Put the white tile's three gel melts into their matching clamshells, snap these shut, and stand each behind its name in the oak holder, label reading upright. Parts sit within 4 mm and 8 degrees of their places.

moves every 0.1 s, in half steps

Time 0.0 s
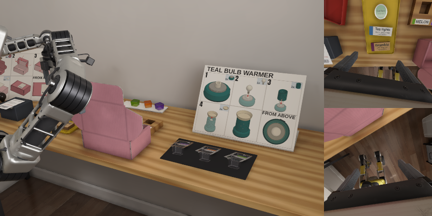C525 R421612496500600500575500433110e443573429 L375628600500600500575500434110e309587576

hold
R500498500 L500498500
R500490500e500490500 L500490500e500490500
R500478500e500478500 L500478500e500478500
R500468500e500466500 L500468500e500466500
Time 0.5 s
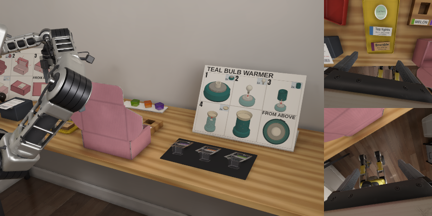C525 R421610496500600500575500433110e443570429 L375627601500600500575500434110e309584576

R500460500e500460500 L500460500e500460500
R500450500e498456501 L500450500e502456499
R500448500e498456501 L500448500e502456499
R500452500e498456501 L500452500e502456499
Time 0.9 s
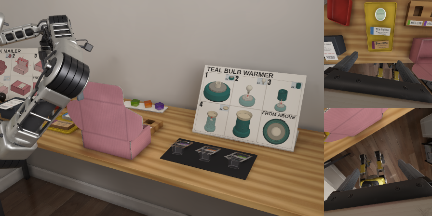C525 R421599496500600500575500433110e442561429 L375616600500600500575500434110e309575575

R500456500e500458500 L500458500e500458500
R500458500e500458500 L500458500e500458500
R500462500e500460500 L500460500e500458500
R500460500e500460500 L500460500e500460500
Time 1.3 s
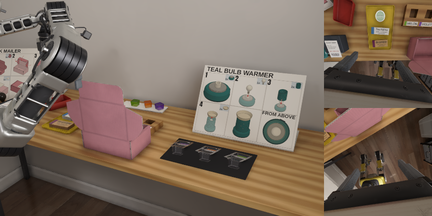C525 R421590496500600500575500433110e442552430 L375606600500600500575500434110e309566575

R500460500e500460500 L500462500e500460500
R500462500e500460500 L500462500e498460501
R500462500e500460500 L500460500e500460500
R500462500e500460500 L500460500e500460500
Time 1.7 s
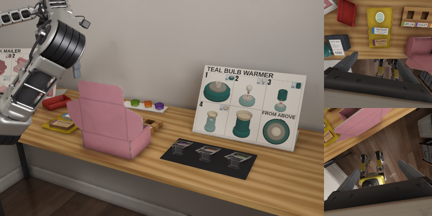C525 R421581496500600500575500433110e442544429 L375598600500600500575500434110e309557575

R500460500e500460500 L500460500e500460500
R500458500e500460500 L500460500e500460500
R500458500e500460500 L500460500e500460500
R500462500e500460500 L500460500e500460500
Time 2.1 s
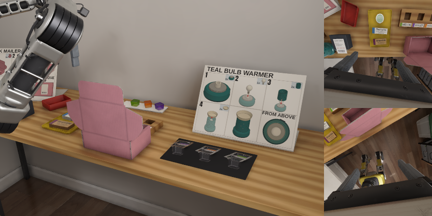C525 R422572496500600500575500433110e442535429 L375589600500600500575500434110e309549575

R500462500e500460500 L500460500e500460500
R500460500e500460500 L500462500e500460500
R500460500e500460500 L500462500e500460500
R500462500e500460500 L500462500e500460500
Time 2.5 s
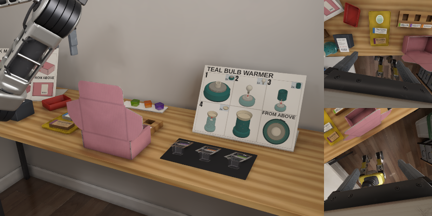C525 R421564496500600500575500433110e442526429 L375581600500600500575500434110e309540575

R500466500e502462499 L500464500e498462501
R500474500e504464499 L500474500e498466504
R500486500e503478501 L500486500e497478502
hold
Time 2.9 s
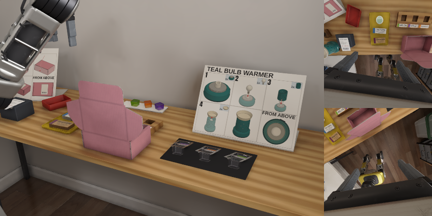C525 R421558496500600500575500433110e443519429 L375575600500600500575500434110e309533576

hold
hold
hold
hold
B500500498
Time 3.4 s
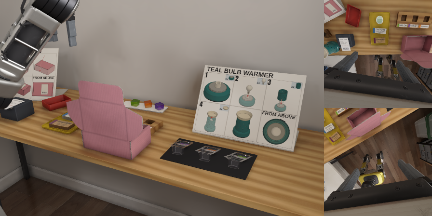C525 R421558496500600500575500433110e443519429 L375575600500600500575500434110e309533576

B502500491
B505500480
B507500468
L504500499 B509500456
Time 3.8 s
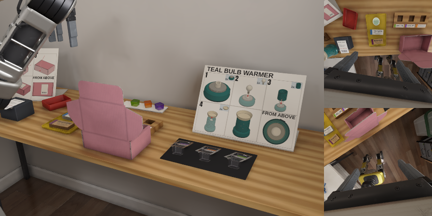C525 R424558493500600500571500429110e442519425 L384575600500600500571500430110e316533579

B512499446
R501498497 B514499438
L503500501 B515499432
B516499426
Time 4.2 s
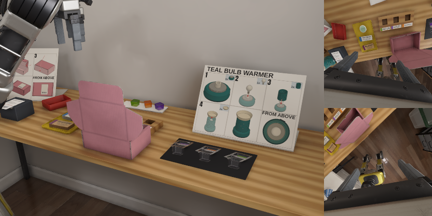C525 R432558481500600500557500418110e437519411 L412575594500600500557500418110e341533585

R499500498 B516499423
L502500499 B517499422
B517499423
B516499425
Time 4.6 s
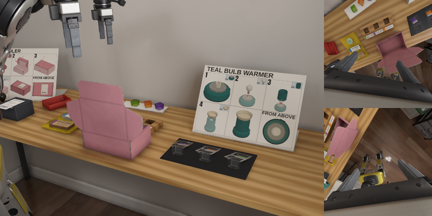C525 R438558465500600500536500407110e427519396 L445575579500600500537500407110e374533587

B515499429
B514499436
B512499444
L498500501 B510499453
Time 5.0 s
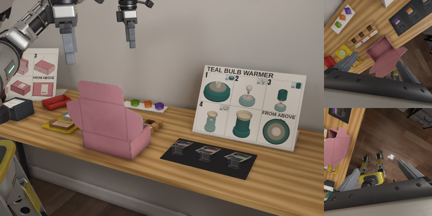C525 R441558450500600500518500402110e416519384 L469575560500600500518500402110e402533582

B508500464
B505500475
R499500503 L498500504 B502500487
R499500503 B504500492
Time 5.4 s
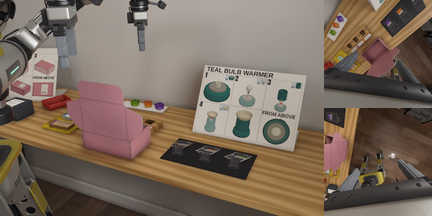C525 R441558444500600500509500400110e411519380 L478575552500600500510500400110e412533579

B514500484
B527499467
B540498451
R507502496 L507502496 B549497440
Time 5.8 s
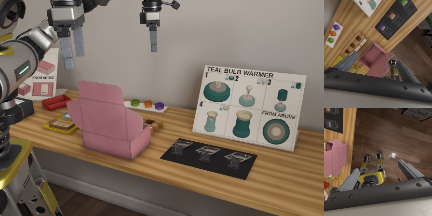C525 R447558438500600500501500400110e412519377 L494575542500600500501500400110e431533575

B554497433
L502500496 B556497431
B554497433
L500500500 B548497440
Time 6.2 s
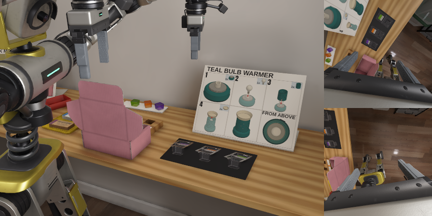C525 R462558421500600500480500402110e415519369 L529575513500600500481500402110e473533558

B539498451
B527499465
B513499482
R498498504 L496498505
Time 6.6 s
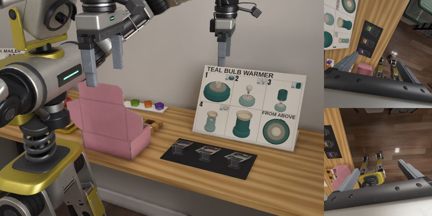C525 R468558410500600500470500405110e415519364 L545575495500600500470500405110e494533546

hold
hold
hold
hold
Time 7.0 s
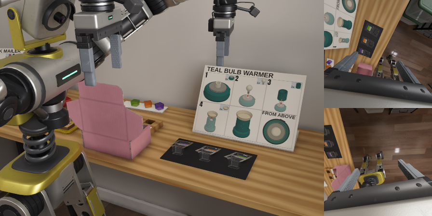C525 R468558411500600500470500405110e415519364 L544575496500600500470500405110e494533546

hold
hold
hold
L499502503
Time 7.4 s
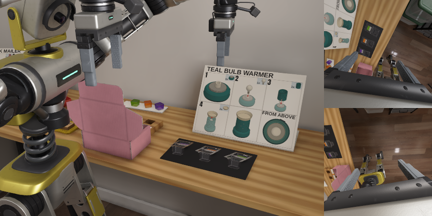C525 R468558411500600500470500405110e415519364 L544575496500600500470500405110e494533546

L496510515500494500500
L491520530500484500500
L487532549500476500500
L483542564500470500500
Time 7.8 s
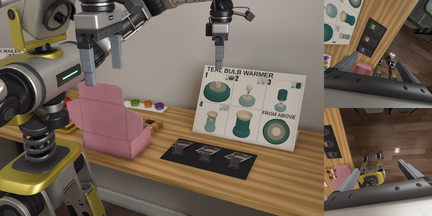C525 R468558411500600500470500405110e415519364 L542580504500600500483500401110e492535553

L480548574500464500500
L478552575500462500500
L476552576500462500500e464532565
L476552576500464500460e465542562
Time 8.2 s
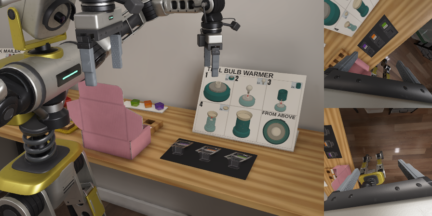C525 R468558411500600500470500405110e415519364 L537591520501600500511500401110e485542567

L475550574500464500460e465552559
L475552574501462502460e466560554
L475550574501462502475e460560551
L475550574500462500500
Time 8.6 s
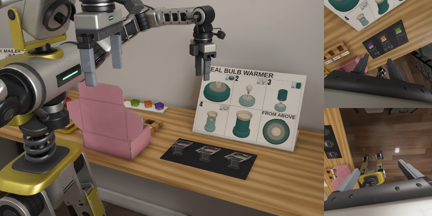C525 R468558411500600500470500405110e415520364 L532602536500600500538500408052e477555580

L474548573500464500500
L474548573500464500500
L473546574500462500500
L471546575500462500500
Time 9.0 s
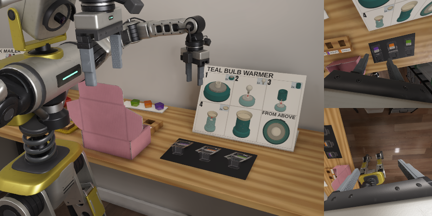C525 R468558411500600500470500405110e415520364 L526613552500600500562499422052e466568588

L471544572500464500500
L471544572501464502500e446544520
L471544575501462502500
L469542576501462502500
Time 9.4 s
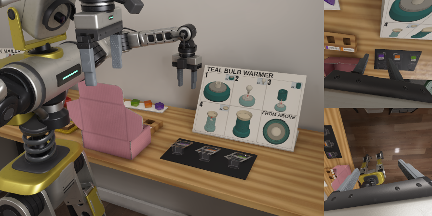C525 R468558411500600500470500405110e415519364 L520622568500600500582500442052e455578593

L470540573500462500500
L470542573502462499500
L470540573502464499500e452532501
L469540572500464500500e457534497
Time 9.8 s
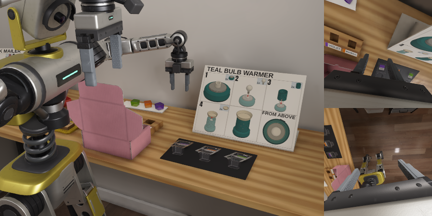C525 R468558411500600500470500405110e415519364 L513631584500600500594499467052e444586594

L469540572500462500500e462528497
L469540572501462502500e466520496
L468538574501464502500e468520495
L469536572500464500500
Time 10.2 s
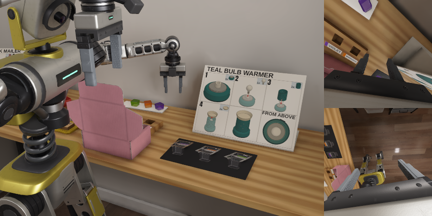C525 R468558411500600500470500405110e415519364 L507640600500600499600500494052e436591593

L469536572502462499500
L467536573502462499500
L467536573500462500500
L469536572500464500500e492512496
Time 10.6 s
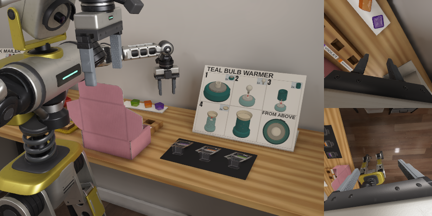C525 R468558411500600500470500405110e415519364 L500647616500600499597500523052e432593592

L468538570502464499500e495514496
L468538570502462499500e501510497
L468536567501464502500e505506497
L472534559501468502500
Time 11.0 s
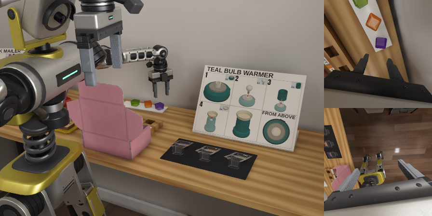C525 R468558411500600500470500405110e415519364 L493656630500600500588500548052e432595591

L480528545502474499500
L487522531502482499500
L493512514
L498504504500498500500
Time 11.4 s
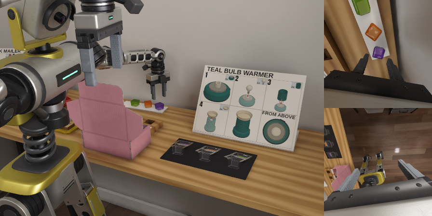C525 R468558411500600500470500405110e415519364 L490659636500600500582500557052e434596591

L500500500
hold
hold
L501512502
L502526503
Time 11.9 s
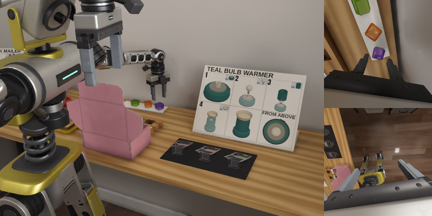C525 R468558411500600500470500405110e415519364 L490661636500600500582500558052e434596591

L502536503500498500500
L501542504e513516494
L499538503e513518494
L500528500
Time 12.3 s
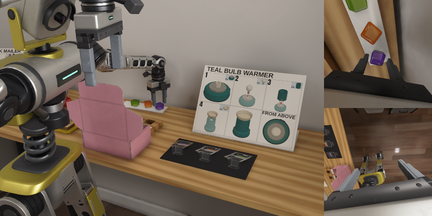C525 R468558411500600500470500405110e415519364 L491669637500600500581500558052e437598591

L499514498
hold
L500500500
L501500502500500500482
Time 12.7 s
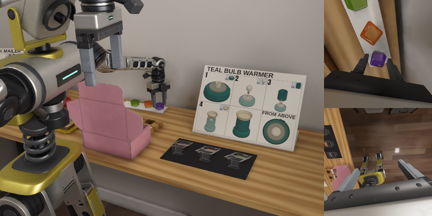C525 R468558411500600500470500405110e415519364 L490671637500600500581500558047e437599590

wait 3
L500500500500500500496
hold
hold
L500480500
L499460496
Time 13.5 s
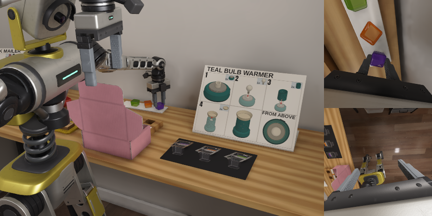C525 R468558411500600500470500405110e415519364 L491669637500600500581500558037e437598590

L496440483
L492430470499496503500e461488502
L486432444498494504500e452498496
L483442420496494505500e447504492
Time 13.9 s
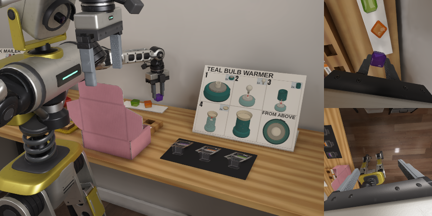C525 R468558411500600500470500405110e415519364 L490657632500600500580500560037e429596591

L482452406496492505500e450506490
L486460401495490503500
L491466397493490504500e467484498
L496472394492490506500e477464506
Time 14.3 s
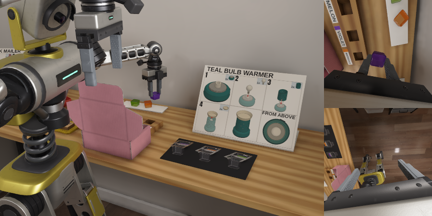C525 R468558411500600500470500405110e415519364 L486646610497600498576504565037e419595590

L501476391493490507500e490468507
L506478390493488507500e501468509
L511482391492486506500
L518486391492486506500
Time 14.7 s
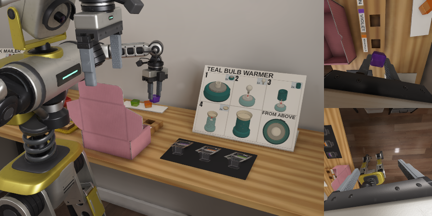C525 R468558411500600500470500405110e415519364 L486641590493600494571509570037e419589591

L527490393490486507500
L532494394490486507500e558496511
L540498398490484507500e572494510
L547502401490484507500e580484509
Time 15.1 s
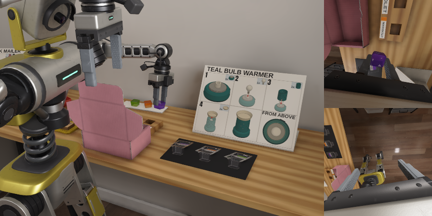C525 R468558411500600500470500405110e415519364 L493639564489598487561517577037e431587594

L555508406490482507500e588474506
L561514411489482505500e598460499
L565524418489480505500e601450492
L562534420489480505500e599452482
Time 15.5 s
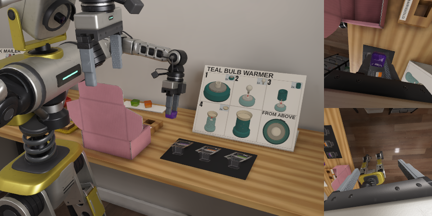C525 R468558411500600500470500405110e415520364 L505642545486597478549526583037e452578593

L546548426488480503500
L529558435488480503500
L510554454489484502500
L501540473494488502500
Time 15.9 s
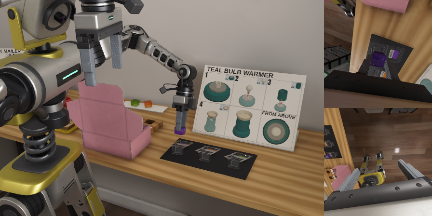C525 R468558411500600500470500405110e415519364 L512653531486594469537534586037e467573588

L498522489496494501500
hold
hold
hold
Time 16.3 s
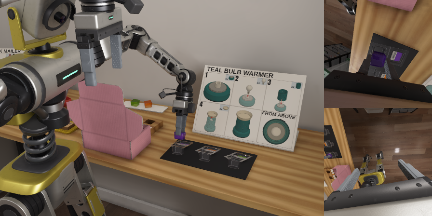C525 R468558411500600500470500405110e415519364 L511656530487593467535536587037e468573588

L500500500
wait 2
L498514497
L497526492
L496532491
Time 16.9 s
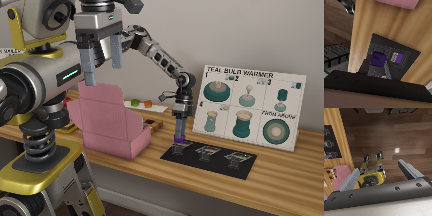C525 R468558411500600500470500405110e415519364 L511659529487593467535536587037e469573587

Re500500500 L496530491e513510494
L496528491e508512494
L494524492500500500515
L498512494
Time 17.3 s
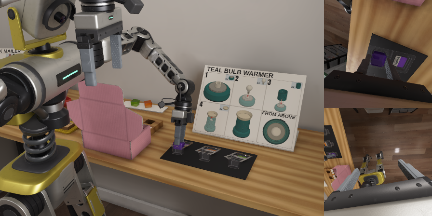C525 R468558411500600500470500405110e415519364 L510665527486593467535536587052e472575586

L499504498
hold
hold
hold
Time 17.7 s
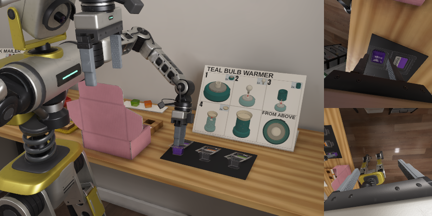C525 R468558411500600500470500405110e415519364 L510665527487593467535535587052e472575586

L503482508
L505462518
L499458542503510498500
L488466568507520496500
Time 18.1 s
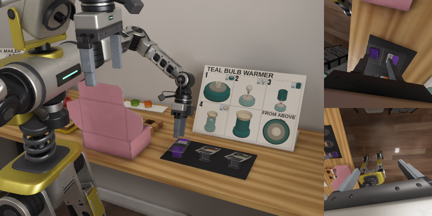C525 R468558411500600500470500405110e415519364 L510659533486594469540534585052e467574588

L475480589509528496500
L465494603511530495500
L460500606510532493500
L457500608510532493500
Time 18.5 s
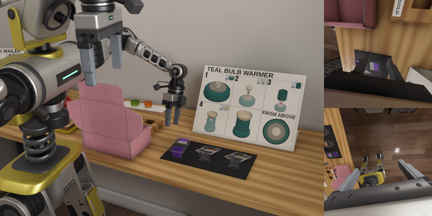C525 R468558411500600500470500405110e415519364 L503657555485597479559526576052e453575593

L459500607510530493500
L460500606510530493500e430506506
L462500605508530494500e435508503
L463500607507528493500
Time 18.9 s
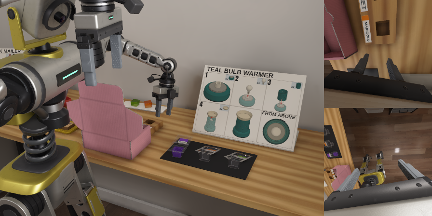C525 R468558411500600500470500405110e415519364 L494657578486598488576518563052e437576595

L463500607507528493500
L463500607507528493500
L466500607506526491500e458504495
L467502609504524492500e465508495
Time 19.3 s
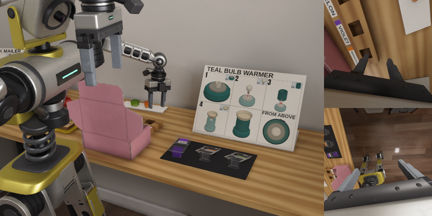C525 R468558411500600500470500405110e415519364 L487656601491599495587511547052e426576594

L468502606504524492500e479504497
L468502606504524492500e481504496
L469500608504522492500e492508498
L473502607504522492500e506512501
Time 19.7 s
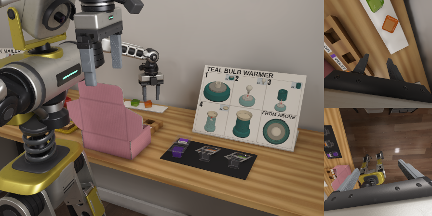C525 R468558411500600500470500405110e415519364 L480657625496600498595505532052e422577594

L475506603503520493500
L477506595503518493500
L483506574504514495500
L490508550503510498500
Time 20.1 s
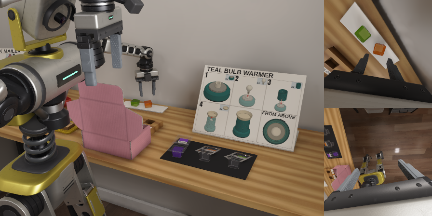C525 R468558411500600500470500405110e415520364 L476658643500600499598500521052e427580594

L498506526
hold
L500500500
hold
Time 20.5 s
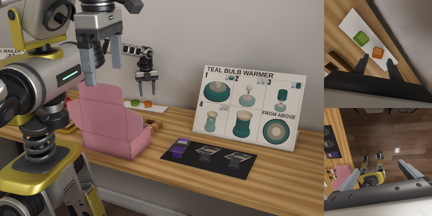C525 R468558411500600500470500405110e415520364 L476659645500600500598500520052e429580594

hold
hold
L500512500
L500526500
L500538500
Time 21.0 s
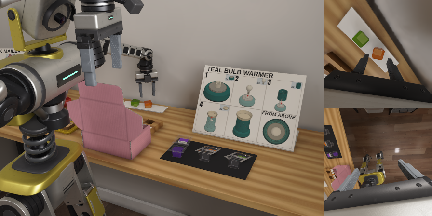C525 R468558411500600500470500405110e415520364 L476660645500600500598500520052e430581594

L500544500
L500540500
L500530500
L500516500
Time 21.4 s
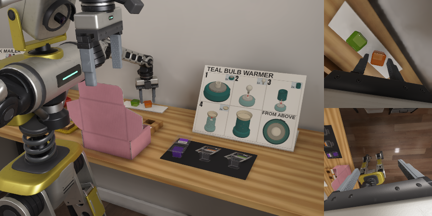C525 R468558411500600500470500405110e415520364 L476670645500600500598500520052e434585594

L500504500e498510497
Le496508498
L500500500500500500482
hold
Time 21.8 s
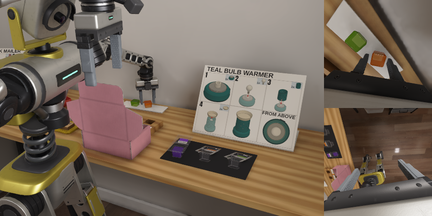C525 R468558411500600500470500405110e415519364 L476670645500600500598500520052e433586594

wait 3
L500500500500500500496
hold
hold
L500478500
L499456496
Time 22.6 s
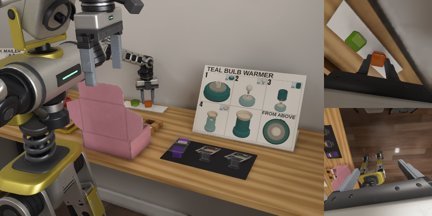C525 R468558411500600500470500405110e415519364 L476669645500600500598500520037e433585594

L503444472494506499500
L509440446492514498500
L513448419490518499500
L519462398487520499500e454486492
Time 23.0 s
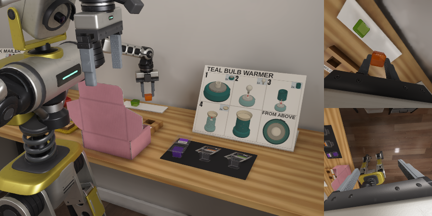C525 R468558411500600500470500405110e415519364 L477657634501600496599500511037e424578594

L523474391487520499500
L528478387487520499500
L528482387488520501500
L533482388488520501500e500502500
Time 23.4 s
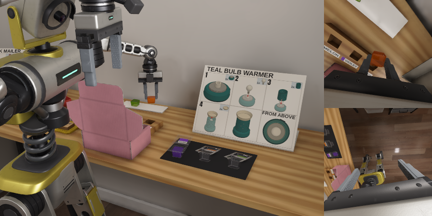C525 R468558411500600500470500405110e415519364 L482652614500599489600500498037e418575593

L536486389487518502500
L540488391487516502500
L544490393488516501500
L548492396490516499500e549502508
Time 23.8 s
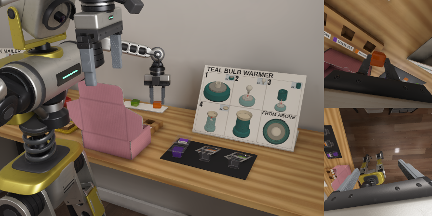C525 R468558411500600500470500405110e415519364 L491648587497598480599500484037e423576594

L553494399491516501500e560508508
L558496401491514501500
L563498404491514501500
L566502408492512503500
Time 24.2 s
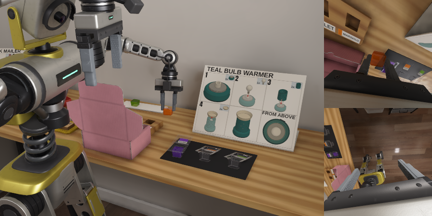C525 R468558411500600500470500405110e415519364 L501648568494597475597500474037e439576595

L569504413494512502500
L572506413494512502500
L573508415494510502500
L573512415494508502500
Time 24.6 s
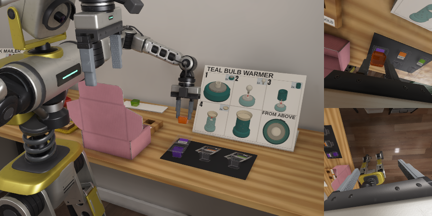C525 R468558411500600500470500405110e415519364 L516649549489595472594501465037e462574591

L570514414496508501500
L566516412496508501500
L556518412496508501500e585498443
L547520416496506501500e575498443
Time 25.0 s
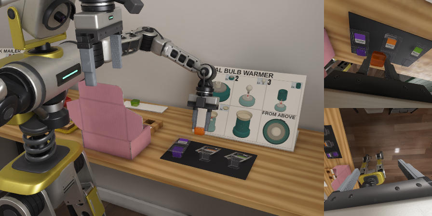C525 R468558411500600500470500405110e415519364 L532653528485594469591501459037e482574579

L532520433497504499500
L518518454
L506510477499502498500
hold
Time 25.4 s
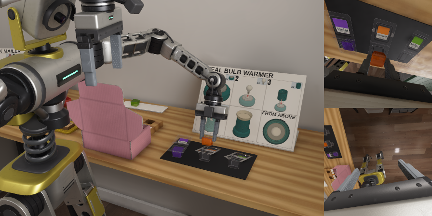C525 R468558411500600500470500405110e415519364 L536656517485594468590500457037e491575571

hold
hold
hold
L498512497
L496526491
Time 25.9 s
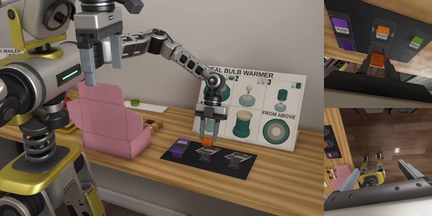C525 R468558411500600500470500405110e415519364 L536657517485594468590500456037e491575571

L495532489
L495532489
L493528490
L494524492500500500515
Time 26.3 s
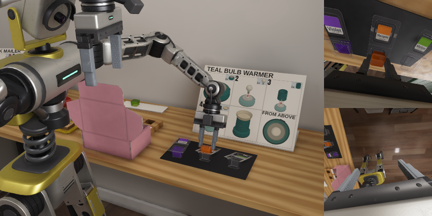C525 R468558411500600500470500405110e415519364 L535663515485594468590500456037e492578569

hold
L500504500
hold
hold
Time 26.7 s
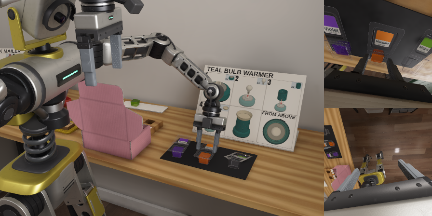C525 R468558411500600500470500405110e415519364 L535666514485594468590500456052e493578569

L500500500
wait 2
L503482505
L504464517
L490460538502500499500
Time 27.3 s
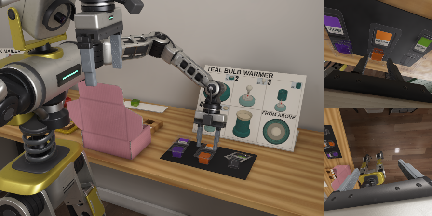C525 R468558411500600500470500405110e415519364 L535662515485594468590500456052e491577570

L471468561505500497500
L454480579508498497500
L444492588509498496500
L443498594509500496500
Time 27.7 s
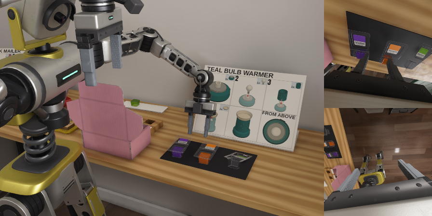C525 R468558411500600500470500405110e415519364 L527657531488595473590499457052e478574582

L444498596509500496500
L444498596509500496500
L444498596509500496500
L444498596509500499500
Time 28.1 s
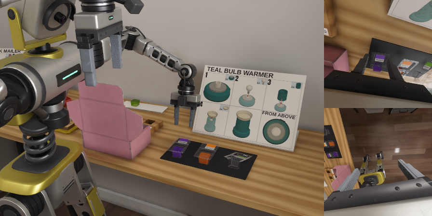C525 R468558411500600500470500405110e415519364 L516657549491597478590499457052e459575591

L444498596509500499500e411506519
L444498596508500497500
L445500594508500497500
L445500597508500497500
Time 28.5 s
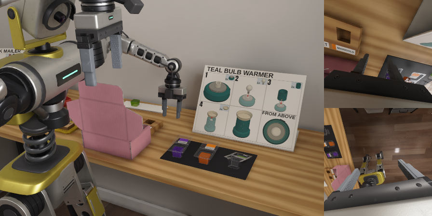C525 R468558411500600500470500405110e415519364 L503656573493599485590499457052e441576595

L448498598508500497500
L448498598508498497500e437502496
L447500596508500497500e441504494
L444500596508500497500e447502492
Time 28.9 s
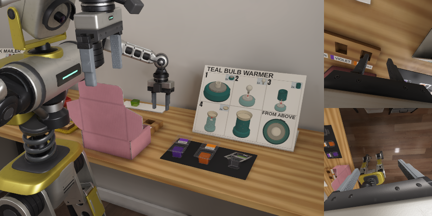C525 R468558411500600500470500405110e415519364 L491656594496599490591499458052e426576594

L444500596506500498500e457496493
L445500597506500498500e463500491
L445500597506500498500
L445502594506498498500
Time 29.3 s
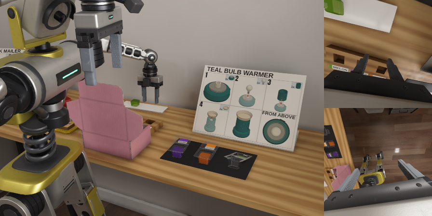C525 R468558411500600500470500405110e415519364 L479656615498600494591500457052e418576593

L445504594506498498500
L444502596506500498500e491510497
L444504596506500498500e500520500
L448506591505500497500
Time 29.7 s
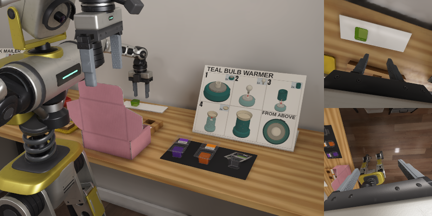C525 R468558411500600500470500405110e415519364 L467657636499600498591500458052e416578592

L450508584
L463510566504500499500
L476510543
L490506521
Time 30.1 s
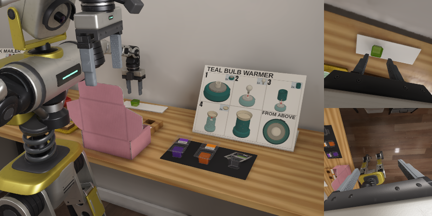C525 R468558411500600500470500405110e415519364 L459658650500600499591499458052e421581593

hold
L500500500
L500500500
hold
hold
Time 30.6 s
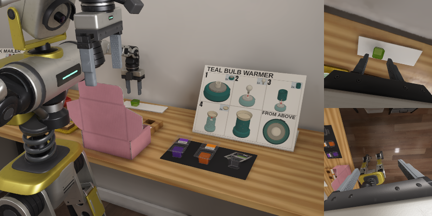C525 R468558411500600500470500405110e415519364 L458659651500600500591500458052e421581593

L502514499
L502528499500502500500
L500538500
L500542500500502500500
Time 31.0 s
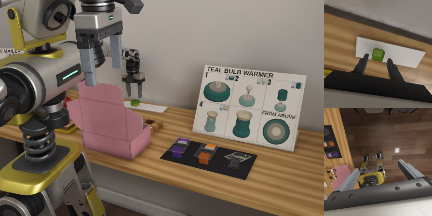C525 R468558411500600500470500405110e415519364 L459664651500600500590500457052e423584593

L500538500
L500528500
L500516500
hold
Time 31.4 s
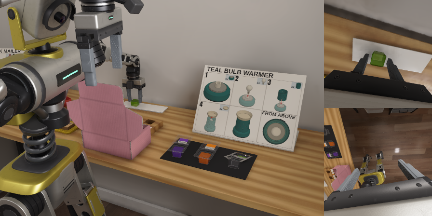C525 R468558411500600500470500405110e415519364 L459670651500600500590500457052e425587593

L500500500
L500498500500500500482
hold
hold
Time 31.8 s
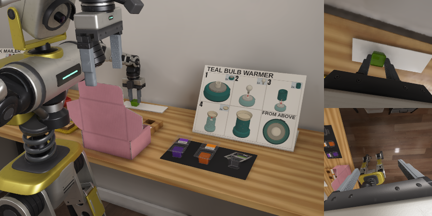C525 R468558411500600500470500405110e415519364 L459670651500600500590500457037e425587593

hold
hold
L500500500500500500496
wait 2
L500482500
L501460497
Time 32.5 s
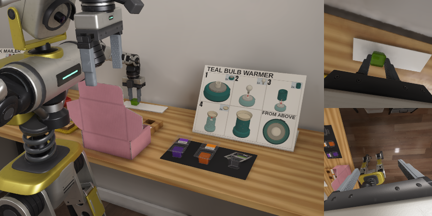C525 R468558411500600500470500405110e415519364 L459668651500600500590500457037e425586593

L508444480498500501500e467468498
L519436461
L531444438497502502500
L542458419494502502500
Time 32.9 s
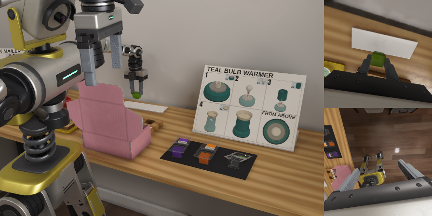C525 R468558411500600500470500405110e415519364 L464655640499600499590500456037e417578593

L547468408494502502500
L549474404494502502500
L552478405494502502500e497488499
L553480407494502502500e504496502
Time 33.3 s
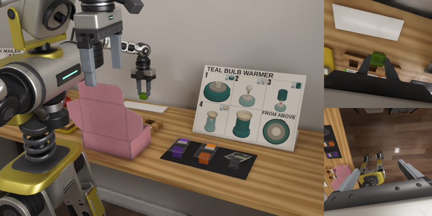C525 R468558411500600500470500405110e415519364 L474650620498600495589500455037e414573592

L555484406494502502500e516498506
L555486406494502502500e522498507
L556486407494502502500
L556486407494502502500
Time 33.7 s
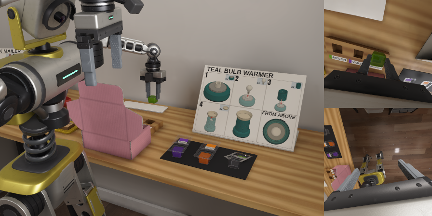C525 R468558411500600500470500405110e415519364 L486646600496600492589500454037e418572593

L557488409493502504500
L558490410
L560494409494502502500e562508509
L560494409494502502500e567512503
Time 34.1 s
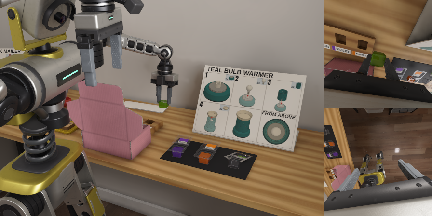C525 R468558411500600500470500405110e415519364 L498645580494599488588500452037e430572595

L561494411492502503500e576508502
L563494412494502502500e583502497
L565498413494502502500e585502491
L565498413494502502500e589504486
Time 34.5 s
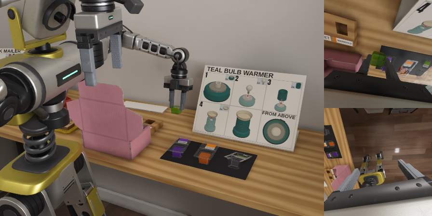C525 R468558411500600500470500405110e415519364 L512644561491598484587500451037e448573594

L566500415495502503500
L568502415495502503500
L570504417492502503500
L571506419492502503500
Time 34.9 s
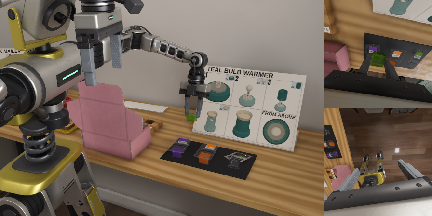C525 R468558411500600500470500405110e415519364 L526644543488597480587500450037e468574588

L572508420494502502500
L573510422494502502500e586500442
L574512424494502502500
L575514425494502502500
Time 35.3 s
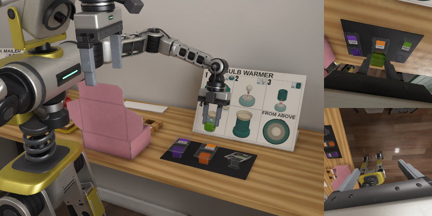C525 R468558411500600500470500405110e415519364 L542647526485596476586500448037e487575575

L575520425494502502500
L575522425494504502500
L570526429495504503500
L560530435495502503500
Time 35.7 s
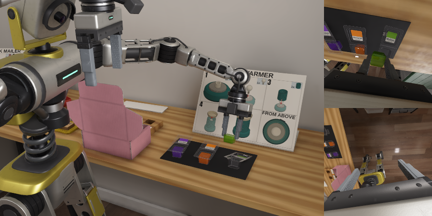C525 R468558411500600500470500405110e415519364 L557652510482594472584501446037e502580555

L540530452496500501500
L520528469497500499500
L509516484
hold
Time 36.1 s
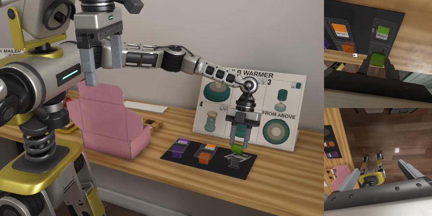C525 R468558411500600500470500405110e415519364 L561656504481594470584500446037e506585543

hold
hold
hold
L498512497
L496526493
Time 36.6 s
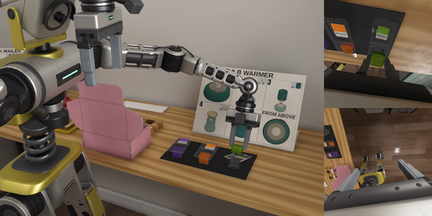C525 R468558411500600500470500405110e415519364 L561658503481594470584500446037e506585542

L493532490
L493532490
L494528492
L496524493500500500515
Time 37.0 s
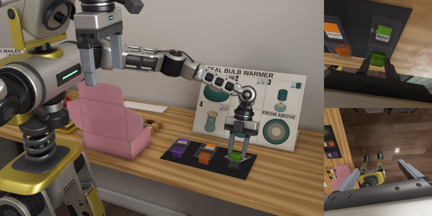C525 R468558411500600500470500405110e415519364 L560664501481594470584500446037e506589541

L497514495
hold
hold
hold
hold
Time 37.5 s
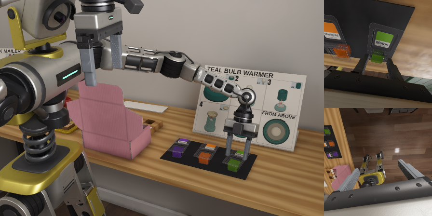C525 R468558411500600500470500405110e415519364 L559666501481594470584500446052e506590540

L503486505
L508472512
L514460522505500497500
L518460531510500493528
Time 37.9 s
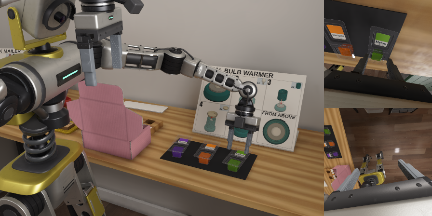C525 R468558411500600500470500405110e415519364 L562659504483595473584500446052e506587542

L526478543516500492500
L528498546518500491500
L525508537515500490500
L516510523512500492500
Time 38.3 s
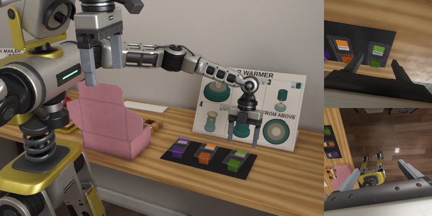C525 R468558411500600500470500405110e415519364 L567658512489598482584500446080e506584542

L505506511507500496500
L502502503
hold
hold
hold
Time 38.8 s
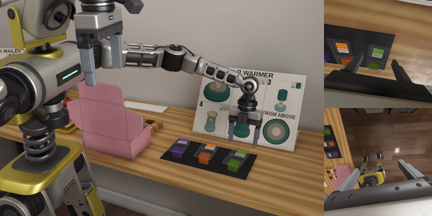C525 R468558411500600500470500405110e415519364 L568659513491598485584500446080e506584542

L499520498
L497540499
L497546499
L500540500
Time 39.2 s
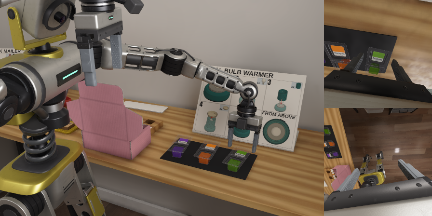C525 R468558411500600500470500405110e415519364 L567666513491598485584500446080e506588539

L502524499
hold
hold
L500500500500500500483
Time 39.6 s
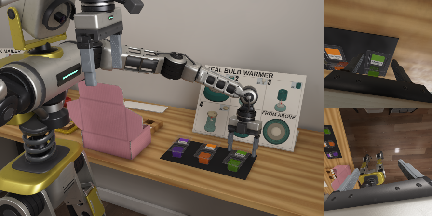C525 R468558411500600500470500405110e415519364 L567669513491598485584500446080e506590537

hold
hold
hold
L500498500502500499500
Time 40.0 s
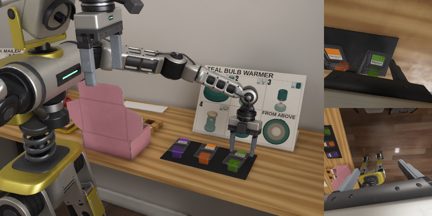C525 R468558411500600500470500405110e415519364 L567669513491598485584500446066e506590537

L501498502505500497497
L502496503510500493500
L502494503518500488500
L501494504524500486500e503468512
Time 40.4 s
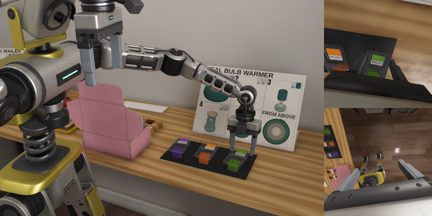C525 R468558411500600500470500405110e415519364 L568668514498600495584499446066e506587540

L501492504528500484500
L502492503529500483500
L502492503528500481500
L501492502528500481500
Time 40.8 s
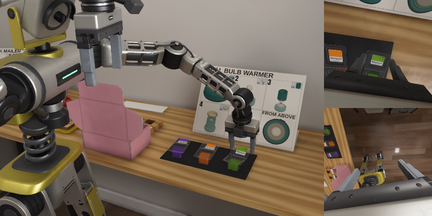C525 R468558411500600500470500405110e415519364 L568666514509599514584499446066e507581541

L501494502529500483500
L500494500530500484500
L499494498529500483500
L499494498529500483500
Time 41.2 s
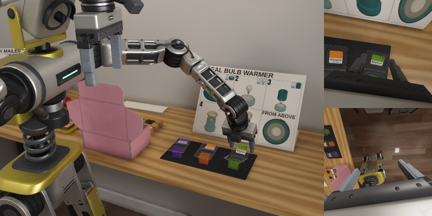C525 R468558411500600500470500405110e415519364 L568664515524590537584499446066e509578536

L499496498529500483500
L499496498526500485500e503516476
L499496498518500488500
L500498500513500491510
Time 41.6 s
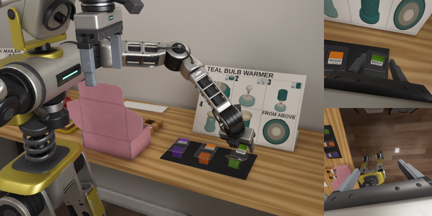C525 R468558411500600500470500405110e415519364 L568663514533579551584499446070e509580531

hold
hold
L498494501495500503500
L498486501488500508500
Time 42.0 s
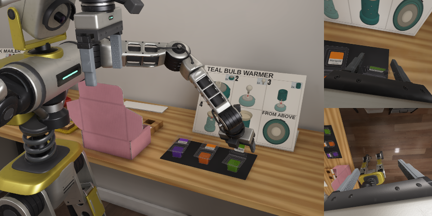C525 R468558411500600500470500405110e415519364 L568662514533579551584500446076e509580530

L501476502482500512500
L500470500477500516500
L502464499474500515500
L500466500474500515500
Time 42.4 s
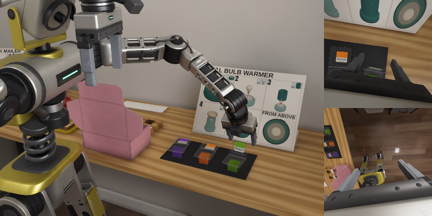C525 R468558411500600500470500405110e415519364 L568656514524590536584499446076e508575538

L500472500480500513500
L500482500487500509500
L500490500
hold
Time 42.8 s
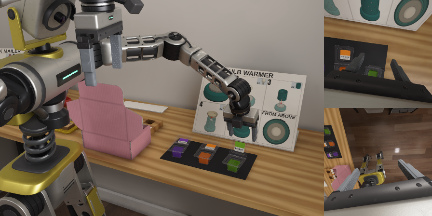C525 R468558411500600500470500405110e415519364 L568652514519594529584500446076e507573542

hold
L502500499500500500460
L502502499500500500460
L500502500500500500461
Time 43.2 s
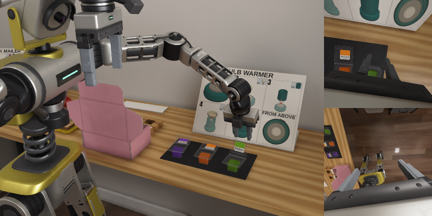C525 R468558411500600500470500405110e415519364 L568652514519594529584500446035e507573542

hold
hold
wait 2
L498500497495500503500
L494498492488500508500
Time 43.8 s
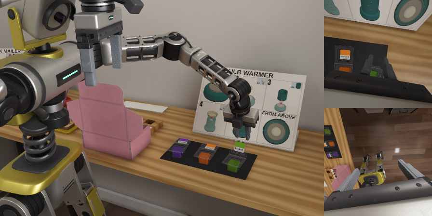C525 R468558411500600500470500405110e415519364 L568652514518594527584500446028e507573542

L491498487482500512500
L489500483476500514500
L487498480471500517500
L486498478470500520500
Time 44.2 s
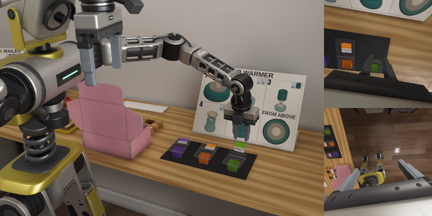C525 R468558411500600500470500405110e415519364 L566652511508599511584499446028e506575545

L486496476470500520500
L485496474471500517500
L483498471472500516500
L478504467477500516500
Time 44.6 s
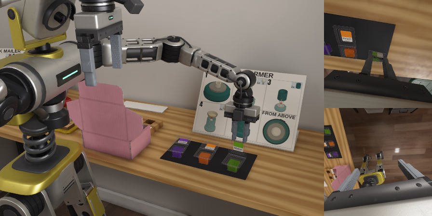C525 R468558411500600500470500405110e415519364 L562651505494599489584499446028e506578546

L475512463485500510500
L477518462493500504500
L478526464
L482532469
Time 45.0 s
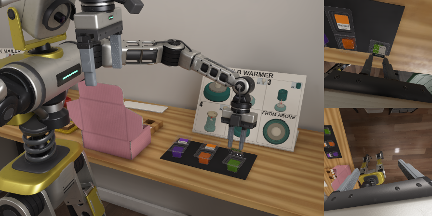C525 R468558411500600500470500405110e415519364 L558654498489598483584500446028e506580545

L488538482
L496540493
L499538498
L500532500
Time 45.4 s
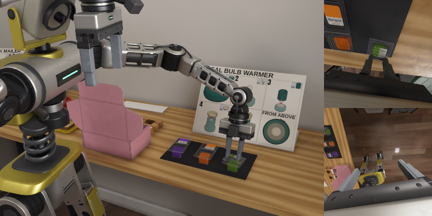C525 R468558411500600500470500405110e415519364 L556663495489598483584500446028e506584543

L500518500
hold
hold
L499490503
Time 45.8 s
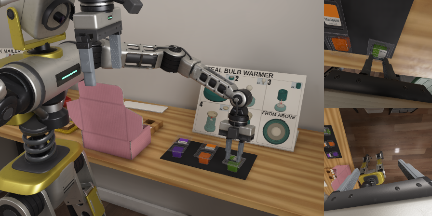C525 R467558411500600500470500405110e415519364 L556664495489598482584500446028e506585542

L497472507498498501500
L487464531492496503500
L472470562487492506540
L460482584484490508540e460486587
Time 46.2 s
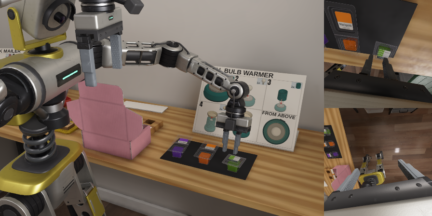C525 R468558411500600500470500405110e415519364 L553658501487597478586499449030e503582552

L456494592483490511540
L455500591483490511519
L456502585484492508500
L468504567489494505500
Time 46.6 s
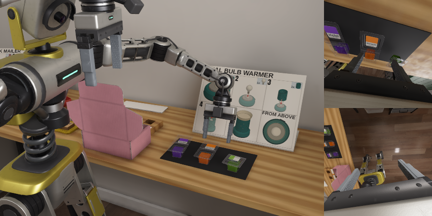C525 R468558411500600500470500405110e415519364 L543658521483592465589500455080e492581569

L480506545493496504500
L490506521
hold
L500500500500500500500
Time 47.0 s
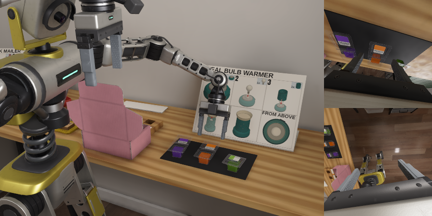C525 R468558411500600500470500405110e415519364 L540658527482591462590500457080e488581573

hold
hold
L502522499
L502542499
L500548500
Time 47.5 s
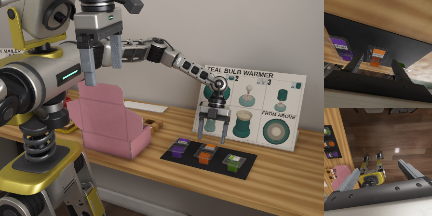C525 R468558411500600500470500405110e415519364 L541663527482591462590500457080e489583571

L500540500
L499524498
L500510500
hold
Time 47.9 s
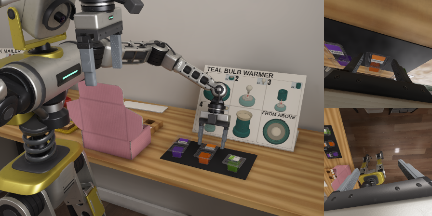C525 R468558411500600500470500405110e415519364 L541669527482591462590500457080e490586570

L500500500500500500483
hold
hold
hold
hold
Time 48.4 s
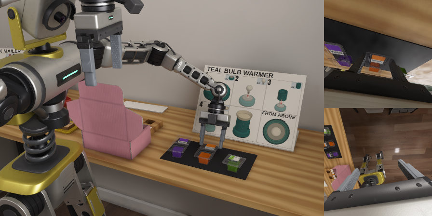C525 R468558411500600500470500405110e415519364 L541669527482591462590500457066e490586570

L501498502505500497497
L501496502513500494500
L502494503520500491500
L502494506524500489500
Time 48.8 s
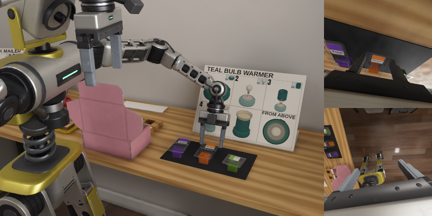C525 R468558411500600500470500405110e415519364 L541668527487595472590500457066e490584571

L502492506527500487500
L501492504532500486500e506476498
L501492502532500486500
L501494502532502486500
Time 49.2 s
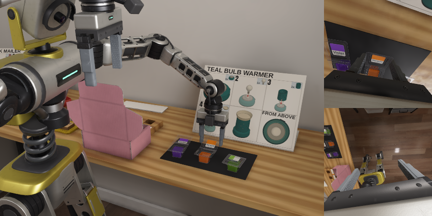C525 R468558411500600500470500405110e415519364 L541666528497600494590500457066e491579571

L501494502532500486500
L498494501532500486500
L500494500532500486500
L500496500532500486500
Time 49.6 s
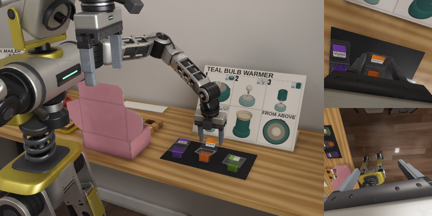C525 R468558411500600500470500405110e415519364 L541664528509598518590500457066e494578567

L499496498530500487500
L499496498527500487500
L501496497519500489500
L500498500514500493510
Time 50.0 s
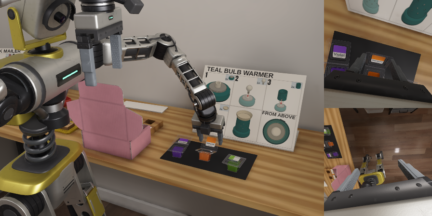C525 R468558411500600500470500405110e415519364 L541664528517592534590499457066e497578562

L500500500
L500500500
hold
L500498500
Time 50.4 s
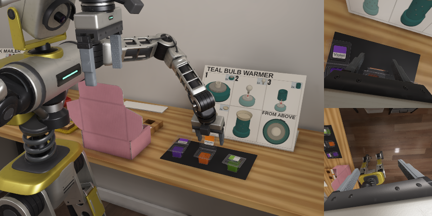C525 R468558411500600500470500405110e415519364 L541664528518591536590499457076e498578561

L500492500495500503500
L500486500491500504500
L501476502483500507500
L501470502478500510500
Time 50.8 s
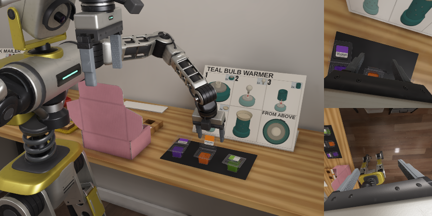C525 R468558411500600500470500405110e415519364 L541660528514595528590499457076e496576565

L501466502476502511500
L501468502479502512500
L501474502484500508500
L501482502489498505500
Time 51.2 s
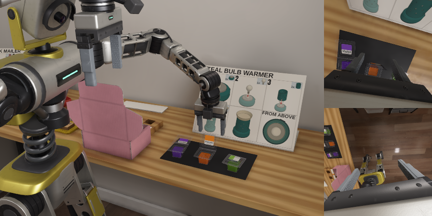C525 R468558411500600500470500405110e415519364 L542653529507599514590499456076e492574570

hold
L500498500498500501500
hold
L500500500500500500460
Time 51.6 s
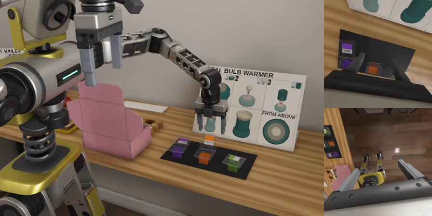C525 R468558411500600500470500405110e415519364 L542653529507599512590499457073e491574571

L500500500500500500460
L500500500500500500470
hold
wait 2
L497500495497500502500
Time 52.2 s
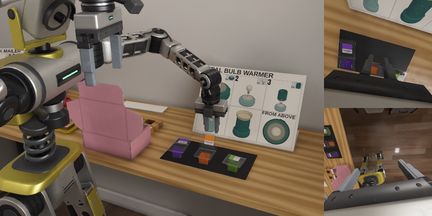C525 R468558411500600500470500405110e415519364 L542653529507599512590499457028e491574571

L493498486492500506500
L488496475482500509500
L483494463475500512500
L478494457470500513500
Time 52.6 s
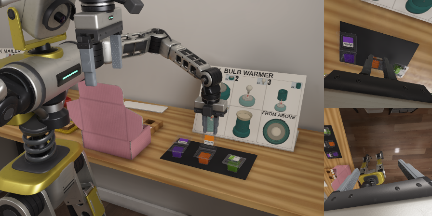C525 R468558411500600500470500405110e415519364 L540652525502600503590500457028e490574571

L477496455468500514500e494500506
L480504456475500512500
L482510459484500508500
L480518460491500504500
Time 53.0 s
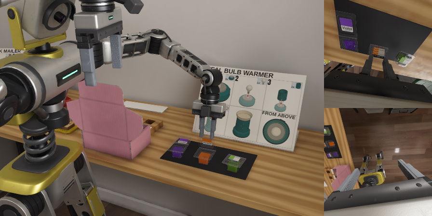C525 R468558411500600500470500405110e415519364 L535653514492598483590500457028e490575571

L482526462
L485536471
L492542481
L497542492
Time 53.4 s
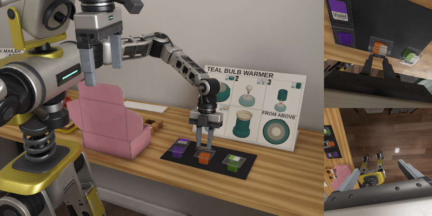C525 R468558411500600500470500405110e415519364 L532660508491598481590500457028e493578569

L499536498
L501526502
hold
hold
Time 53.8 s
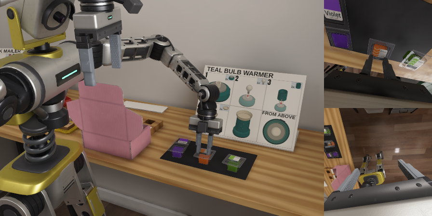C525 R467558411500600500470500405110e415519364 L531664508492598481590499457028e493580567

hold
L500490500
L497470507
L485462532494498502500
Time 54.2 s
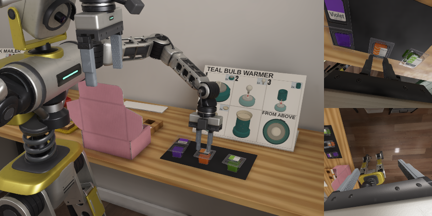C525 R468558411500600500470500405110e415519364 L531660509491598481590500457028e493579569

L469470564489496505540
L457486587486496507540
L453496594484494508540
L453500592481494508500
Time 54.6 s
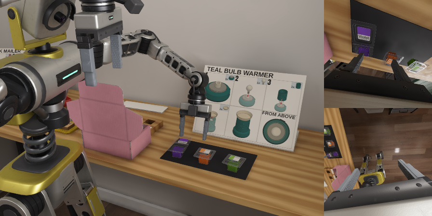C525 R468558411500600500470500405110e415519364 L522657527487594469592500461079e478577582

L456500585483494507500
L464504565487496506500
L476508543492498506500
L487508521497498502500
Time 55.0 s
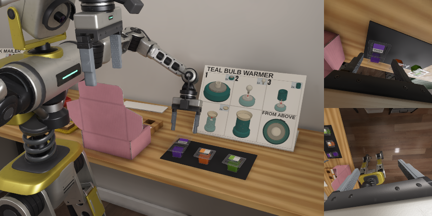C525 R468558411500600500470500405110e415519364 L515658540485591461593500463079e466575589

hold
L498500501500500500500
hold
hold
hold
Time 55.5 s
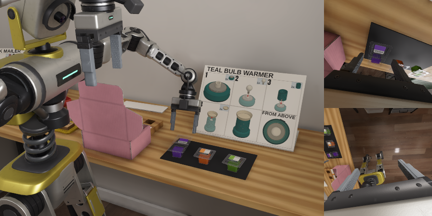C525 R468558411500600500470500405110e415519364 L515659540485591461593500463079e465575589

L502520499
L502540499
L500548500
L500542500
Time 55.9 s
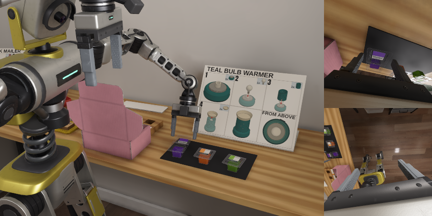C525 R468558411500600500470500405110e415519364 L515666540485591461593500463079e468577588

L500526500
hold
hold
L500500500500500500484
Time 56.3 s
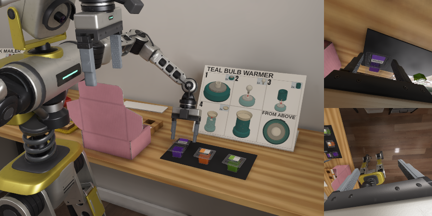C525 R468558411500600500470500405110e415519364 L515669540485591461593500463079e470578587

L500500500
hold
hold
hold
L500498500506500498497
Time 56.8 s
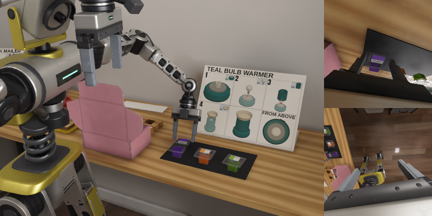C525 R468558411500600500470500405110e415519364 L515669540485591461593500464066e470578587

L501496502512500497500
L501496504520500494500
L501494504527500489500
L501494504530500487500
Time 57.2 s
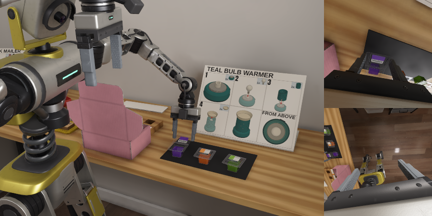C525 R468558411500600500470500405110e415519364 L515667541491597476593500464066e469577587

L501494504533500488500
L501492504533502488500
L501492502533502488500
L501494502533500488500e524500489
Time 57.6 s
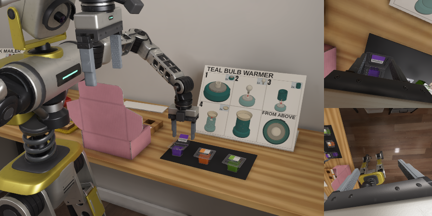C525 R468558411500600500470500405110e415519364 L516666542501600500593500463066e470577587

L501494502533500488500
L500494500533500488500
L500496500533500488500
L499496498531500489500
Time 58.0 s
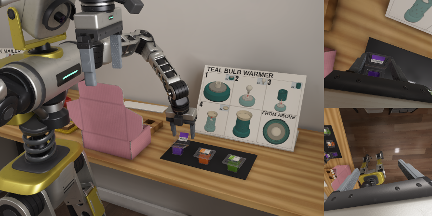C525 R468558411500600500470500405110e415519364 L516664542510596525593499463066e476578583

L499496498529500490500
L499496498522500493500
L500498500516500494510
L500500500
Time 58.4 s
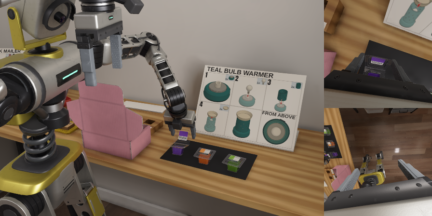C525 R468558411500600500470500405110e415519364 L516664541516591539593500463076e482579579

L502500499502500499500
hold
L500498500
L500494500494500502500
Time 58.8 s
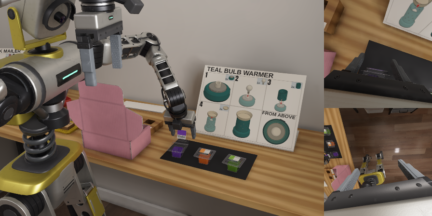C525 R468558411500600500470500405110e415519364 L516663541516591538593500463076e482580579

L500486500489500505500
L501476502483500507500
L499468503478500507500
L501466502477500508500
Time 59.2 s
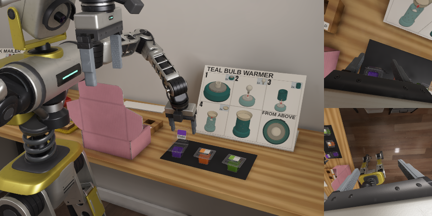C525 R468558411500600500470500405110e415519364 L516658542511596526593499463076e476577583

L501468502478500510500
L501474502481500508500
L501482502486500504500
hold
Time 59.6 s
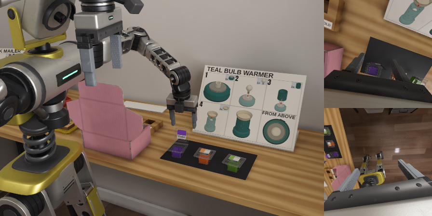C525 R468558411500600500470500405110e415519364 L516653542506599513593499463076e470575587

L500498500
hold
L500500500500500500460
L500500500500500500460
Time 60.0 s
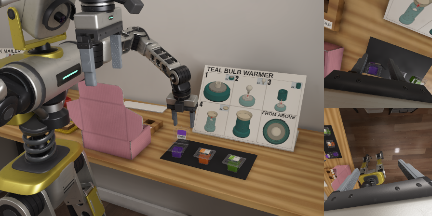C525 R468558411500600500470500405110e415519364 L516653542506599513593499463043e469575587

L500500500500500500470
hold
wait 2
L497500495497500502500
L493498486491500504500
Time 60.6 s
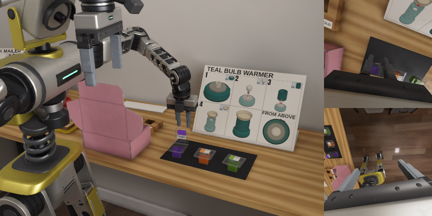C525 R468558411500600500470500405110e415519364 L516653542506599513593499463028e469575587

L490496475483500507500
L485494464475500510500
L483494456470500513500
L482498452466500513500
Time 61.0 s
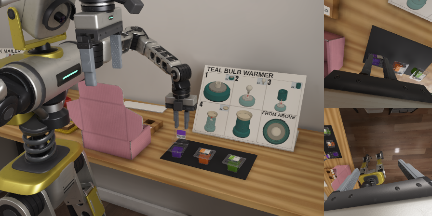C525 R468558411500600500470500405110e415519364 L513652534499600496593500463028e468575588

L483502453472500512500
L484508458483500507500
L485518460491500504500
L483528461
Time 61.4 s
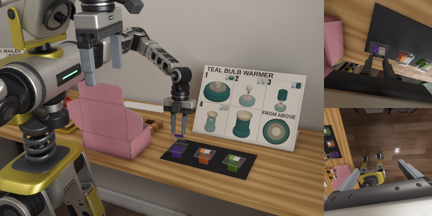C525 R468558411500600500470500405110e415519364 L509654525492598481593500463028e469575587

L488534467
L492540481e525502488
L497542492
L502538499
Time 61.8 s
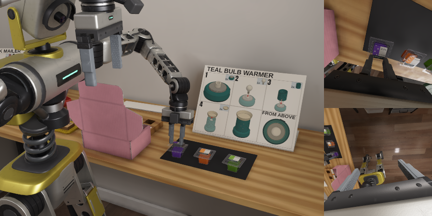C525 R468558411500600500470500405110e415519364 L507661520492598481593500463028e475576584

L498528501
L500512500
hold
hold
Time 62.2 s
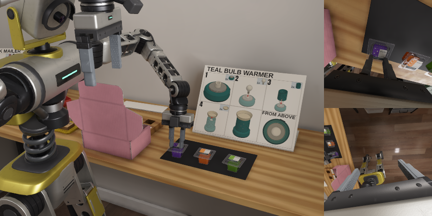C525 R467558411500600500470500405110e415519364 L507664520493598481593500463028e476577583

L498494501
L499480503
L502468503507500496500
L503468508514500493540
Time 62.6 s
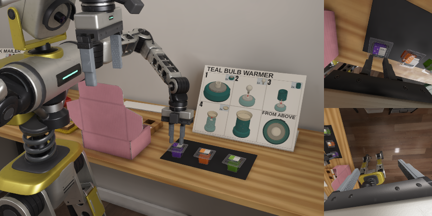C525 R468558411500600500470500405110e415519364 L508660521494599484593499463028e474576584

L505480511520500491540
L507490514522500493540
L506498513518500495519
L503502508514500496500
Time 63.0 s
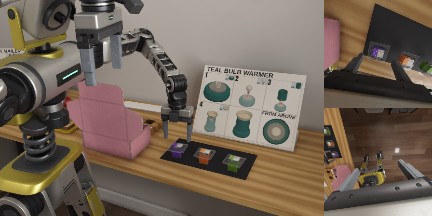C525 R468558411500600500470500405110e415519364 L509658523499600498593500463080e476576583

hold
L500502500502500499500
hold
hold
hold
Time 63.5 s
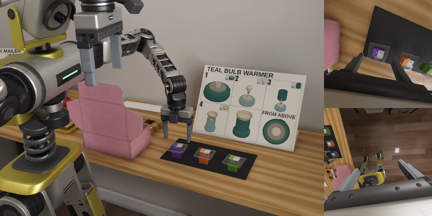C525 R468558411500600500470500405110e415519364 L509658524500600500593500463080e477576583

L498520501
L497540499
L499548498
L500542500
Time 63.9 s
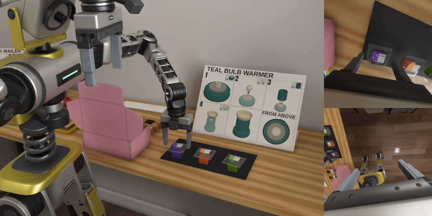C525 R468558411500600500470500405110e415519364 L509666523500600500593500463080e479578581

L500524500
L500508500
hold
L500500500500500500484
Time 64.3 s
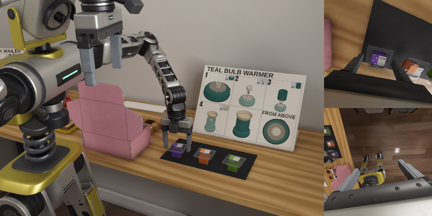C525 R468558411500600500470500405110e415519364 L509668523500600500593500463080e480579580

hold
hold
L500500500500500500497
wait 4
L500480500
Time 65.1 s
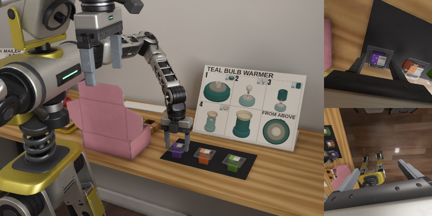C525 R468558411500600500470500405110e415519364 L508668523500600500593500463066e480579580

L501458502
L501440509500502500500
L503432522
L502440554500502500500
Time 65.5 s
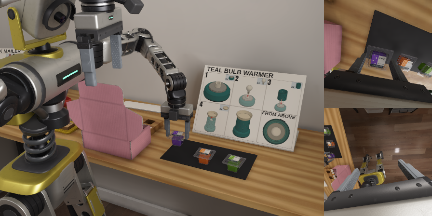C525 R468558411500600500470500405110e415519364 L509656526501600500593499462066e475576584

L498454583
L489470599501504502500
L480480603
L467488602500504500500e396498524
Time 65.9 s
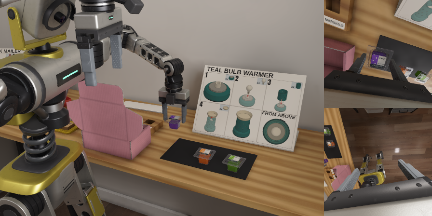C525 R468558411500600500470500405110e415519364 L506649548500600500592500460066e456573592

L457492597500504500500e393504516
L447496593502506499500
L442498590
L435502587501504502500
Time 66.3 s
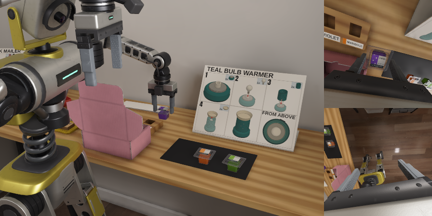C525 R468558411500600500470500405110e415519364 L495648568501600500590499457066e433573595

L432504582501506502500e406492489
L425508579500506500500e405494480
L422510574500506500500e411492475
L420514571e423490472
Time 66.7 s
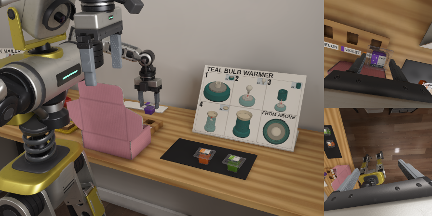C525 R468558411500600500470500405110e415519364 L478650585500600499588499453066e412572591

L420518568501504502500e428488471
L423522561500506500500e446478474
L429526555502506499500e473456482
L447528540503504501500e492454491
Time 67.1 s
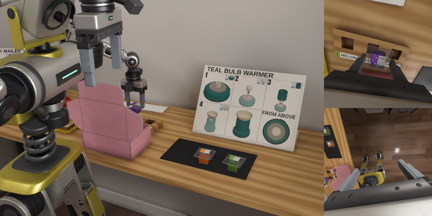C525 R468558411500600500470500405110e415519364 L462655598500600500586500450066e401566586

L470524523e507468500
L485516510500502500500e506484501
hold
hold
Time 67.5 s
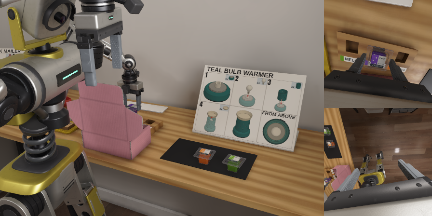C525 R468558411500600500470500405110e415519364 L460658600501600500586500449066e402562586

hold
hold
L502514499e517492508
L502528499e531488513
L500534500
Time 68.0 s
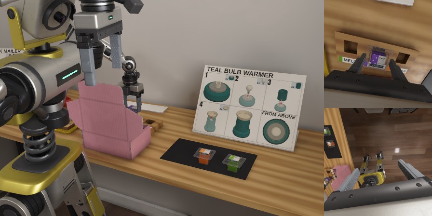C525 R468558411500600500470500405110e415519364 L460661600500600500586500449066e405560587

L500532500
L500528500
L500524500500500500514
L500514500
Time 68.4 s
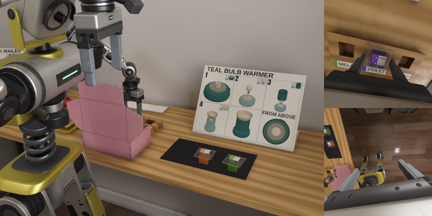C525 R468558411500600500470500405110e415519364 L460667600500600500586500449074e408563589

hold
L500500500
hold
hold
L500480500
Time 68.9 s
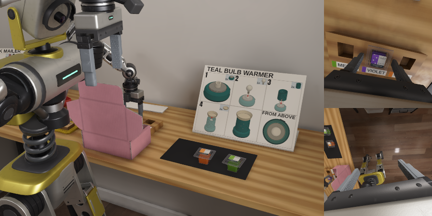C525 R468558411500600500470500405110e415519364 L460667600500600500586500449080e408563589

L505462497
L529456478e501486497
L556460458500498500500e522496507
L574468441e537504516
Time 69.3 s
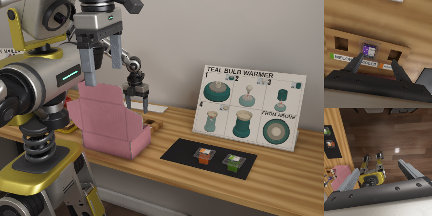C525 R468558411500600500470500405110e415520364 L468658594500600500586500450080e409560589

L576478434e552510520
L579484430500498500500e561516522
L577488429e569522521
L577490424498498501500e577526518
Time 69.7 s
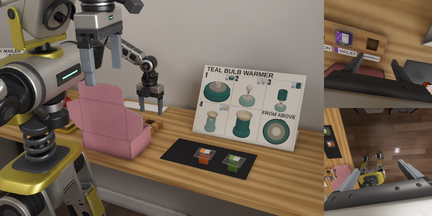C525 R468558411500600500470500405110e415519364 L485655578500600500587500450080e422563593

L575492421498498501500
L572494420500498500500
L569496420499498498500
L567498417499498498500
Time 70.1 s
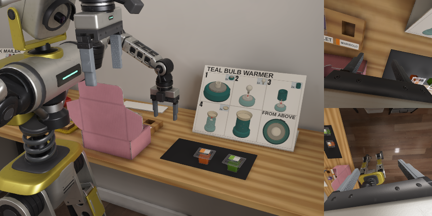C525 R468558411500600500470500405110e415519364 L500653561500600500588500452080e441568595

L566498415500498500500
L563500414500498500500
L562500413500498500500
L561502411500498500500
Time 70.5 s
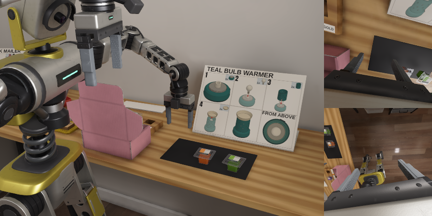C525 R468558411500600500470500405110e415519364 L513653542500600500588500453080e462574590

L560504409499498498500
L558506410499498498500e589514450
L556506412500498500500
L556510414500498500500
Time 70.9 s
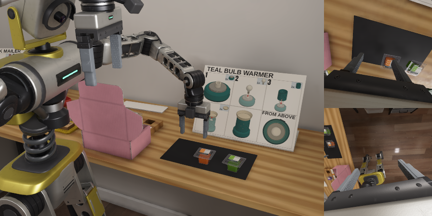C525 R468558411500600500470500405110e415519364 L526655522500600500589500455080e482578579

L551514422499498498500
L539516443499498498500
L523516463
L512510482
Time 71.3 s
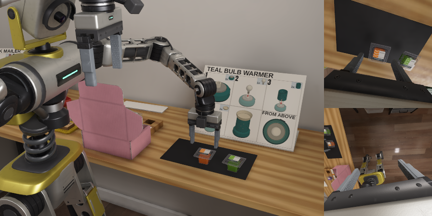C525 R468558411500600500470500405110e415519364 L533658511500600500590500456080e493582568

hold
L500500500
hold
hold
hold
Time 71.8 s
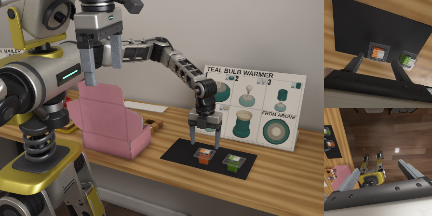C525 R468558411500600500470500405110e415519364 L533658511500600500590500456080e493582567

L500520500
L500540500
L500548500
L500542500
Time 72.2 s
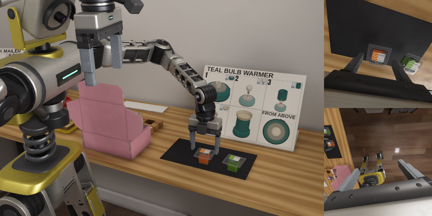C525 R468558411500600500470500405110e415519364 L533665511500600500590500456080e494585566

L498526501
L500508500
hold
L500498500500498500484
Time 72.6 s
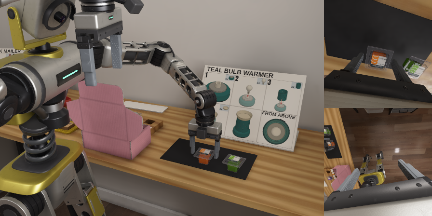C525 R468558411500600500470500405110e415519364 L533668511500600500590500456080e494586565

L500500500
hold
L500500500500500500497
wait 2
L500482500
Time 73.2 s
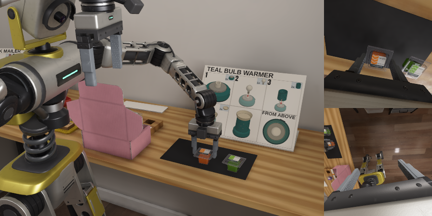C525 R468558411500600500470500405110e415519364 L533668511500600500590500457066e494586565

L500460500
L496438505500502500500
L487432516
L469440540
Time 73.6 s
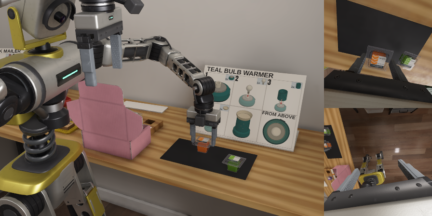C525 R468558411500600500470500405110e415519364 L531655513501600500590499456066e492582569

L451456567500502500500
L442472582
L443482587501502502500
L445488590501502502500
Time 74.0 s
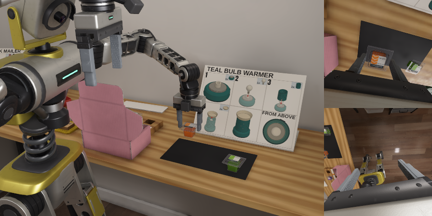C525 R468558411500600500470500405110e415519364 L519649531501600500589499454066e476577583

L445492590501502502500
L443496591500502500500
L445498590500504500500
L445500590e401482525
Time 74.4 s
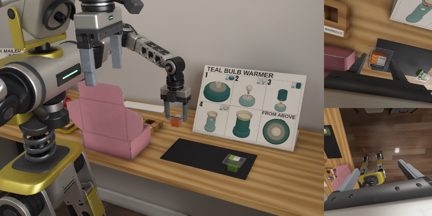C525 R468558411500600500470500405110e415519364 L507648551501600500588499452066e455572593

L442504590501502502500e403486517
L441506588501502502500e407484509
L440508586500502500500e407480502
L437512586500502500500e413482496
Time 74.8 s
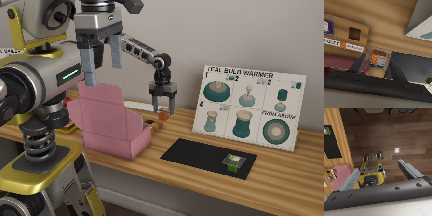C525 R468558411500600500470500405110e415519364 L495650570501600500587499451066e435568595

L436516584501502502500
L439522577500504500500
L442526568
L457526548
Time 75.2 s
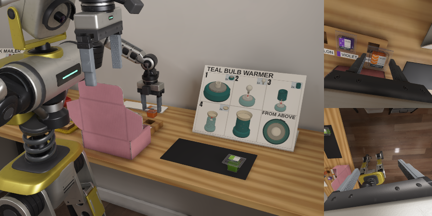C525 R468558411500600500470500405110e415519364 L482655586500600499586499449066e420564593

L475526527e483502497
L488518511
hold
hold
hold
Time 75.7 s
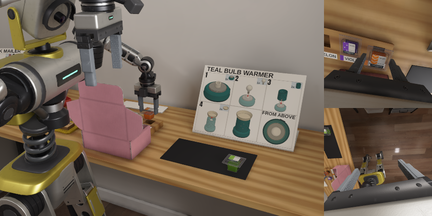C525 R468558411500600500470500405110e415519364 L479658588500600500586499449066e418565593

hold
L500512500
L500526500
L500534500
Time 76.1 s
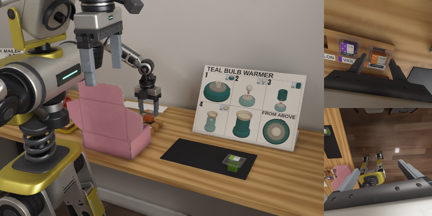C525 R468558411500600500470500405110e415519364 L479661588500600499586500449066e420565593

L502532499500502500500
L501528502
L500524500500500500514
L500516500
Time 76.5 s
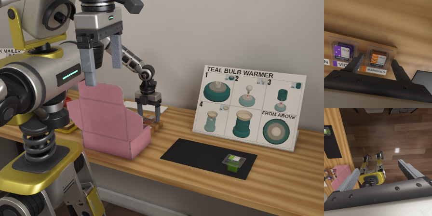C525 R468558411500600500470500405110e415519364 L480667588500600500586500449080e424566594

hold
hold
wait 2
L500480500e483500497
L504460495e475496495
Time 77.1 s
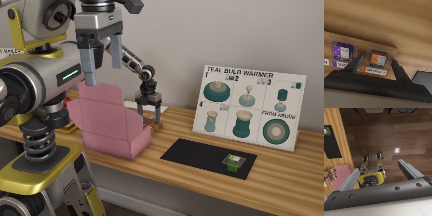C525 R468558411500600500470500405110e415519364 L480666588500600500586500449080e423567594

L526456471e500496500
L549464443e533502507
L565476428500502500500e557512510
L570486422e573518509
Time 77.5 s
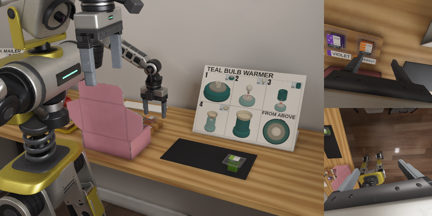C525 R468558411500600500470500405110e415519364 L487659580500600500586500449080e428567595

L574492419e585524505
L572492418
L572494418500502500500
L571498419
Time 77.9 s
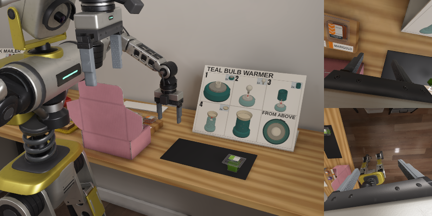C525 R468558411500600500470500405110e415519364 L504656560500600500585500448080e448572594

L574498419
L574498419
L572500418500502500500
L571502419
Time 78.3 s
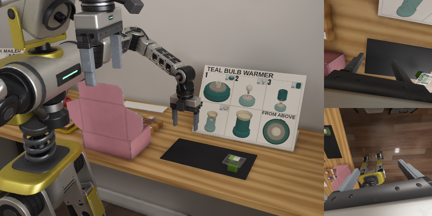C525 R468558411500600500470500405110e415519364 L520656542500600500585500447080e469576587

L571502419
L572502420e586510438
L572502418e583506430
L572502418499502498500
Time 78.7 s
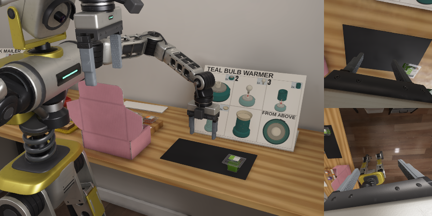C525 R468558411500600500470500405110e415519364 L535657524500600500585500447080e488578574

L571502419
L571502419
L567502421
L562504427
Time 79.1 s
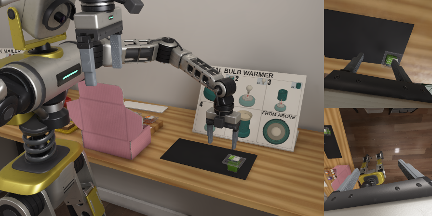C525 R468558411500600500470500405110e415519364 L548657509500600500584500446080e501581556

L549504443
L531504460
L515504483
L505502497
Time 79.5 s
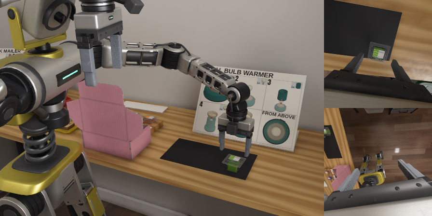C525 R468558411500600500470500405110e415519364 L557658497500600500584500446080e506583544

L501500502500502500500
hold
hold
L500520500
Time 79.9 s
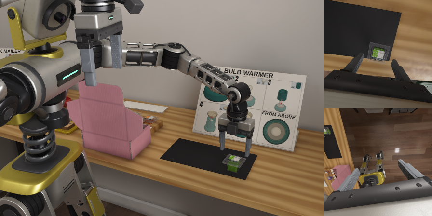C525 R468558411500600500470500405110e415519364 L557658498500600500584500446080e506583544

L500540500
L500550500
L500542500
L499526498
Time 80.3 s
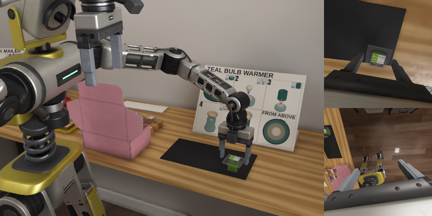C525 R468558411500600500470500405110e415519364 L557667498500600500584500446080e506587542

hold
hold
L501500502502500499484
hold
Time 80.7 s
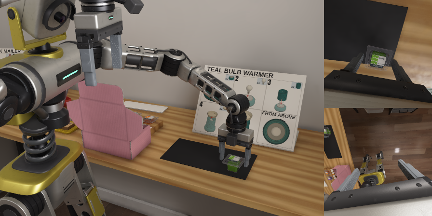C525 R468558411500600500470500405110e415519364 L557668498500600500584500446068e506588541

hold
L500500500499500498497
hold
hold
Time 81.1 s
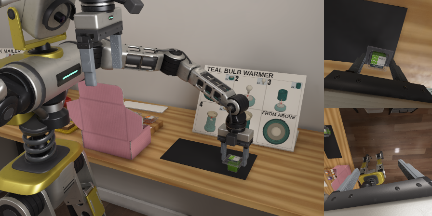C525 R468558411500600500470500405110e415519364 L557668498501600500584499445066e506588542

hold
L500482500
L500464500
L500444500
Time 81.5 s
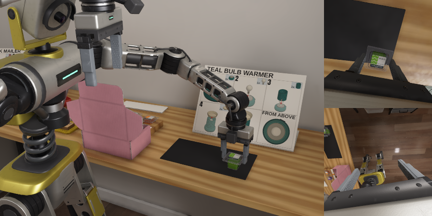C525 R468558411500600500470500405110e415519364 L557664498501600500584499446066e506586543

L497436507499502503500
L492432532499504503500
L483440557500506500500e481462558
L474454576500506500500
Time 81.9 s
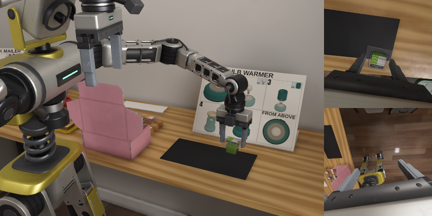C525 R468558411500600500470500405110e415519364 L556651504501600500582499443066e503579551

L468468584500508500500
L464478587501508502500
L461486586501508502500
L461492582500506500500
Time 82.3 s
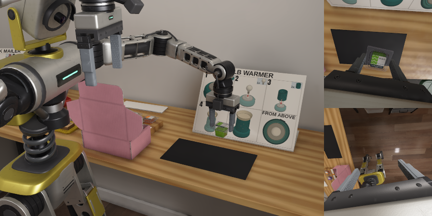C525 R468558411500600500470500405110e415519364 L548646522500600500579500439066e494575568

L463494573500506500500
L470496556
L480500538501504502500
L491502518
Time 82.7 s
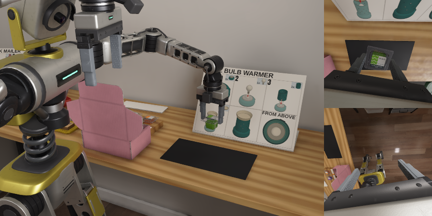C525 R468558411500600500470500405110e415519364 L542645535501600500577499436066e485575577

hold
L500500500
hold
B499500501
B491500510
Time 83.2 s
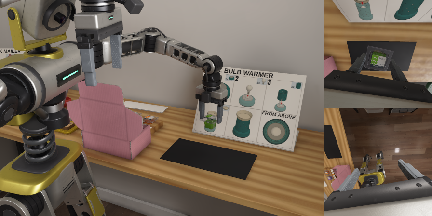C525 R468558411500600500470500405110e415519364 L541645536500600500576500436066e484575577

B478499526
L495498503 B463499543
R493498504 B451498556
B445497563
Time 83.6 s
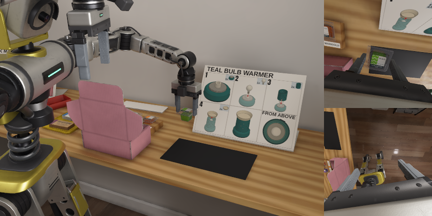C525 R461558422500600500481500402110e414519369 L519645554500600500583500445066e458575589

R498500501 L498498501 B444496565
B449497559
R502500499 B459498548
B473499533
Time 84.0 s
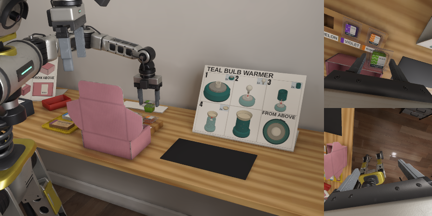C525 R445558438500600500500500400110e410519377 L478645579501600500592499461066e415575601

L506502498 B488500515
R505502497 L507502496
hold
hold
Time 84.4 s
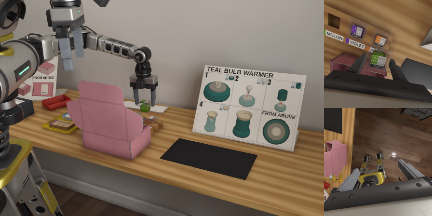C525 R445558439500600500501500400110e410519378 L476645580500600500593500463066e409575602

hold
hold
hold
L486502512500502500500
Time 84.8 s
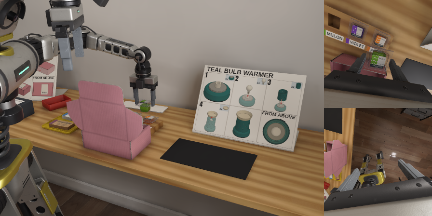C525 R445558439500600500501500400110e410519378 L476645580500600500593500462066e409575602

L472504526
L454506546500504500500
L440510557500508500500
L430514564500508500500
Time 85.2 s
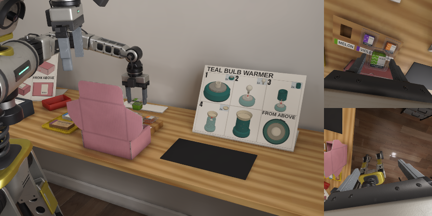C525 R445558439500600500501500400110e410519378 L467646589500600500591500459066e399575605

L428516565500508500500
L425522565499510503500
L425530560499510503500
L429534555500508500500
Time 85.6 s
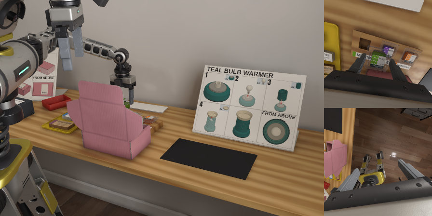C525 R445558439500600500501500400110e410519378 L451651603499600500588500453066e383574607

L436534548502508499500
L451528538500506500500
L469520526500504500500
L485510513
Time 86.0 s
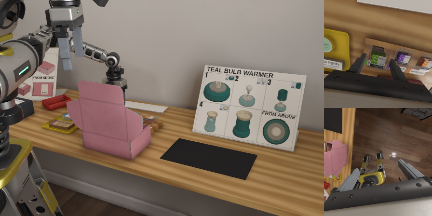C525 R445558439500600500501500400110e410519378 L440658611500600500586500449066e375573607

hold
hold
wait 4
L503500501
hold
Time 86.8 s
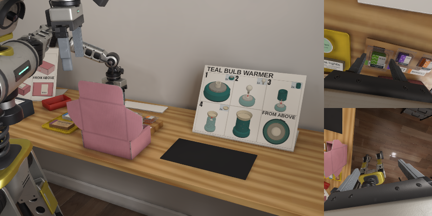C525 R445558439500600500501500400110e410519378 L440658612500600500586500449066e375573607

hold
hold
L500514500
L500526500
L499532498
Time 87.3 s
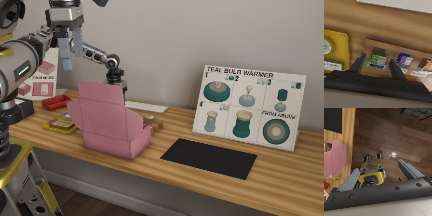C525 R445558439500600500501500400110e410519378 L440660612500600500586500449066e376573607

L499532498
L500530500
L500526500500500500514
L500516500
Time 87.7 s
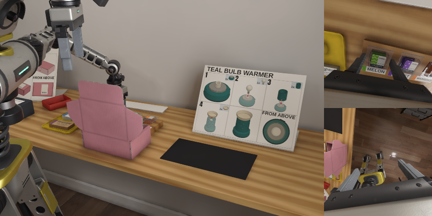C525 R445558439500600500501500400110e410519378 L440667611500600500586500449080e379574607

hold
hold
hold
hold
L500484500
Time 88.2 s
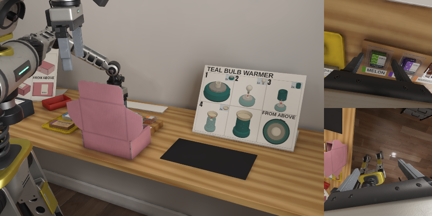C525 R445558439500600500501500400110e410519378 L440667611500600500586500449080e379574607

L500466500
L498444497
L494428492
Re500500500 L489420481e455498494
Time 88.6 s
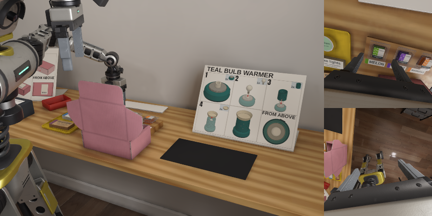C525 R445558439500600500501500400110e410519378 L439654610500600500586500449080e374572607

L484418472
L483422471
L484432472
L488448479
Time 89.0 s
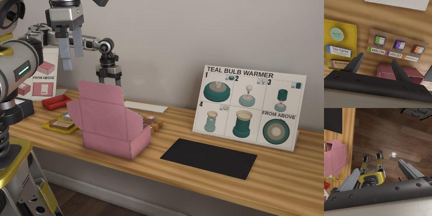C525 R445558439500600500501500400110e410519378 L436638604500600500586500449080e365572606

L491464487
L496482493
hold
hold
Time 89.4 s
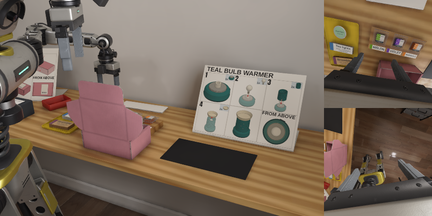C525 R445558439500600500501500400110e410519378 L435635603500600500586500449080e363572605

hold
hold
hold
hold
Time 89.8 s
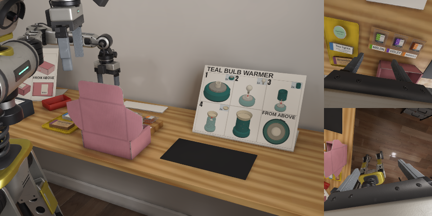C525 R445558439500600500501500400110e410519378 L435635603500600500586500449080e363572605

hold
hold
hold
hold
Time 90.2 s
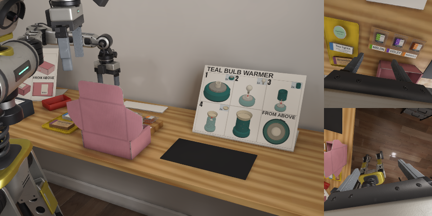C525 R445558439500600500501500400110e410519378 L435635603500600500586500449080e363572605

done
